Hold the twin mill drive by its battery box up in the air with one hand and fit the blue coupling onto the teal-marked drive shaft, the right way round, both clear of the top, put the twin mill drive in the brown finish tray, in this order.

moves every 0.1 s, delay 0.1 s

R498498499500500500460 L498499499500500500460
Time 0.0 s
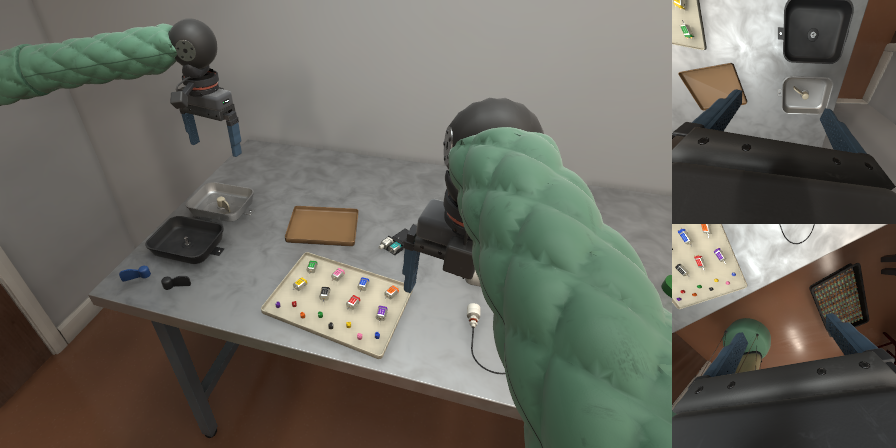C537 R533600339500600500587500451110e513548214 L431608460500600500413500549110e306571461

R500503496500500500460 L502500496500501500460
R502510490500500500460 L508502491500502500460
R506520482500500500465 L516504482500505500460
R508528476e501522485 L523507475500507500460
R510534472e491498484 L528509470500508500469
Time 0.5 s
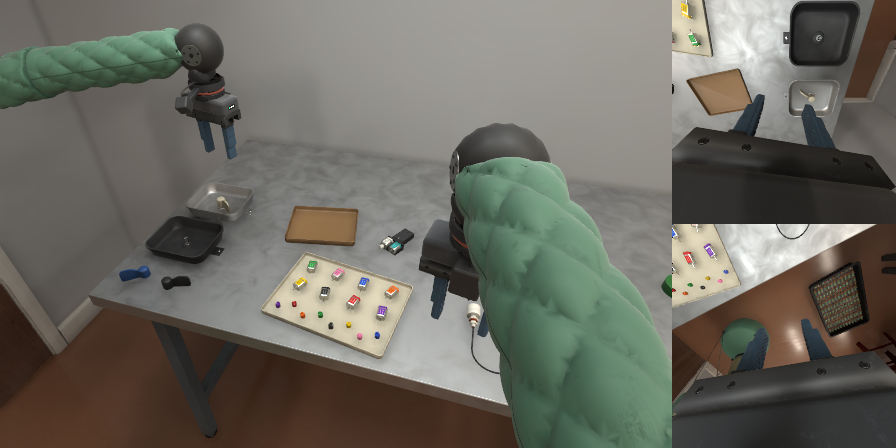C537 R536608333499600500587501451048e513557208 L437610454500600500416500554032e312572460

R510536468e486488482 L532510466500509500500
R510538465e487492482 L533510465500510499500
R511540466e490498485 L533511465500510499500
R513541469 L534512465500510499500
R516542474 L535513463500511500500e546507488
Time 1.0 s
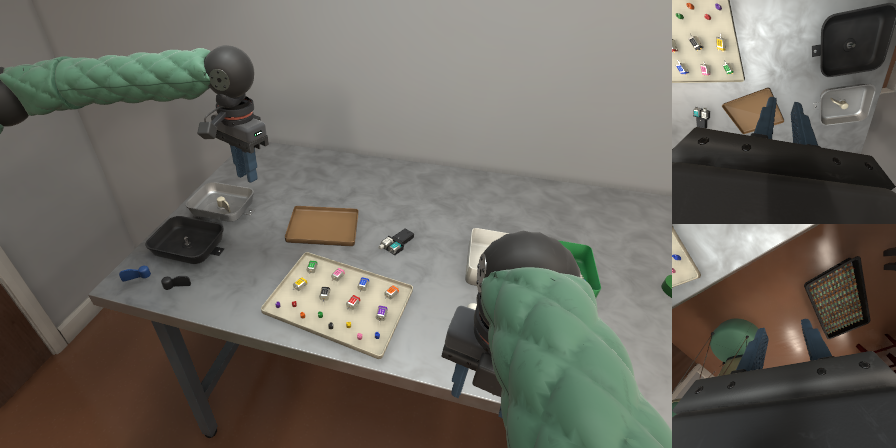C537 R542629317500600500587500451048e505551198 L455616436500600500426500568022e330575457

R517531492500501499500e509507509 L534512465500511500500e544506487
R516511520500502499500e524524523 L534513464500511500500e544508486
R513494537500502500500e533540529 L530512469500510499500e539510486
R508490534500502500500 L522509478500508499500e529508489
R504489524 L515505482500506499500
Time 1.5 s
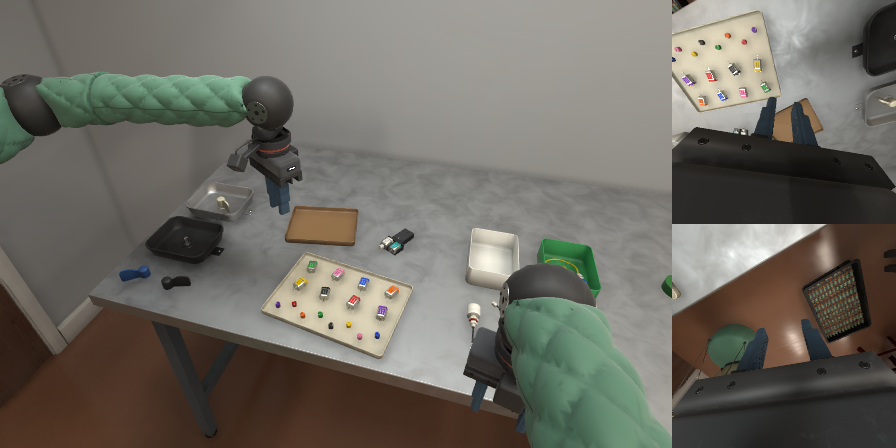C537 R550636325499600500586501449048e513560205 L471623420500600500440500580022e348577451

R502488519500501499500 L511503484500505500500
R502489518 L511503485500505500500
R503491519501501500500e513506524 L513505486500505499500
R505491522e508482528 L515507484500505499500
R504489523500501500500e505468532 L515506484500506500500
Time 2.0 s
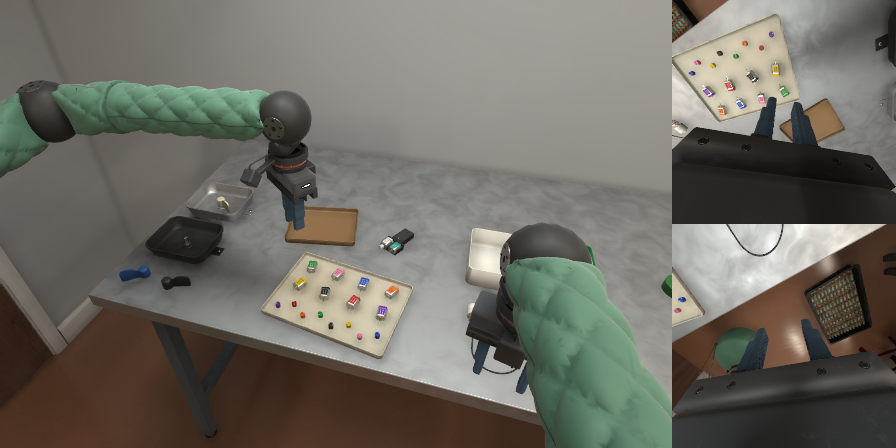C537 R553632335500600500585500447048e519564214 L478626412500600500447500585022e356579447

R503489523500501499500 L514506483500506500500
R504487526 L517507481500507500500
R506485534501502500500 L522510476500509499500
R508482542 L528513470500512499500e537509478
R509481548500502500500 L531516467500514499500
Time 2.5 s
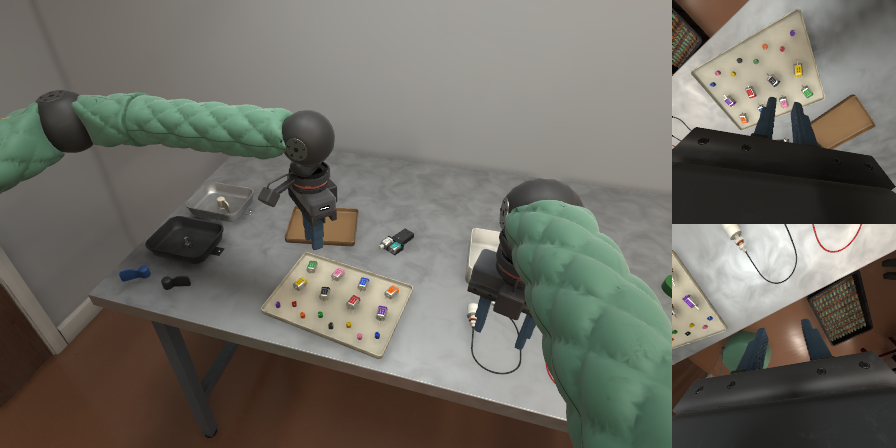C537 R557625352500600500584500445048e520547232 L489632401500600500461500592022e368582440

R509480549500502500500 L532517466500515500500
R509479550501503499500 L532518466500515500500
R510479550501503499500 L531519466500516499500
R510478549 L530519468501517499500e536514469
R509479549501502500500 L528520470500517499500e534513469
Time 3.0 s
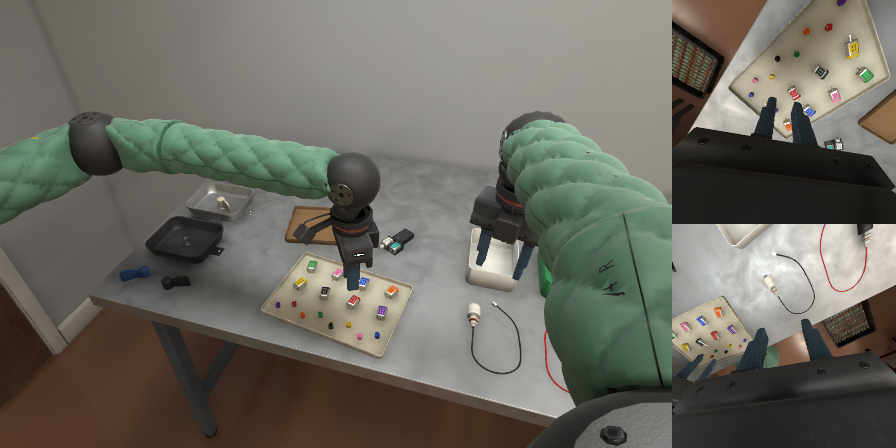C537 R563616378500600499581500442048e519534261 L506642385500600500488500599022e386588427

R508481544501502500500 L523517474500515499500
R507484537501502499500 L518515480500513499500
R505487526 L512510486501509499500
R503490517500501499500 L507506491500506500500
L503501495500503500500
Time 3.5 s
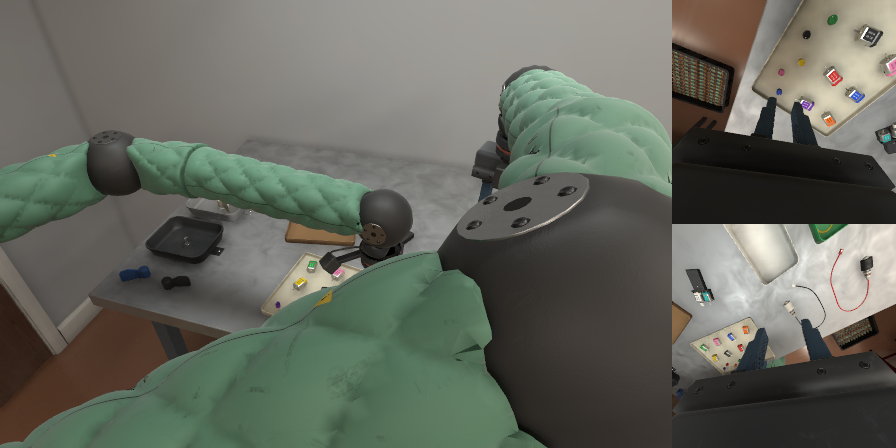C537 R567610395500600500580500440048e517530279 L515649375500600500508500600022e395591418

R499496503
hold
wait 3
R498497499 L498498499
R497496498 L497497499
hold
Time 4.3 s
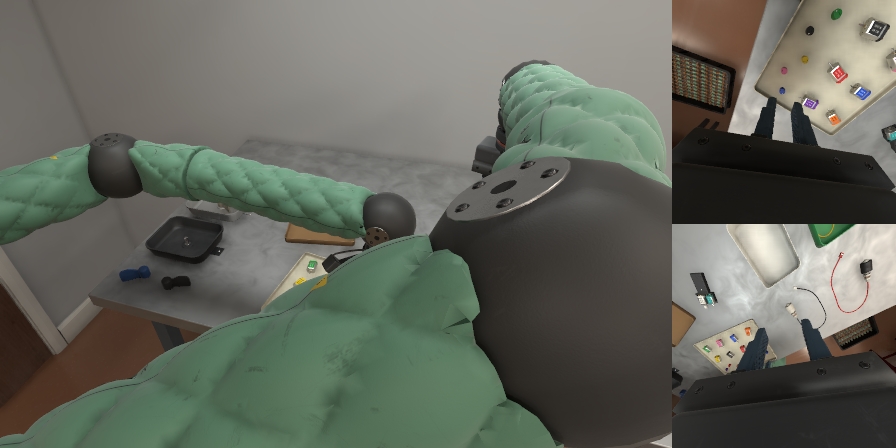C537 R567609395500600500580500439048e517530280 L515649375500600500509500600022e395592418

hold
hold
L498500499
L498508499
L498516498
L499523497
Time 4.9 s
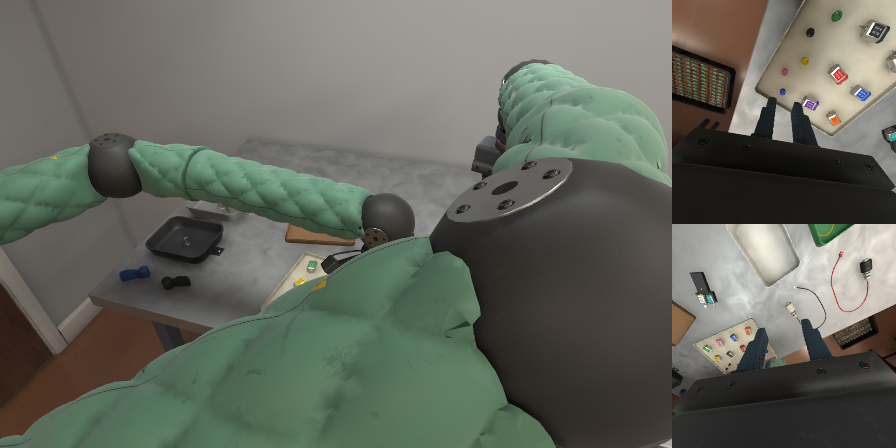C537 R567609395500600500580500439048e517530279 L515652374500600500509500600022e395594418

L499523497
L499520499e507514493
L499513499
L499505500
hold
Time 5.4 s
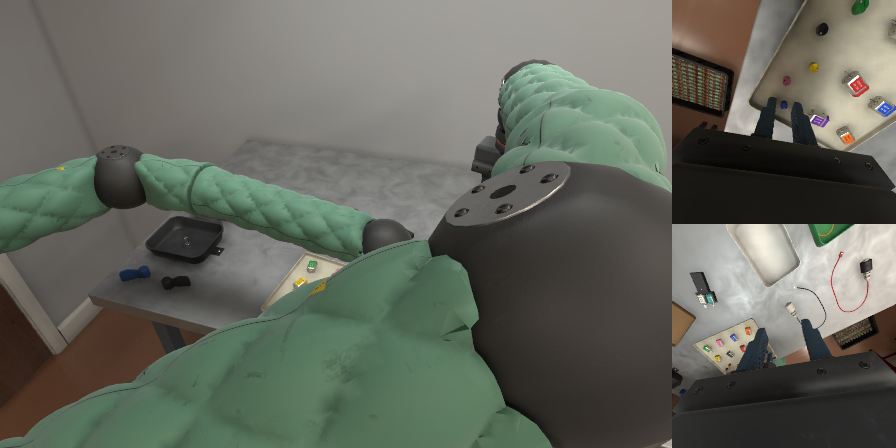C537 R567609395500600500580500439048e516531279 L515662374500600500509500600022e396598417

hold
L498498499
L498498499500500500478
hold
hold
hold
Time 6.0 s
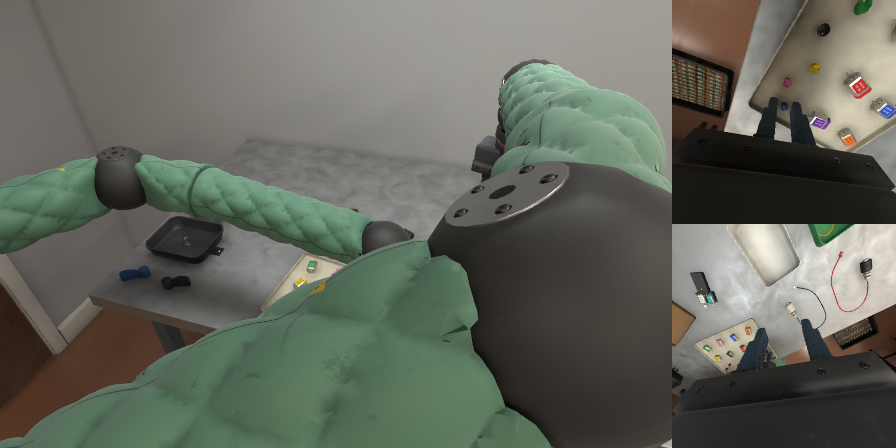C537 R567609395500600500580500439048e517531279 L515662374500600500509500600009e396598417

hold
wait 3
R499498495 L499489500
R500499490 L498479501500501500500
R500500483500501500500 L493468505501506501500
R501502478 L487463510502511503500e498481501
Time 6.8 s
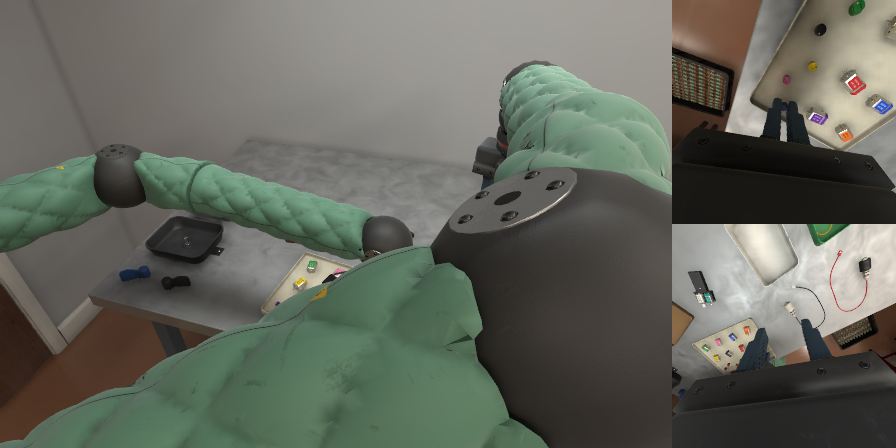C537 R567609394500600500580500439048e517531278 L515659374500600500509500600009e396596418

R501503472500501500500 L482462514503515504500
R501504469500501500500 L480465516503517504500
R501506466500502500500 L480468517504518504500
R501505466 L480469518504518504500
R499505466500501500500 L480471517504517504500
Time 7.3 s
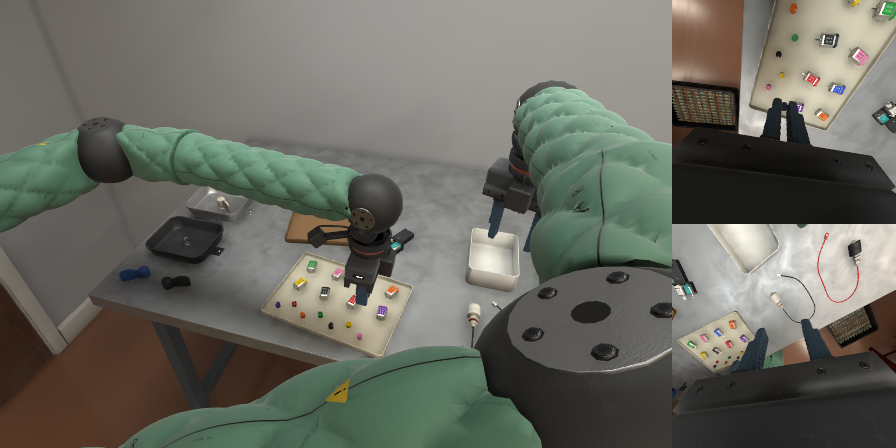C537 R568613378500600500578500437048e519534260 L506640382494600506538496593009e389583423

R498506466500501500500 L480472517505518504500e493483504
R496506466500502500500 L481473518505518504500e491480504
R496507465 L480474517505518503500
R495507466500502500500 L481476518505517503500
R494508467 L481478517505518502500
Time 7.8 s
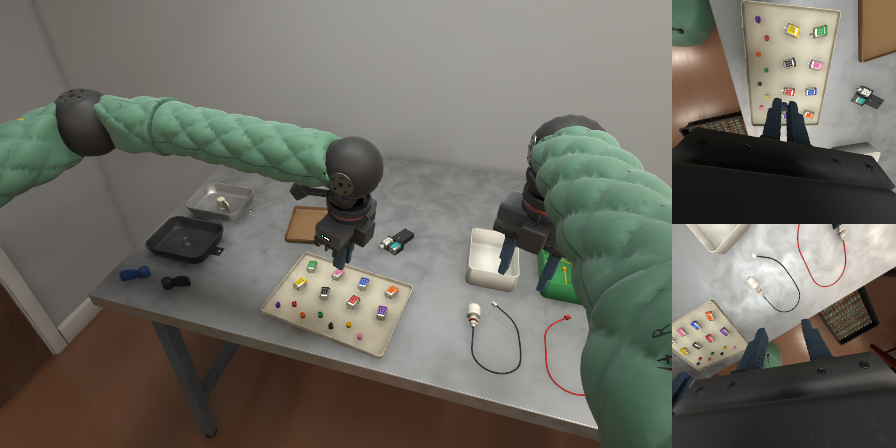C537 R567617361500600501577500436048e520541242 L497627391492598517565492576009e381572429

R493508468499501500500 L482480517505518502500
R492508467499501500500e501517476 L481481517505518502500
R491508466499502500500e500519474 L481482518506518502500
R490508467e500523474 L482483517506517501500
R489510467500501501500e501528474 L482485517505517501500
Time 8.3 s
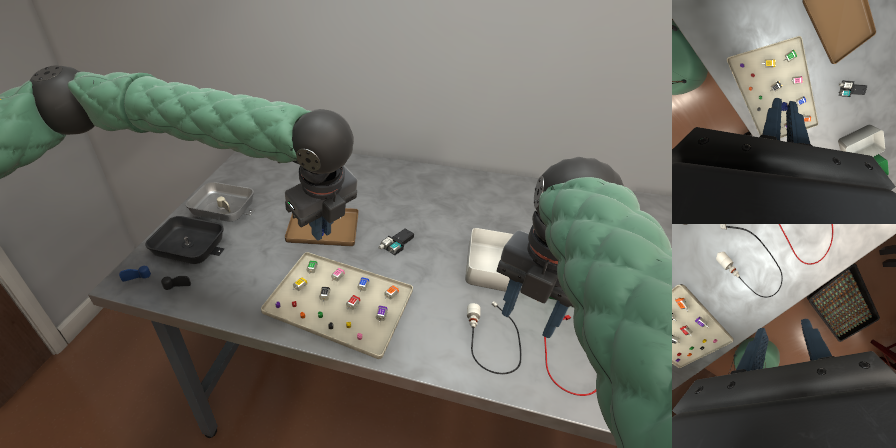C537 R564622344500600500575500434048e519552224 L488618400496596528586488550009e371565435

R489509469500502501500e501532474 L484486516505517500500
R489508473e502538476 L485489514504515500500
R489507476e502537482 L486491513504513500500
R490506479499501500500e497515485 L488492511504512500500
R489507477e490485488 L487492513504514499500
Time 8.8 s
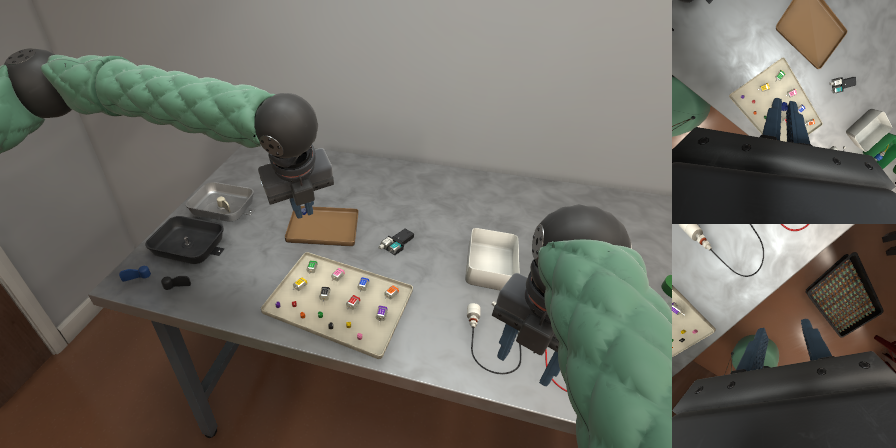C537 R559627331500600501573501432048e518569210 L481612408505593536596486524009e361560440

R487507475499501499500e485468487 L485492514504516499500
R485507475e488484486 L483492516505517499500
R487507478500501500500e492496488 L483493515505517498500
R490507481e494498491 L487496512504515498500
R492506485 L489497511503513499500
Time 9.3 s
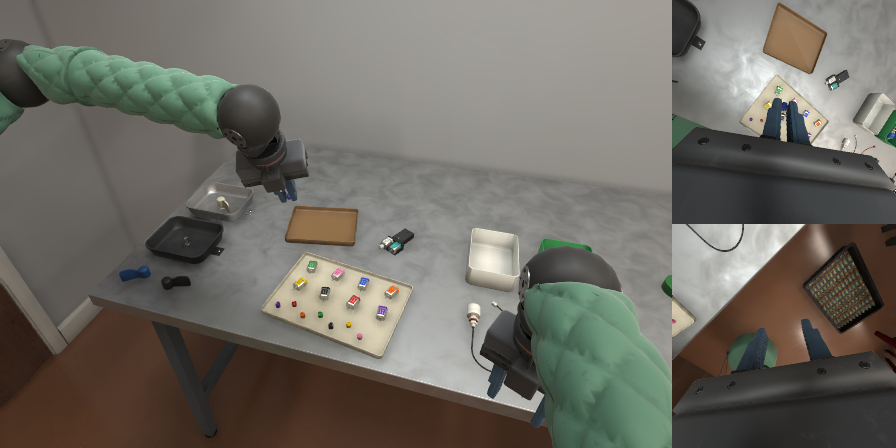C537 R553632320500600500572500431048e509556201 L473609416518590540598482495009e347559447

R493504489500501500500 L491497509503510499500
R494502492 L493497506502507499500
R496499495 L495498503
L497499500500501500500
hold
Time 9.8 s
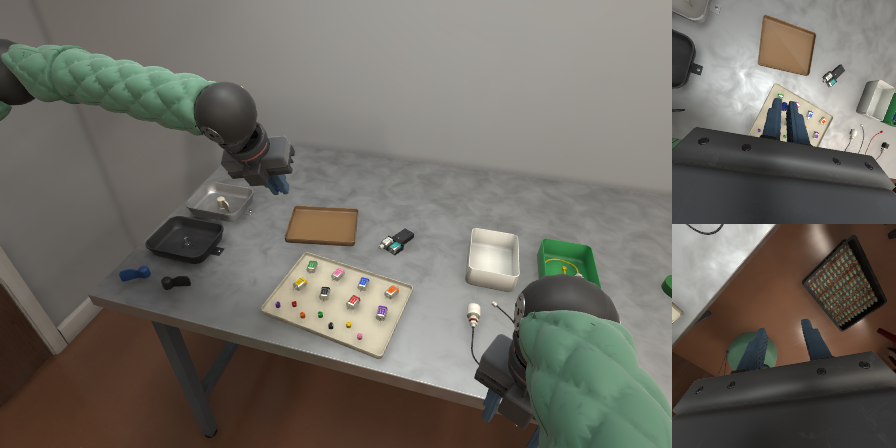C537 R550634315500600500571500430048e506553199 L471609419524588540597482482009e342559449

L499498499
hold
hold
Re506512502
Re509522502
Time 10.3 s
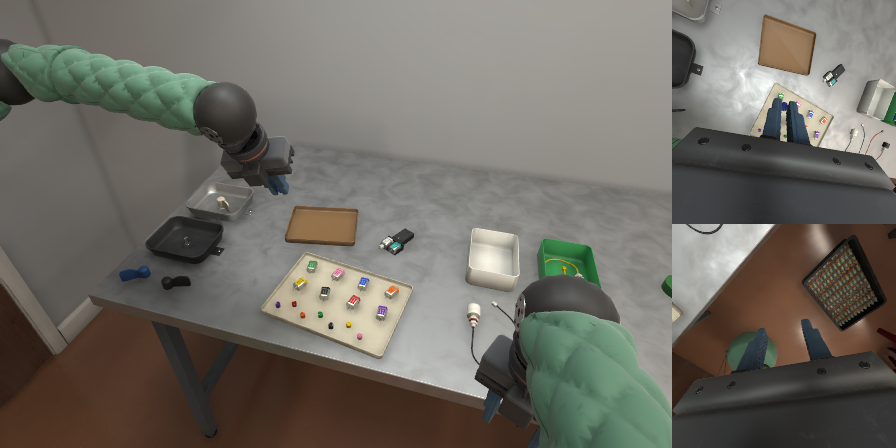C537 R551634315500600500571500430048e506553199 L471609419524588540597482482009e342559449

Re510530499
Re511534499
Re510531500
Re510530502
Re509530501
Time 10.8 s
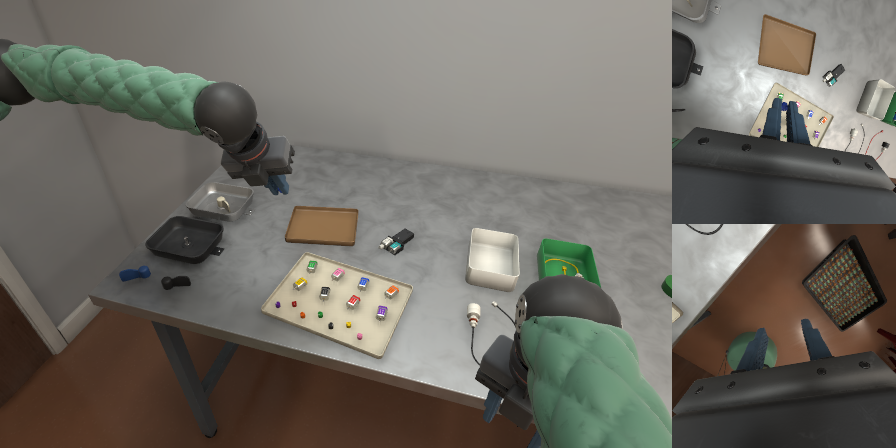C537 R551634315500600500571500430048e509565196 L471609419524588540597482482009e342559449

R498498500e509528503
Re508525503
Re508525504
Re508525505
Re507522504
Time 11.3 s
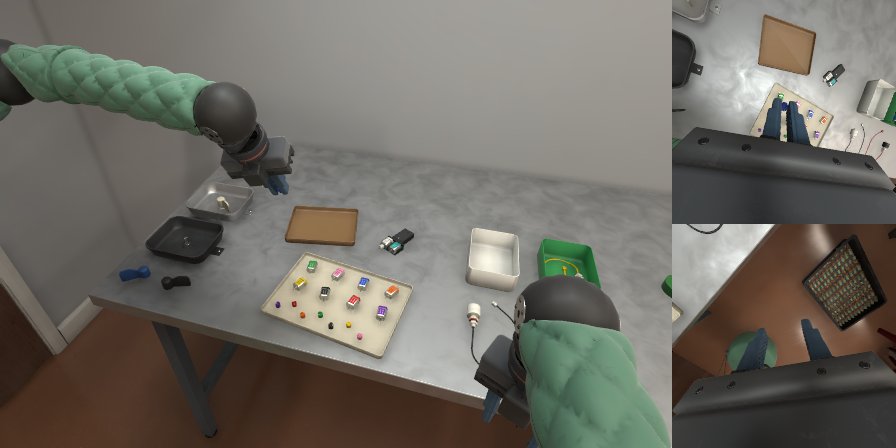C537 R551634315500600500571500430048e510574195 L471609419524588540597482482009e342559449

Re507520506
Re506518505
Re506519505
hold
Re506516506
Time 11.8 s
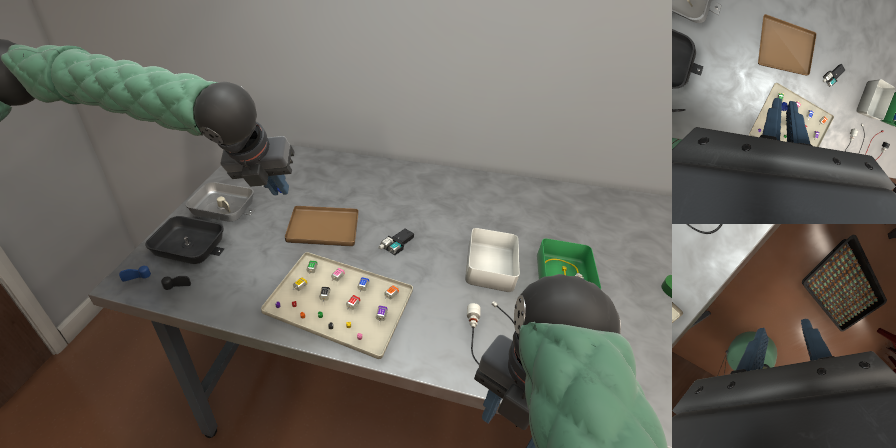C537 R551634315500600500571500430048e511581195 L471609419524588540597482482009e342559449

hold
Re505515505
hold
Re505513506
hold
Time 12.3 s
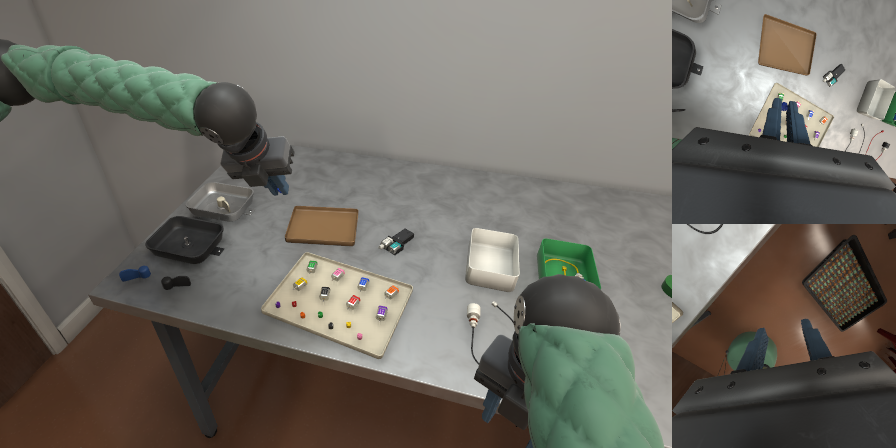C537 R551634315500600500571500430048e512586195 L471609419524588540597482482009e342559449

Re505512506
hold
Re505512506
hold
Re504509505
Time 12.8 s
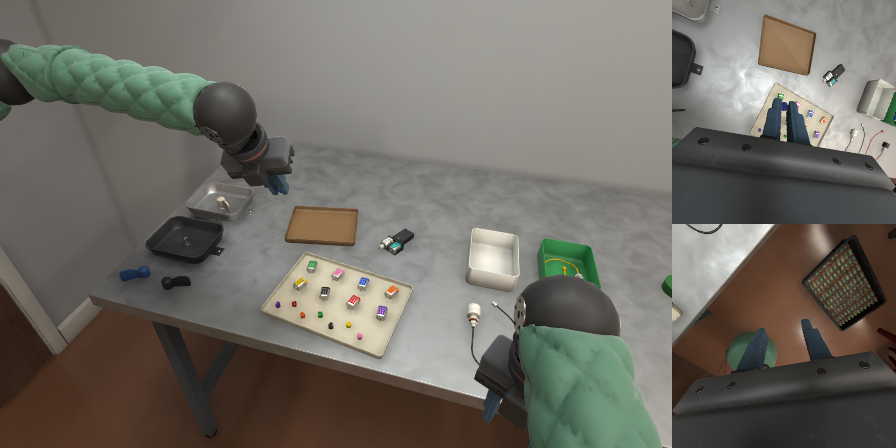C537 R551634315500600500571500430048e513590195 L471609419524588540597482482009e342559449

hold
Re505510506
hold
Re505509506
hold
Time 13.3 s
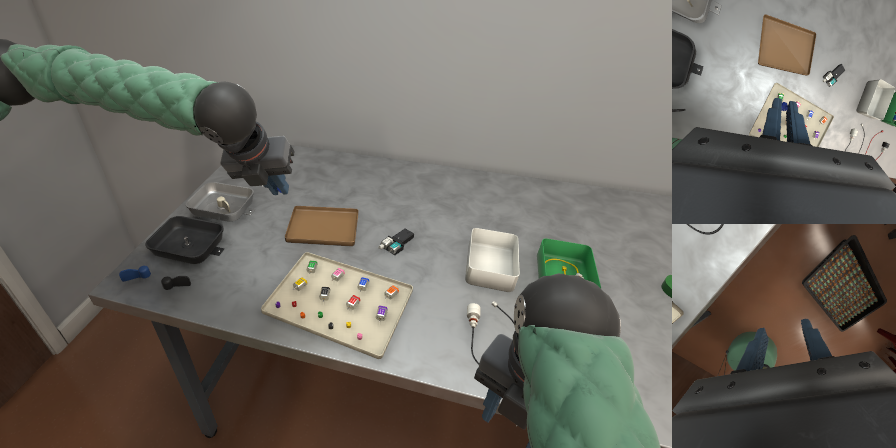C537 R551634315500600500571500430048e513593195 L471609419524588540597482482009e342559449

Re504508505
hold
Re504508506 Le506504499
hold
Re504507506 Le506502499
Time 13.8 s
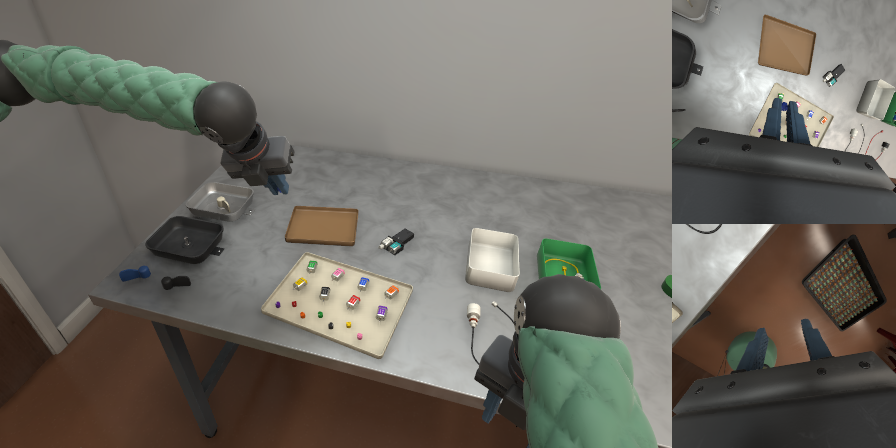C537 R551634315500600500571500430048e513596196 L471609419524588540597482482009e342560449

hold
hold
hold
hold
R497498509
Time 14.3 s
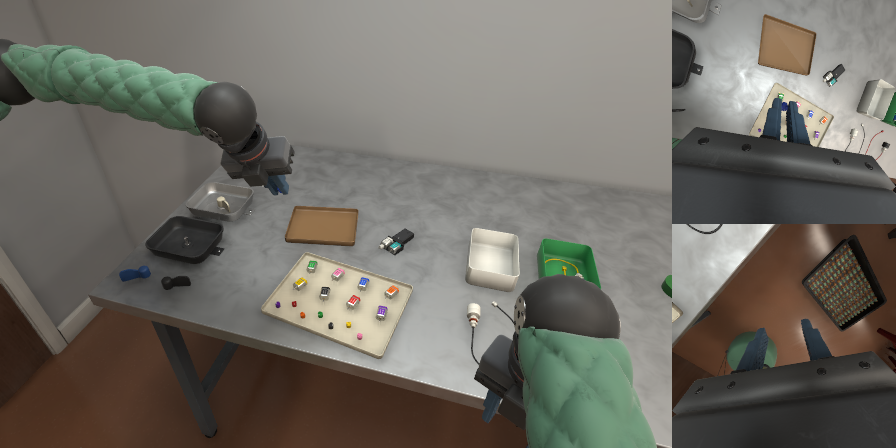C537 R551634315500600500571500430048e513597196 L471609419524588540597482482009e342559449

R496498521
R494499537
R493500547
R491501555
R491501556500501500500
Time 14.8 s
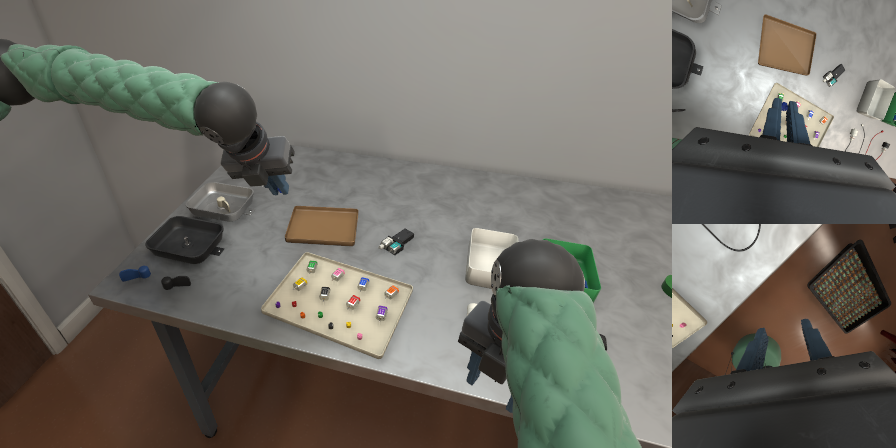C537 R548635335500600500571500430048e522595212 L471609419524588540597482482009e342559449

R491500555
R492500555
R492501556e516495557
R491502557
R491501556500501499500
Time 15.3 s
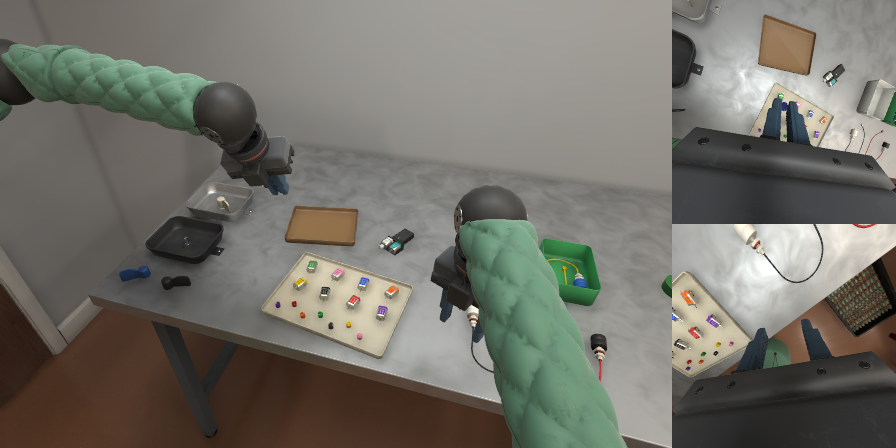C537 R545636363500600500571500429048e531593238 L471609419524588540597482482009e342559449

R491503556
R492504556
R492504555e504498557
R491504555501501500500 Le505502499
R491504556e500502561
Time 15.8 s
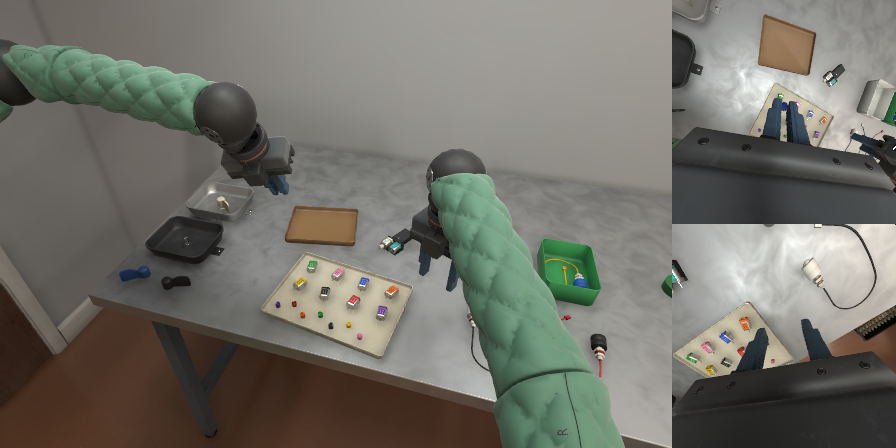C537 R542639393500600499570500428048e535591267 L471609419524588540597482482009e342559449

R491505556e497505561
R491509555e495506561
R493509555501501499500e492506559
R492508555e489504560
R492512553e487508560 Le503509500
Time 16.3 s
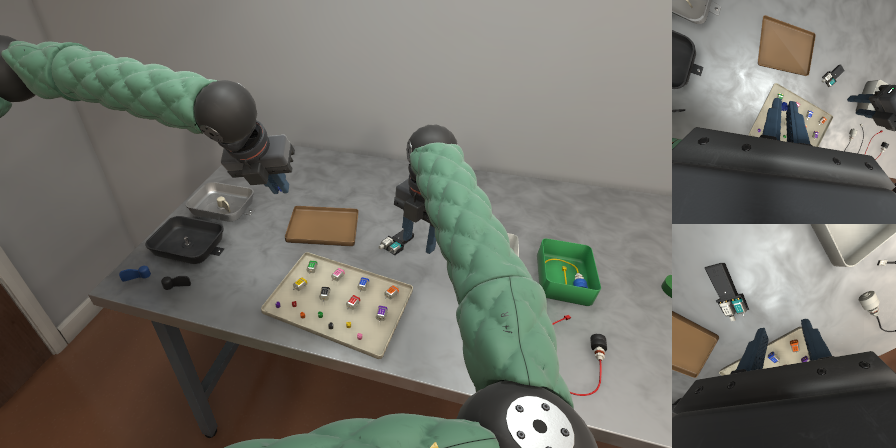C537 R538644422500600500569500428048e532592295 L471609419524588540597482482009e342559449

R492510552e485508559
R492510547501501500500e484507555 Le505500501
R493512539
R496512528500501499500
R497506518
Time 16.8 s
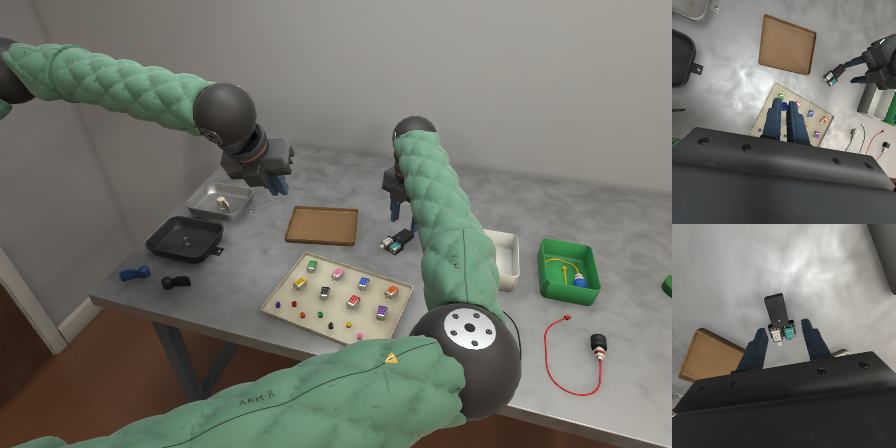C537 R536650444499600500568500427048e526595317 L471609419524588540597482482009e342558449

R498502508
hold
hold
hold
R501506499
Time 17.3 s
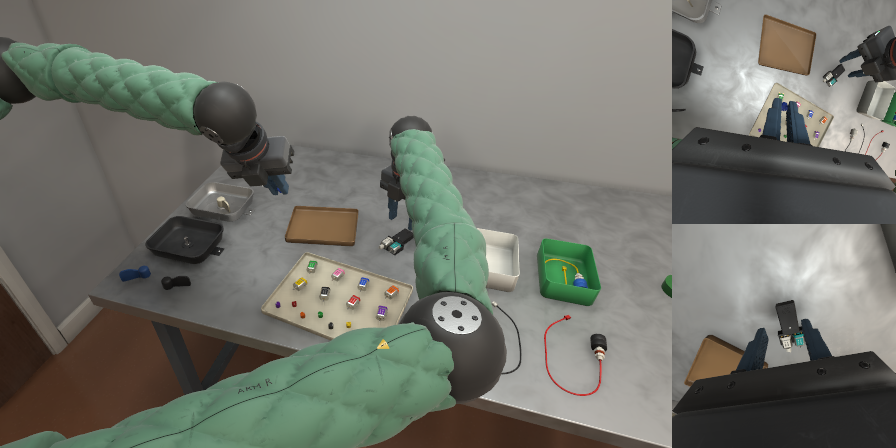C537 R536651446500600500568500427048e525595319 L471609419524588540597482482009e342558449

R503515499
R504521498
R503520498501501500500
R501516498
R499510499
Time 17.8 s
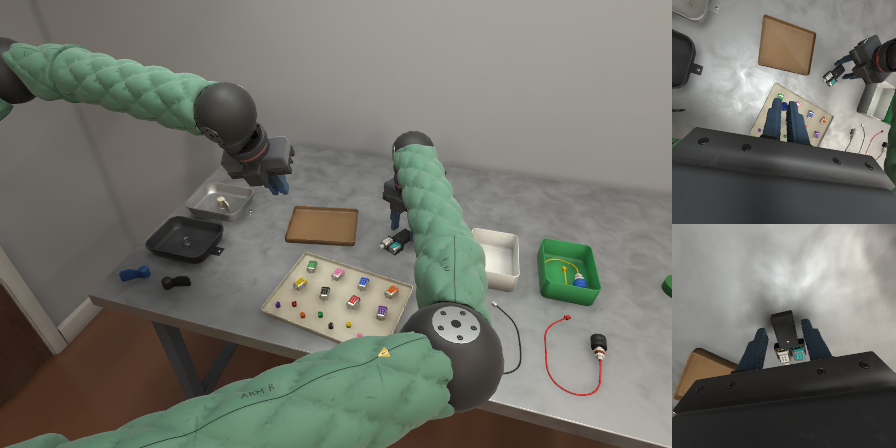C537 R538661446500600500567500426048e525600319 L471609419524588540597482482009e342558449

R498504500 L498498500
hold
hold
hold
R499498499500500500460
R499498499500500500460
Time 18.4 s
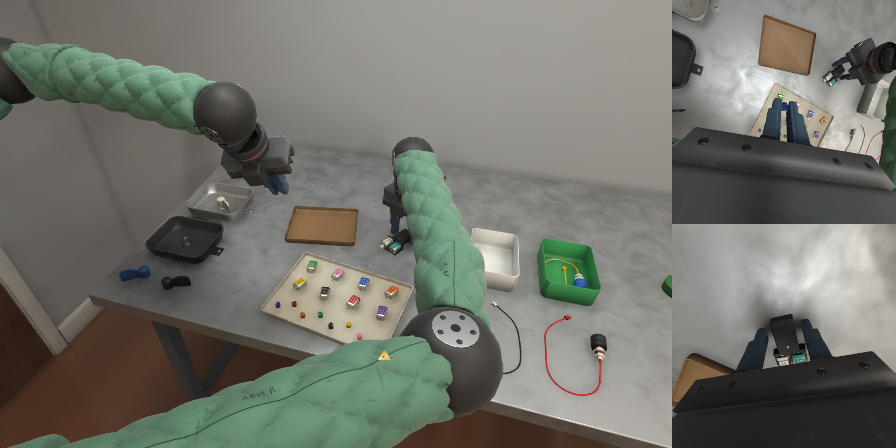C537 R537663446500600501567500426048e525601319 L471609419524588540597482482009e342558449

R499498499500500500460
R498498500500500500490
R498498500500500500490e496500509
R498498500500500500490e496500509
Re496503509
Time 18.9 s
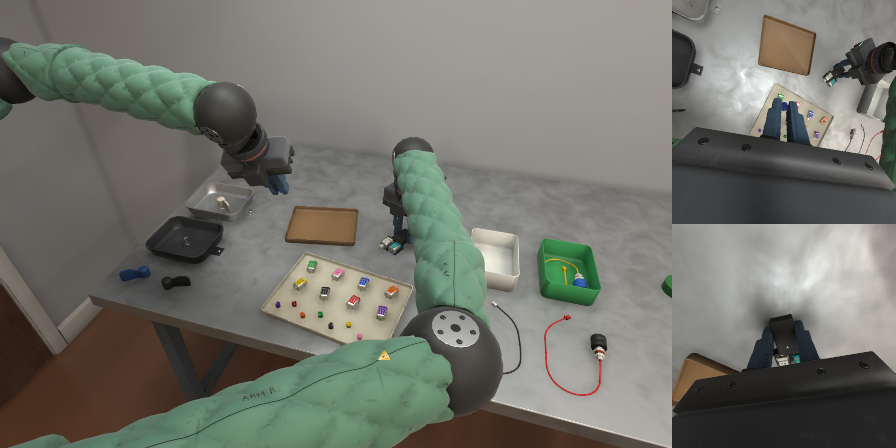C537 R537663446500600500567500426029e525599319 L471609419524588540597482482009e342558449

hold
hold
hold
R499498499
hold
hold
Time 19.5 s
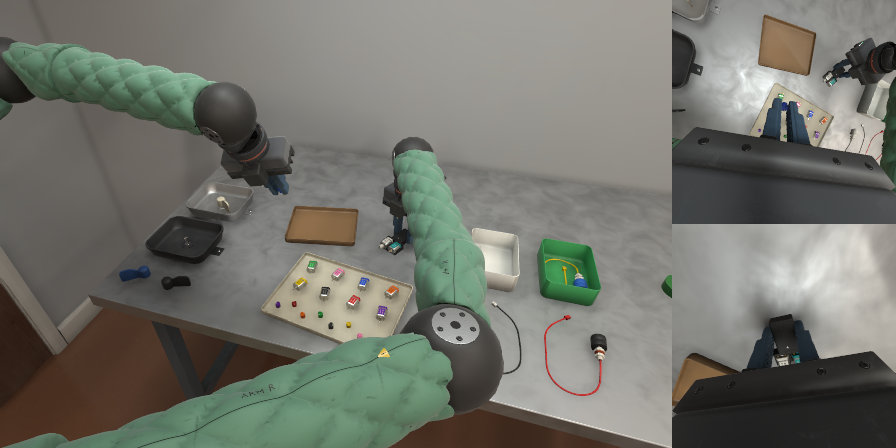C537 R537663446500600500567501426029e525600319 L471609419524588540597482482009e342558449

R498489499 L499498499501503499500
R496479498499500501500 L499498499502505499500
R488470494495503505500 L499498499502508499500
R478470490491506509500 L500498499503511498500
R472473488489508512500 L501499500503514497500
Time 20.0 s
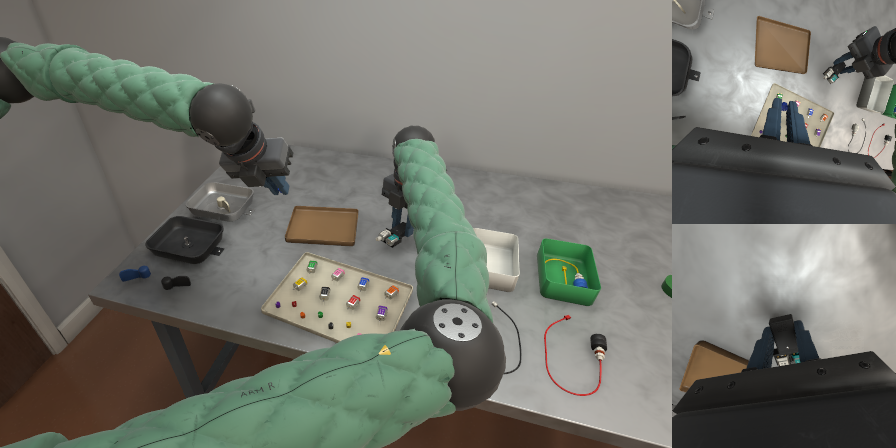C537 R533653444493600495564500424029e525597320 L471609419530587540594481471009e340559450

R470478487489508514500 L501500500503515497500
R470482486489508515500e495503513 L503501500503515497500
R470484485489509515500e495505513 L505502499504515497500
R470485486489509515500e495508511 L506503500503515496500
R469487486490508516500e496510509 L506504500503515496500e497512504
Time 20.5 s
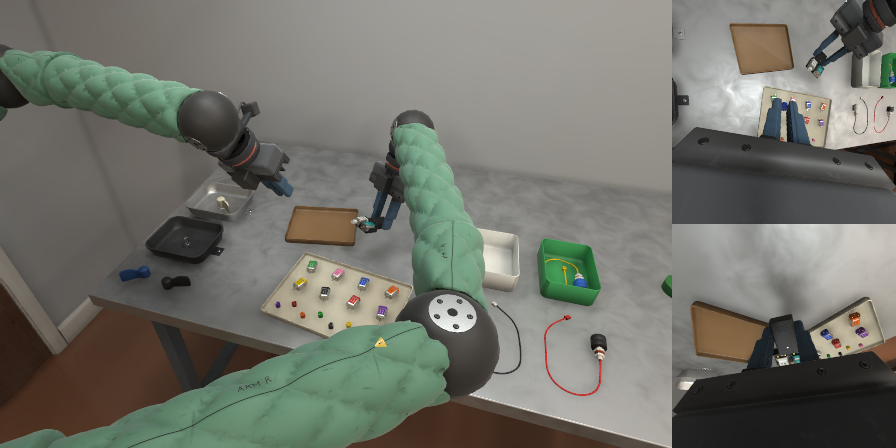C537 R519645437467592480552500415029e524597321 L474610419544583535582479446009e335563453

R469488487490508516500 L507506501503516496500e495519506
R470489487491509516500 L507507501503516496500e494523507
R470491488492509517500 L508509501502515496500e495524507
R470494488492509517500 L509509501502514496500
R473495489493507515500 L512513501502512497500
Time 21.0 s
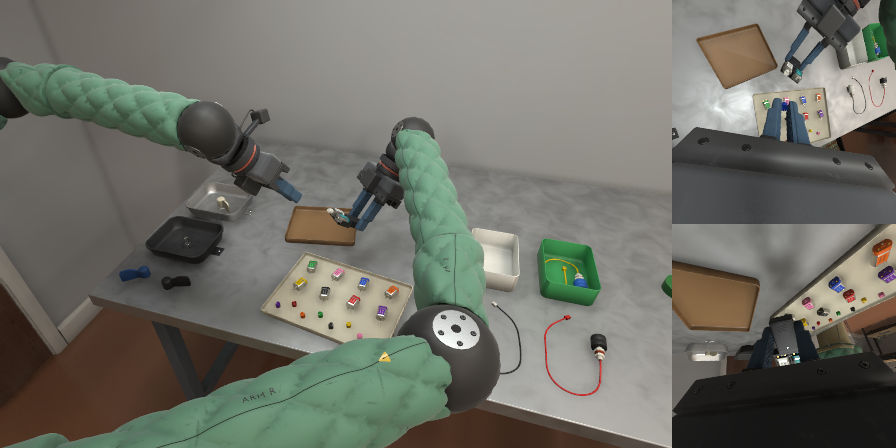C537 R504641431440576474539500408029e525602319 L478615420557578525563477426009e331570456

R477496491495506513500 L513515503501509497500
R483497494496505510500 L513515503500505498500
R488498496497504507500 L510512504500502499500
L507509502
R497498498 L504507502
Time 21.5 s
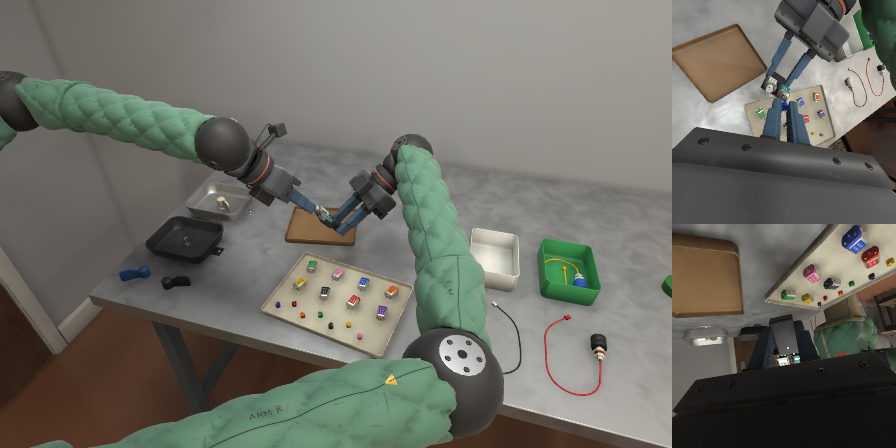C537 R496640429427564475532500405029e526607316 L485622421561576520555477420009e333577456

L502503501
hold
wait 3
L500500500501500500500
L502503501501499500500
L502504501
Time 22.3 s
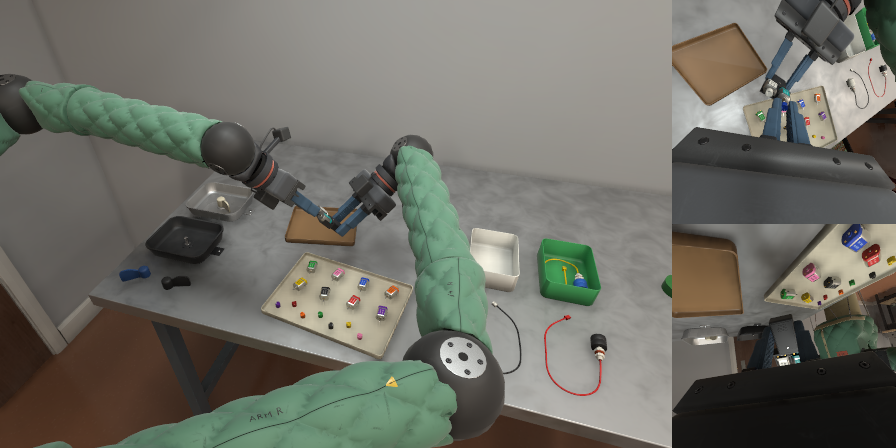C537 R496640429427564475532500405029e526607315 L486624422561576521556477420009e335578456

L502503501501500501500
L501501500505506502500
L501501500509512503500
L500500500511515504500
L500501501512515504500
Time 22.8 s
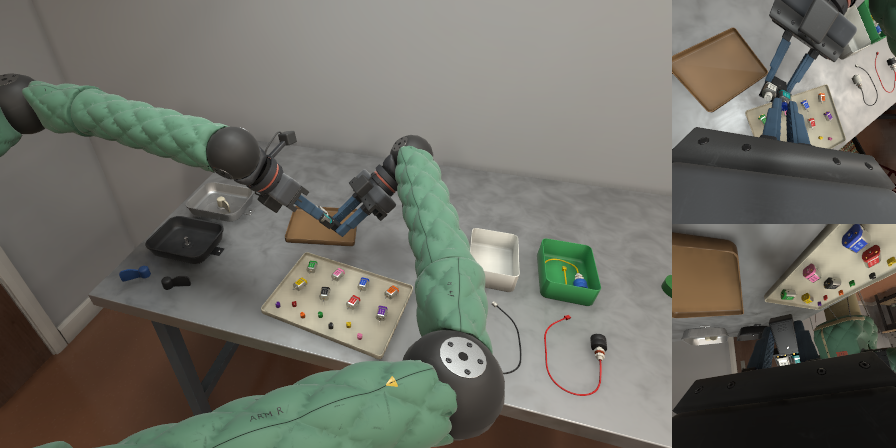C537 R496640429427564475532500405029e526607315 L487626422561576521548486413009e336576455

L501502501512515504500
L501502501511513504500
L501501501507509502500
hold
hold
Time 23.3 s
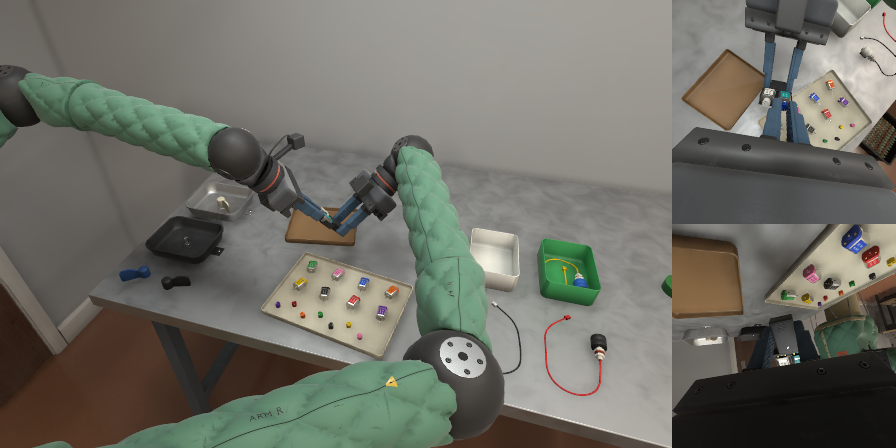C537 R496640429427564475532500405029e526607316 L488626423561576521528504404009e336573455

hold
L501502500
L502503501
L503504501
R497496499 L503504501
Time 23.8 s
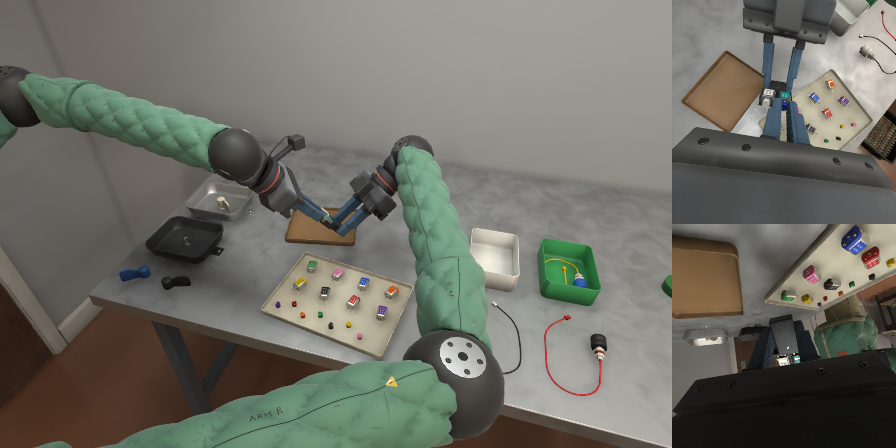C537 R497640429427564475532500405029e526607316 L488627423561576521528504404009e336573455

L502503501
L502503501
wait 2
L499500500e507502498
L497498500e504501499
L496496499
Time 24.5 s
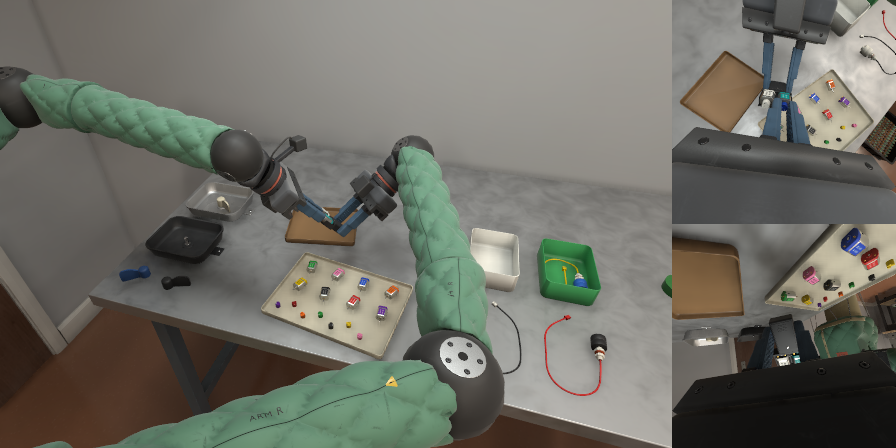C537 R497641429428564475532500405029e526607316 L488627423561576521528504404009e336572455

L496496499
L497496499
hold
hold
L498497499500500500510
L498497499500500500504
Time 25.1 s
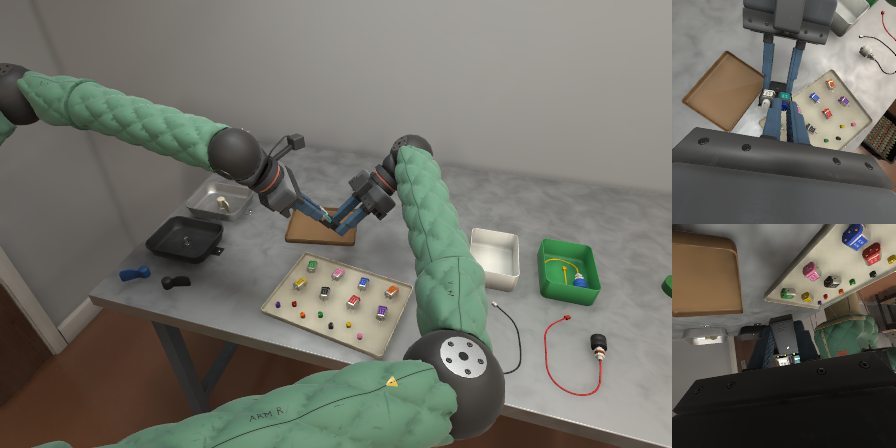C537 R496640429427564475532500405029e526607315 L488626423561576521528504404009e336572455

hold
hold
L498498499
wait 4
L493492498
L486484496
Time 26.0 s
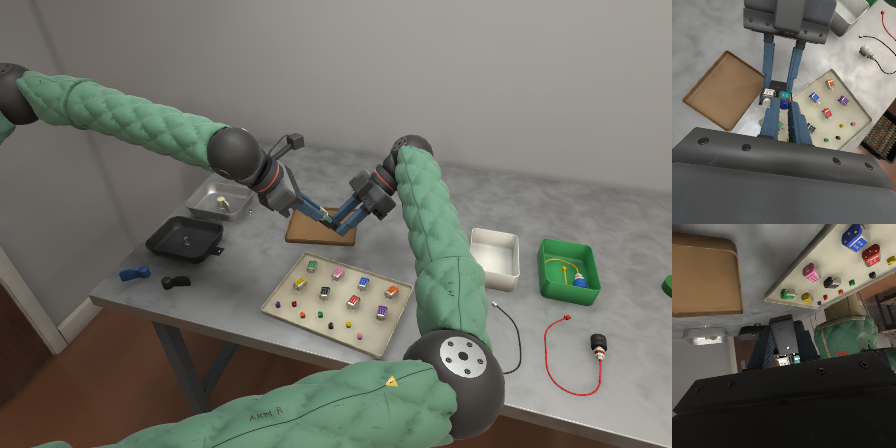C537 R496640429427564475532500405029e526607315 L487626423561576521528504404013e335571455

L475475496
R498497500 L465471497
R498498504501501498500 L456474503
R498499509502503494500 L451480508
R497501516503505490500 L449484512
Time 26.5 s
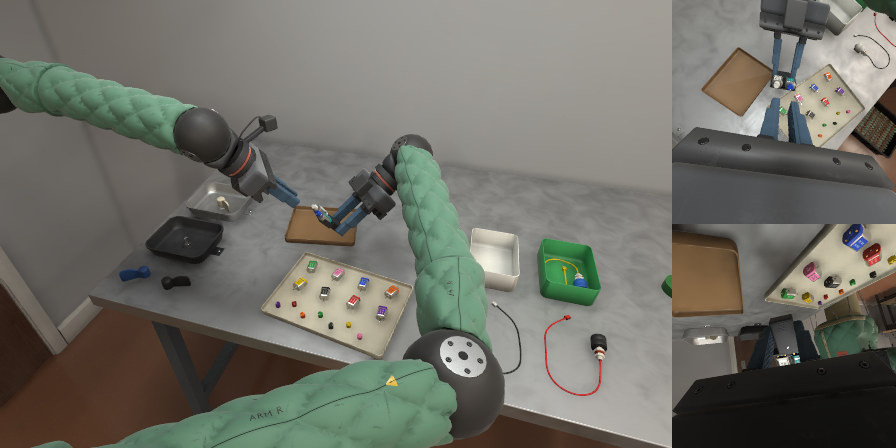C537 R496640430428565476531500405029e526606316 L472615423561576521528504404013e318565458

R496501520504507487500 L449485513e453497505
R496502523505508484500 L448485512
R497502523505509483500 L450484511
R497503522504509483500e494488516 L455486510
R498506521503509483500e494487516 L463489509
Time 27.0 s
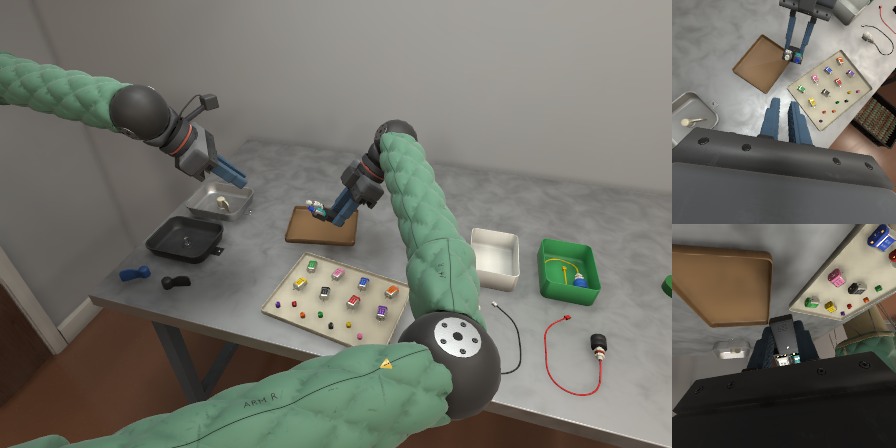C537 R495642441445583490518500402029e525600320 L447607429562576521528504404013e291563460

R499506520503509483500 L474492506e477502499
R500507519502509483500 L482494503
R500506518502508484500 L491494501
R498510517501508483500
R499509516501508483500 L499499500
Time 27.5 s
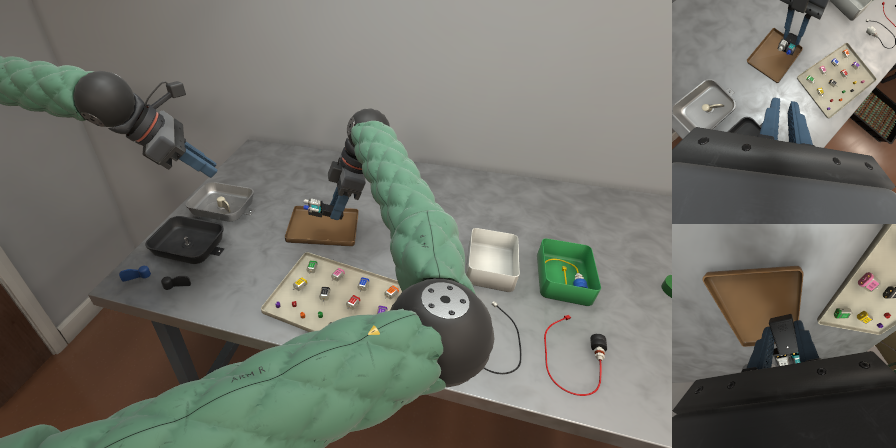C537 R495647451471596499503500400029e522593326 L436605432561576521528504404013e283562459

R499510514500508483500
R499509512500507485500
R499507509500506487500
R499506506500505491500
R500503503500503494500
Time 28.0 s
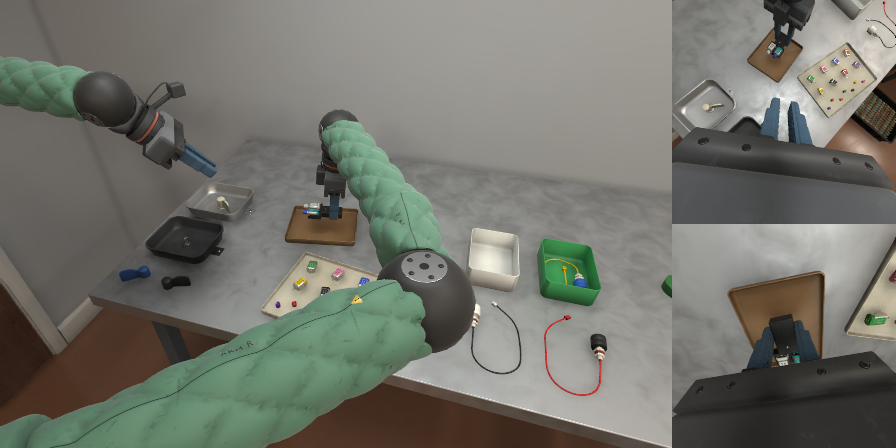C537 R495652457496600501490500400029e519589332 L436605432561576521528504404013e283562459

R500501501
hold
hold
hold
R499504499500501500500
R499511499
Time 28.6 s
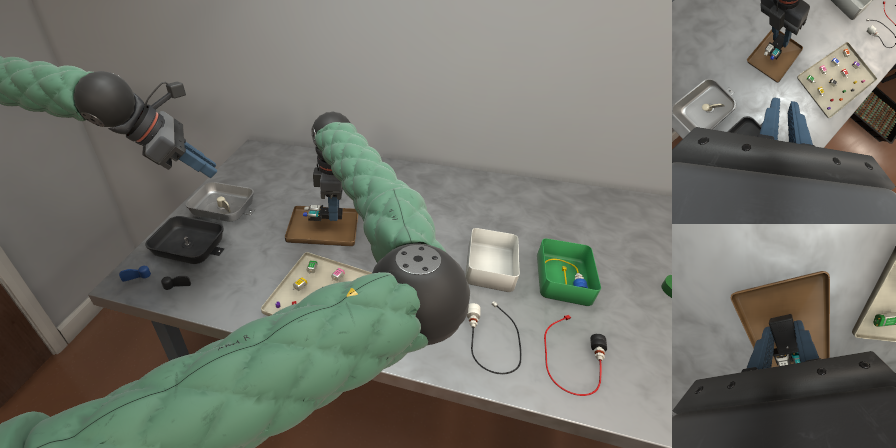C537 R495653458500600500489500401029e518589333 L437605432561576521528504404013e283562459

R499516498
R499515498
R499511498
R499506499
R499503499
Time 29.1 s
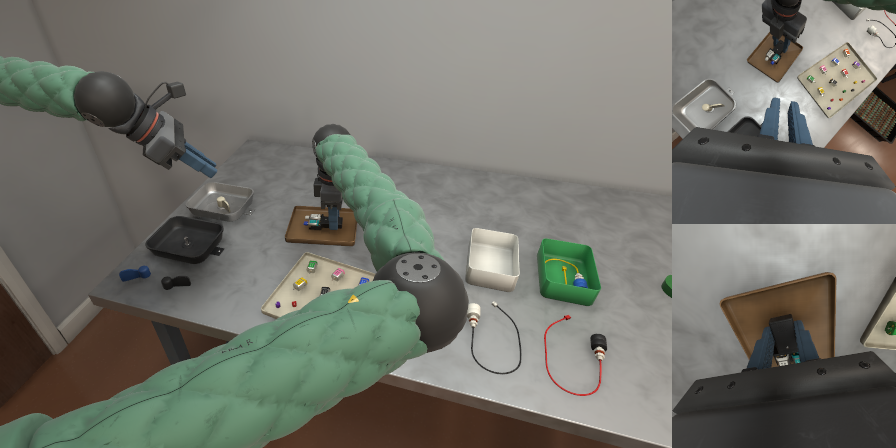C537 R495661458500600500488500401029e519593333 L437605432561576521528504404013e283562459

R499500499
R499498499499500500500
hold
hold
R499499499500500500515
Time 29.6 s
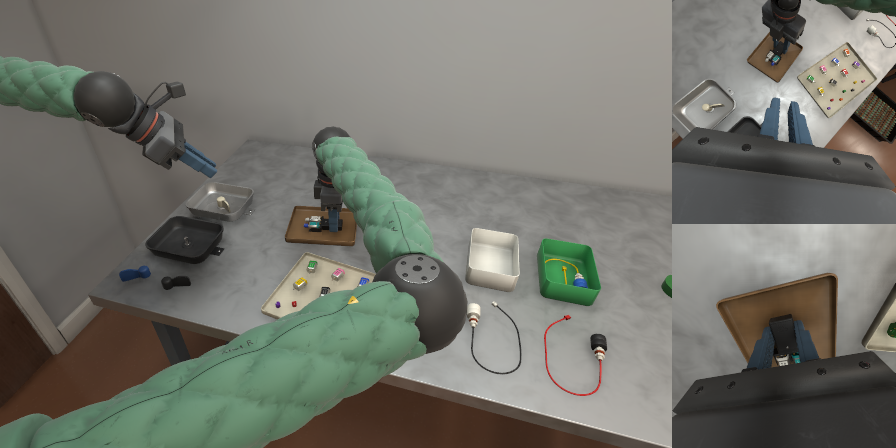C537 R495661458500600499488499401029e519593333 L437605432561576521528504404013e283562459

hold
hold
R499498500
hold
hold
hold
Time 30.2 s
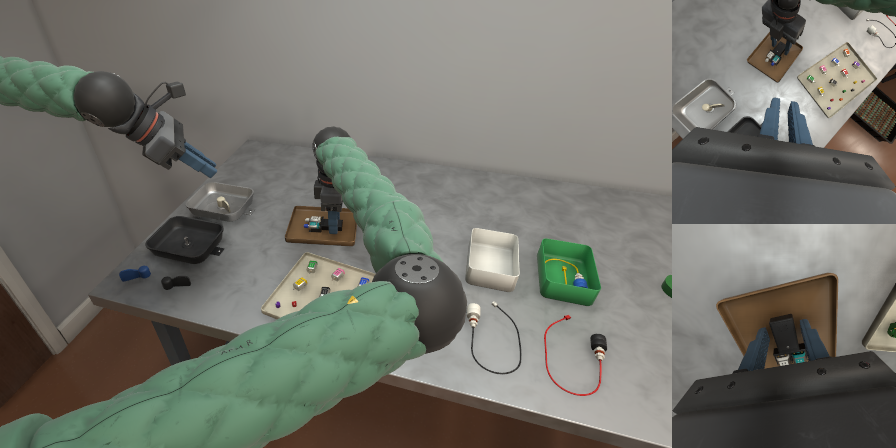C537 R495662458500600499488499401044e518593333 L437605432561576521528504404013e283562459

R499491499
R499482499
R499471499e496488506
R499464499
R499463500
R499468500
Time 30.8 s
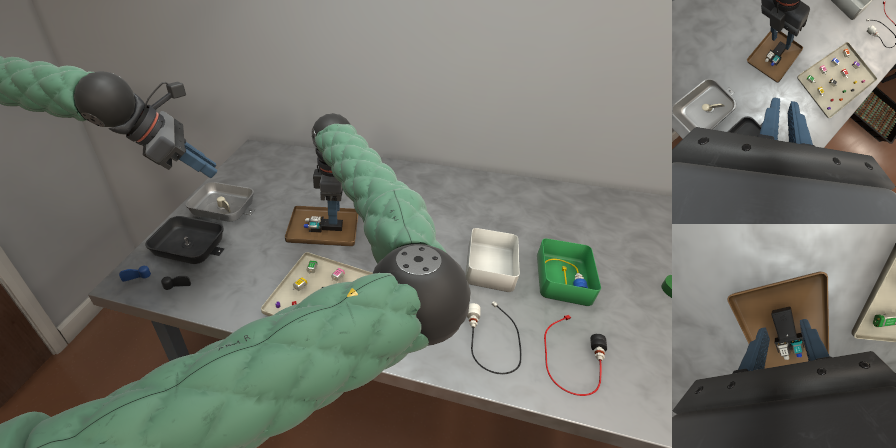C537 R495650457500600500488500401044e518587333 L437605432561576521528504404013e283562459

R499477499
R499484499
R499491499
hold
hold
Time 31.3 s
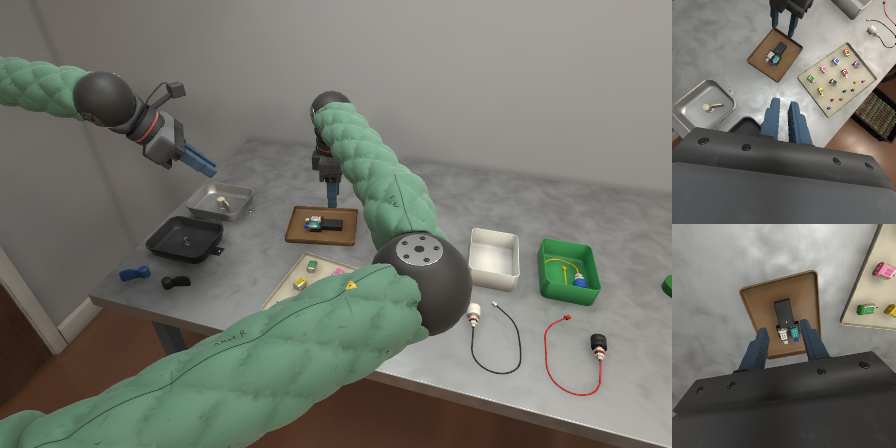C537 R495642458500600499488499401044e518584333 L437605432561576521528504404013e283562459

hold
hold
hold
hold
hold
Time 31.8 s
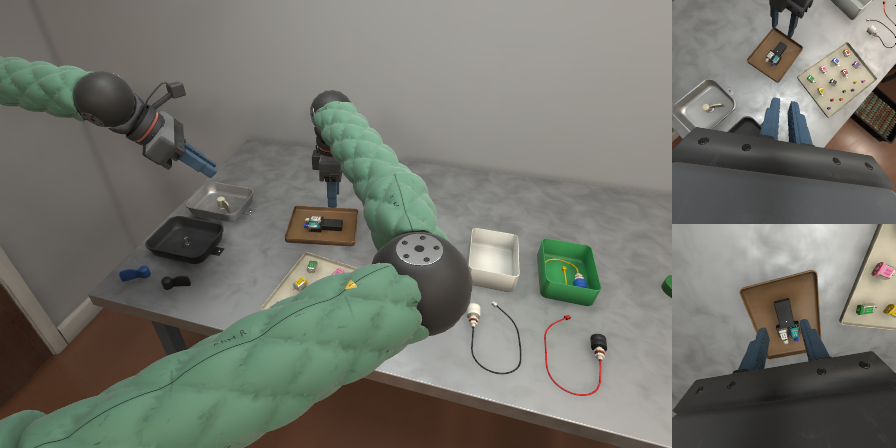C537 R495642458500600499488499401044e518584333 L437605432561576521528504404013e283562459

hold
hold
hold
hold
hold
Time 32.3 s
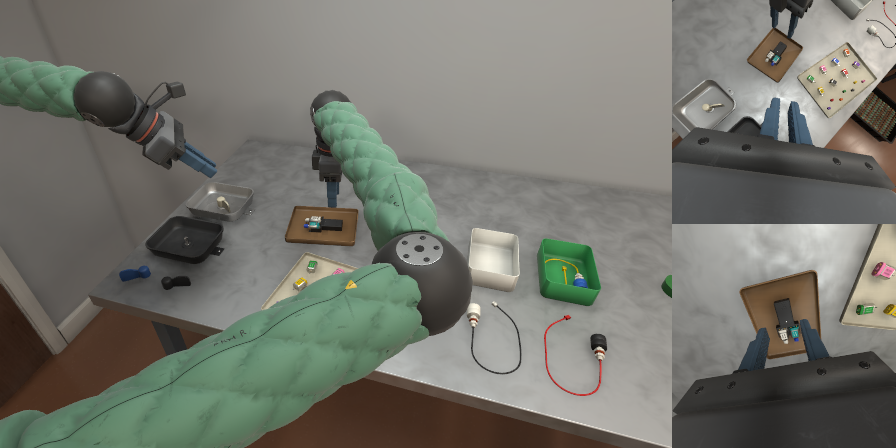C537 R495642458500600499488499401044e518584333 L437605432561576521528504404013e283562459

done
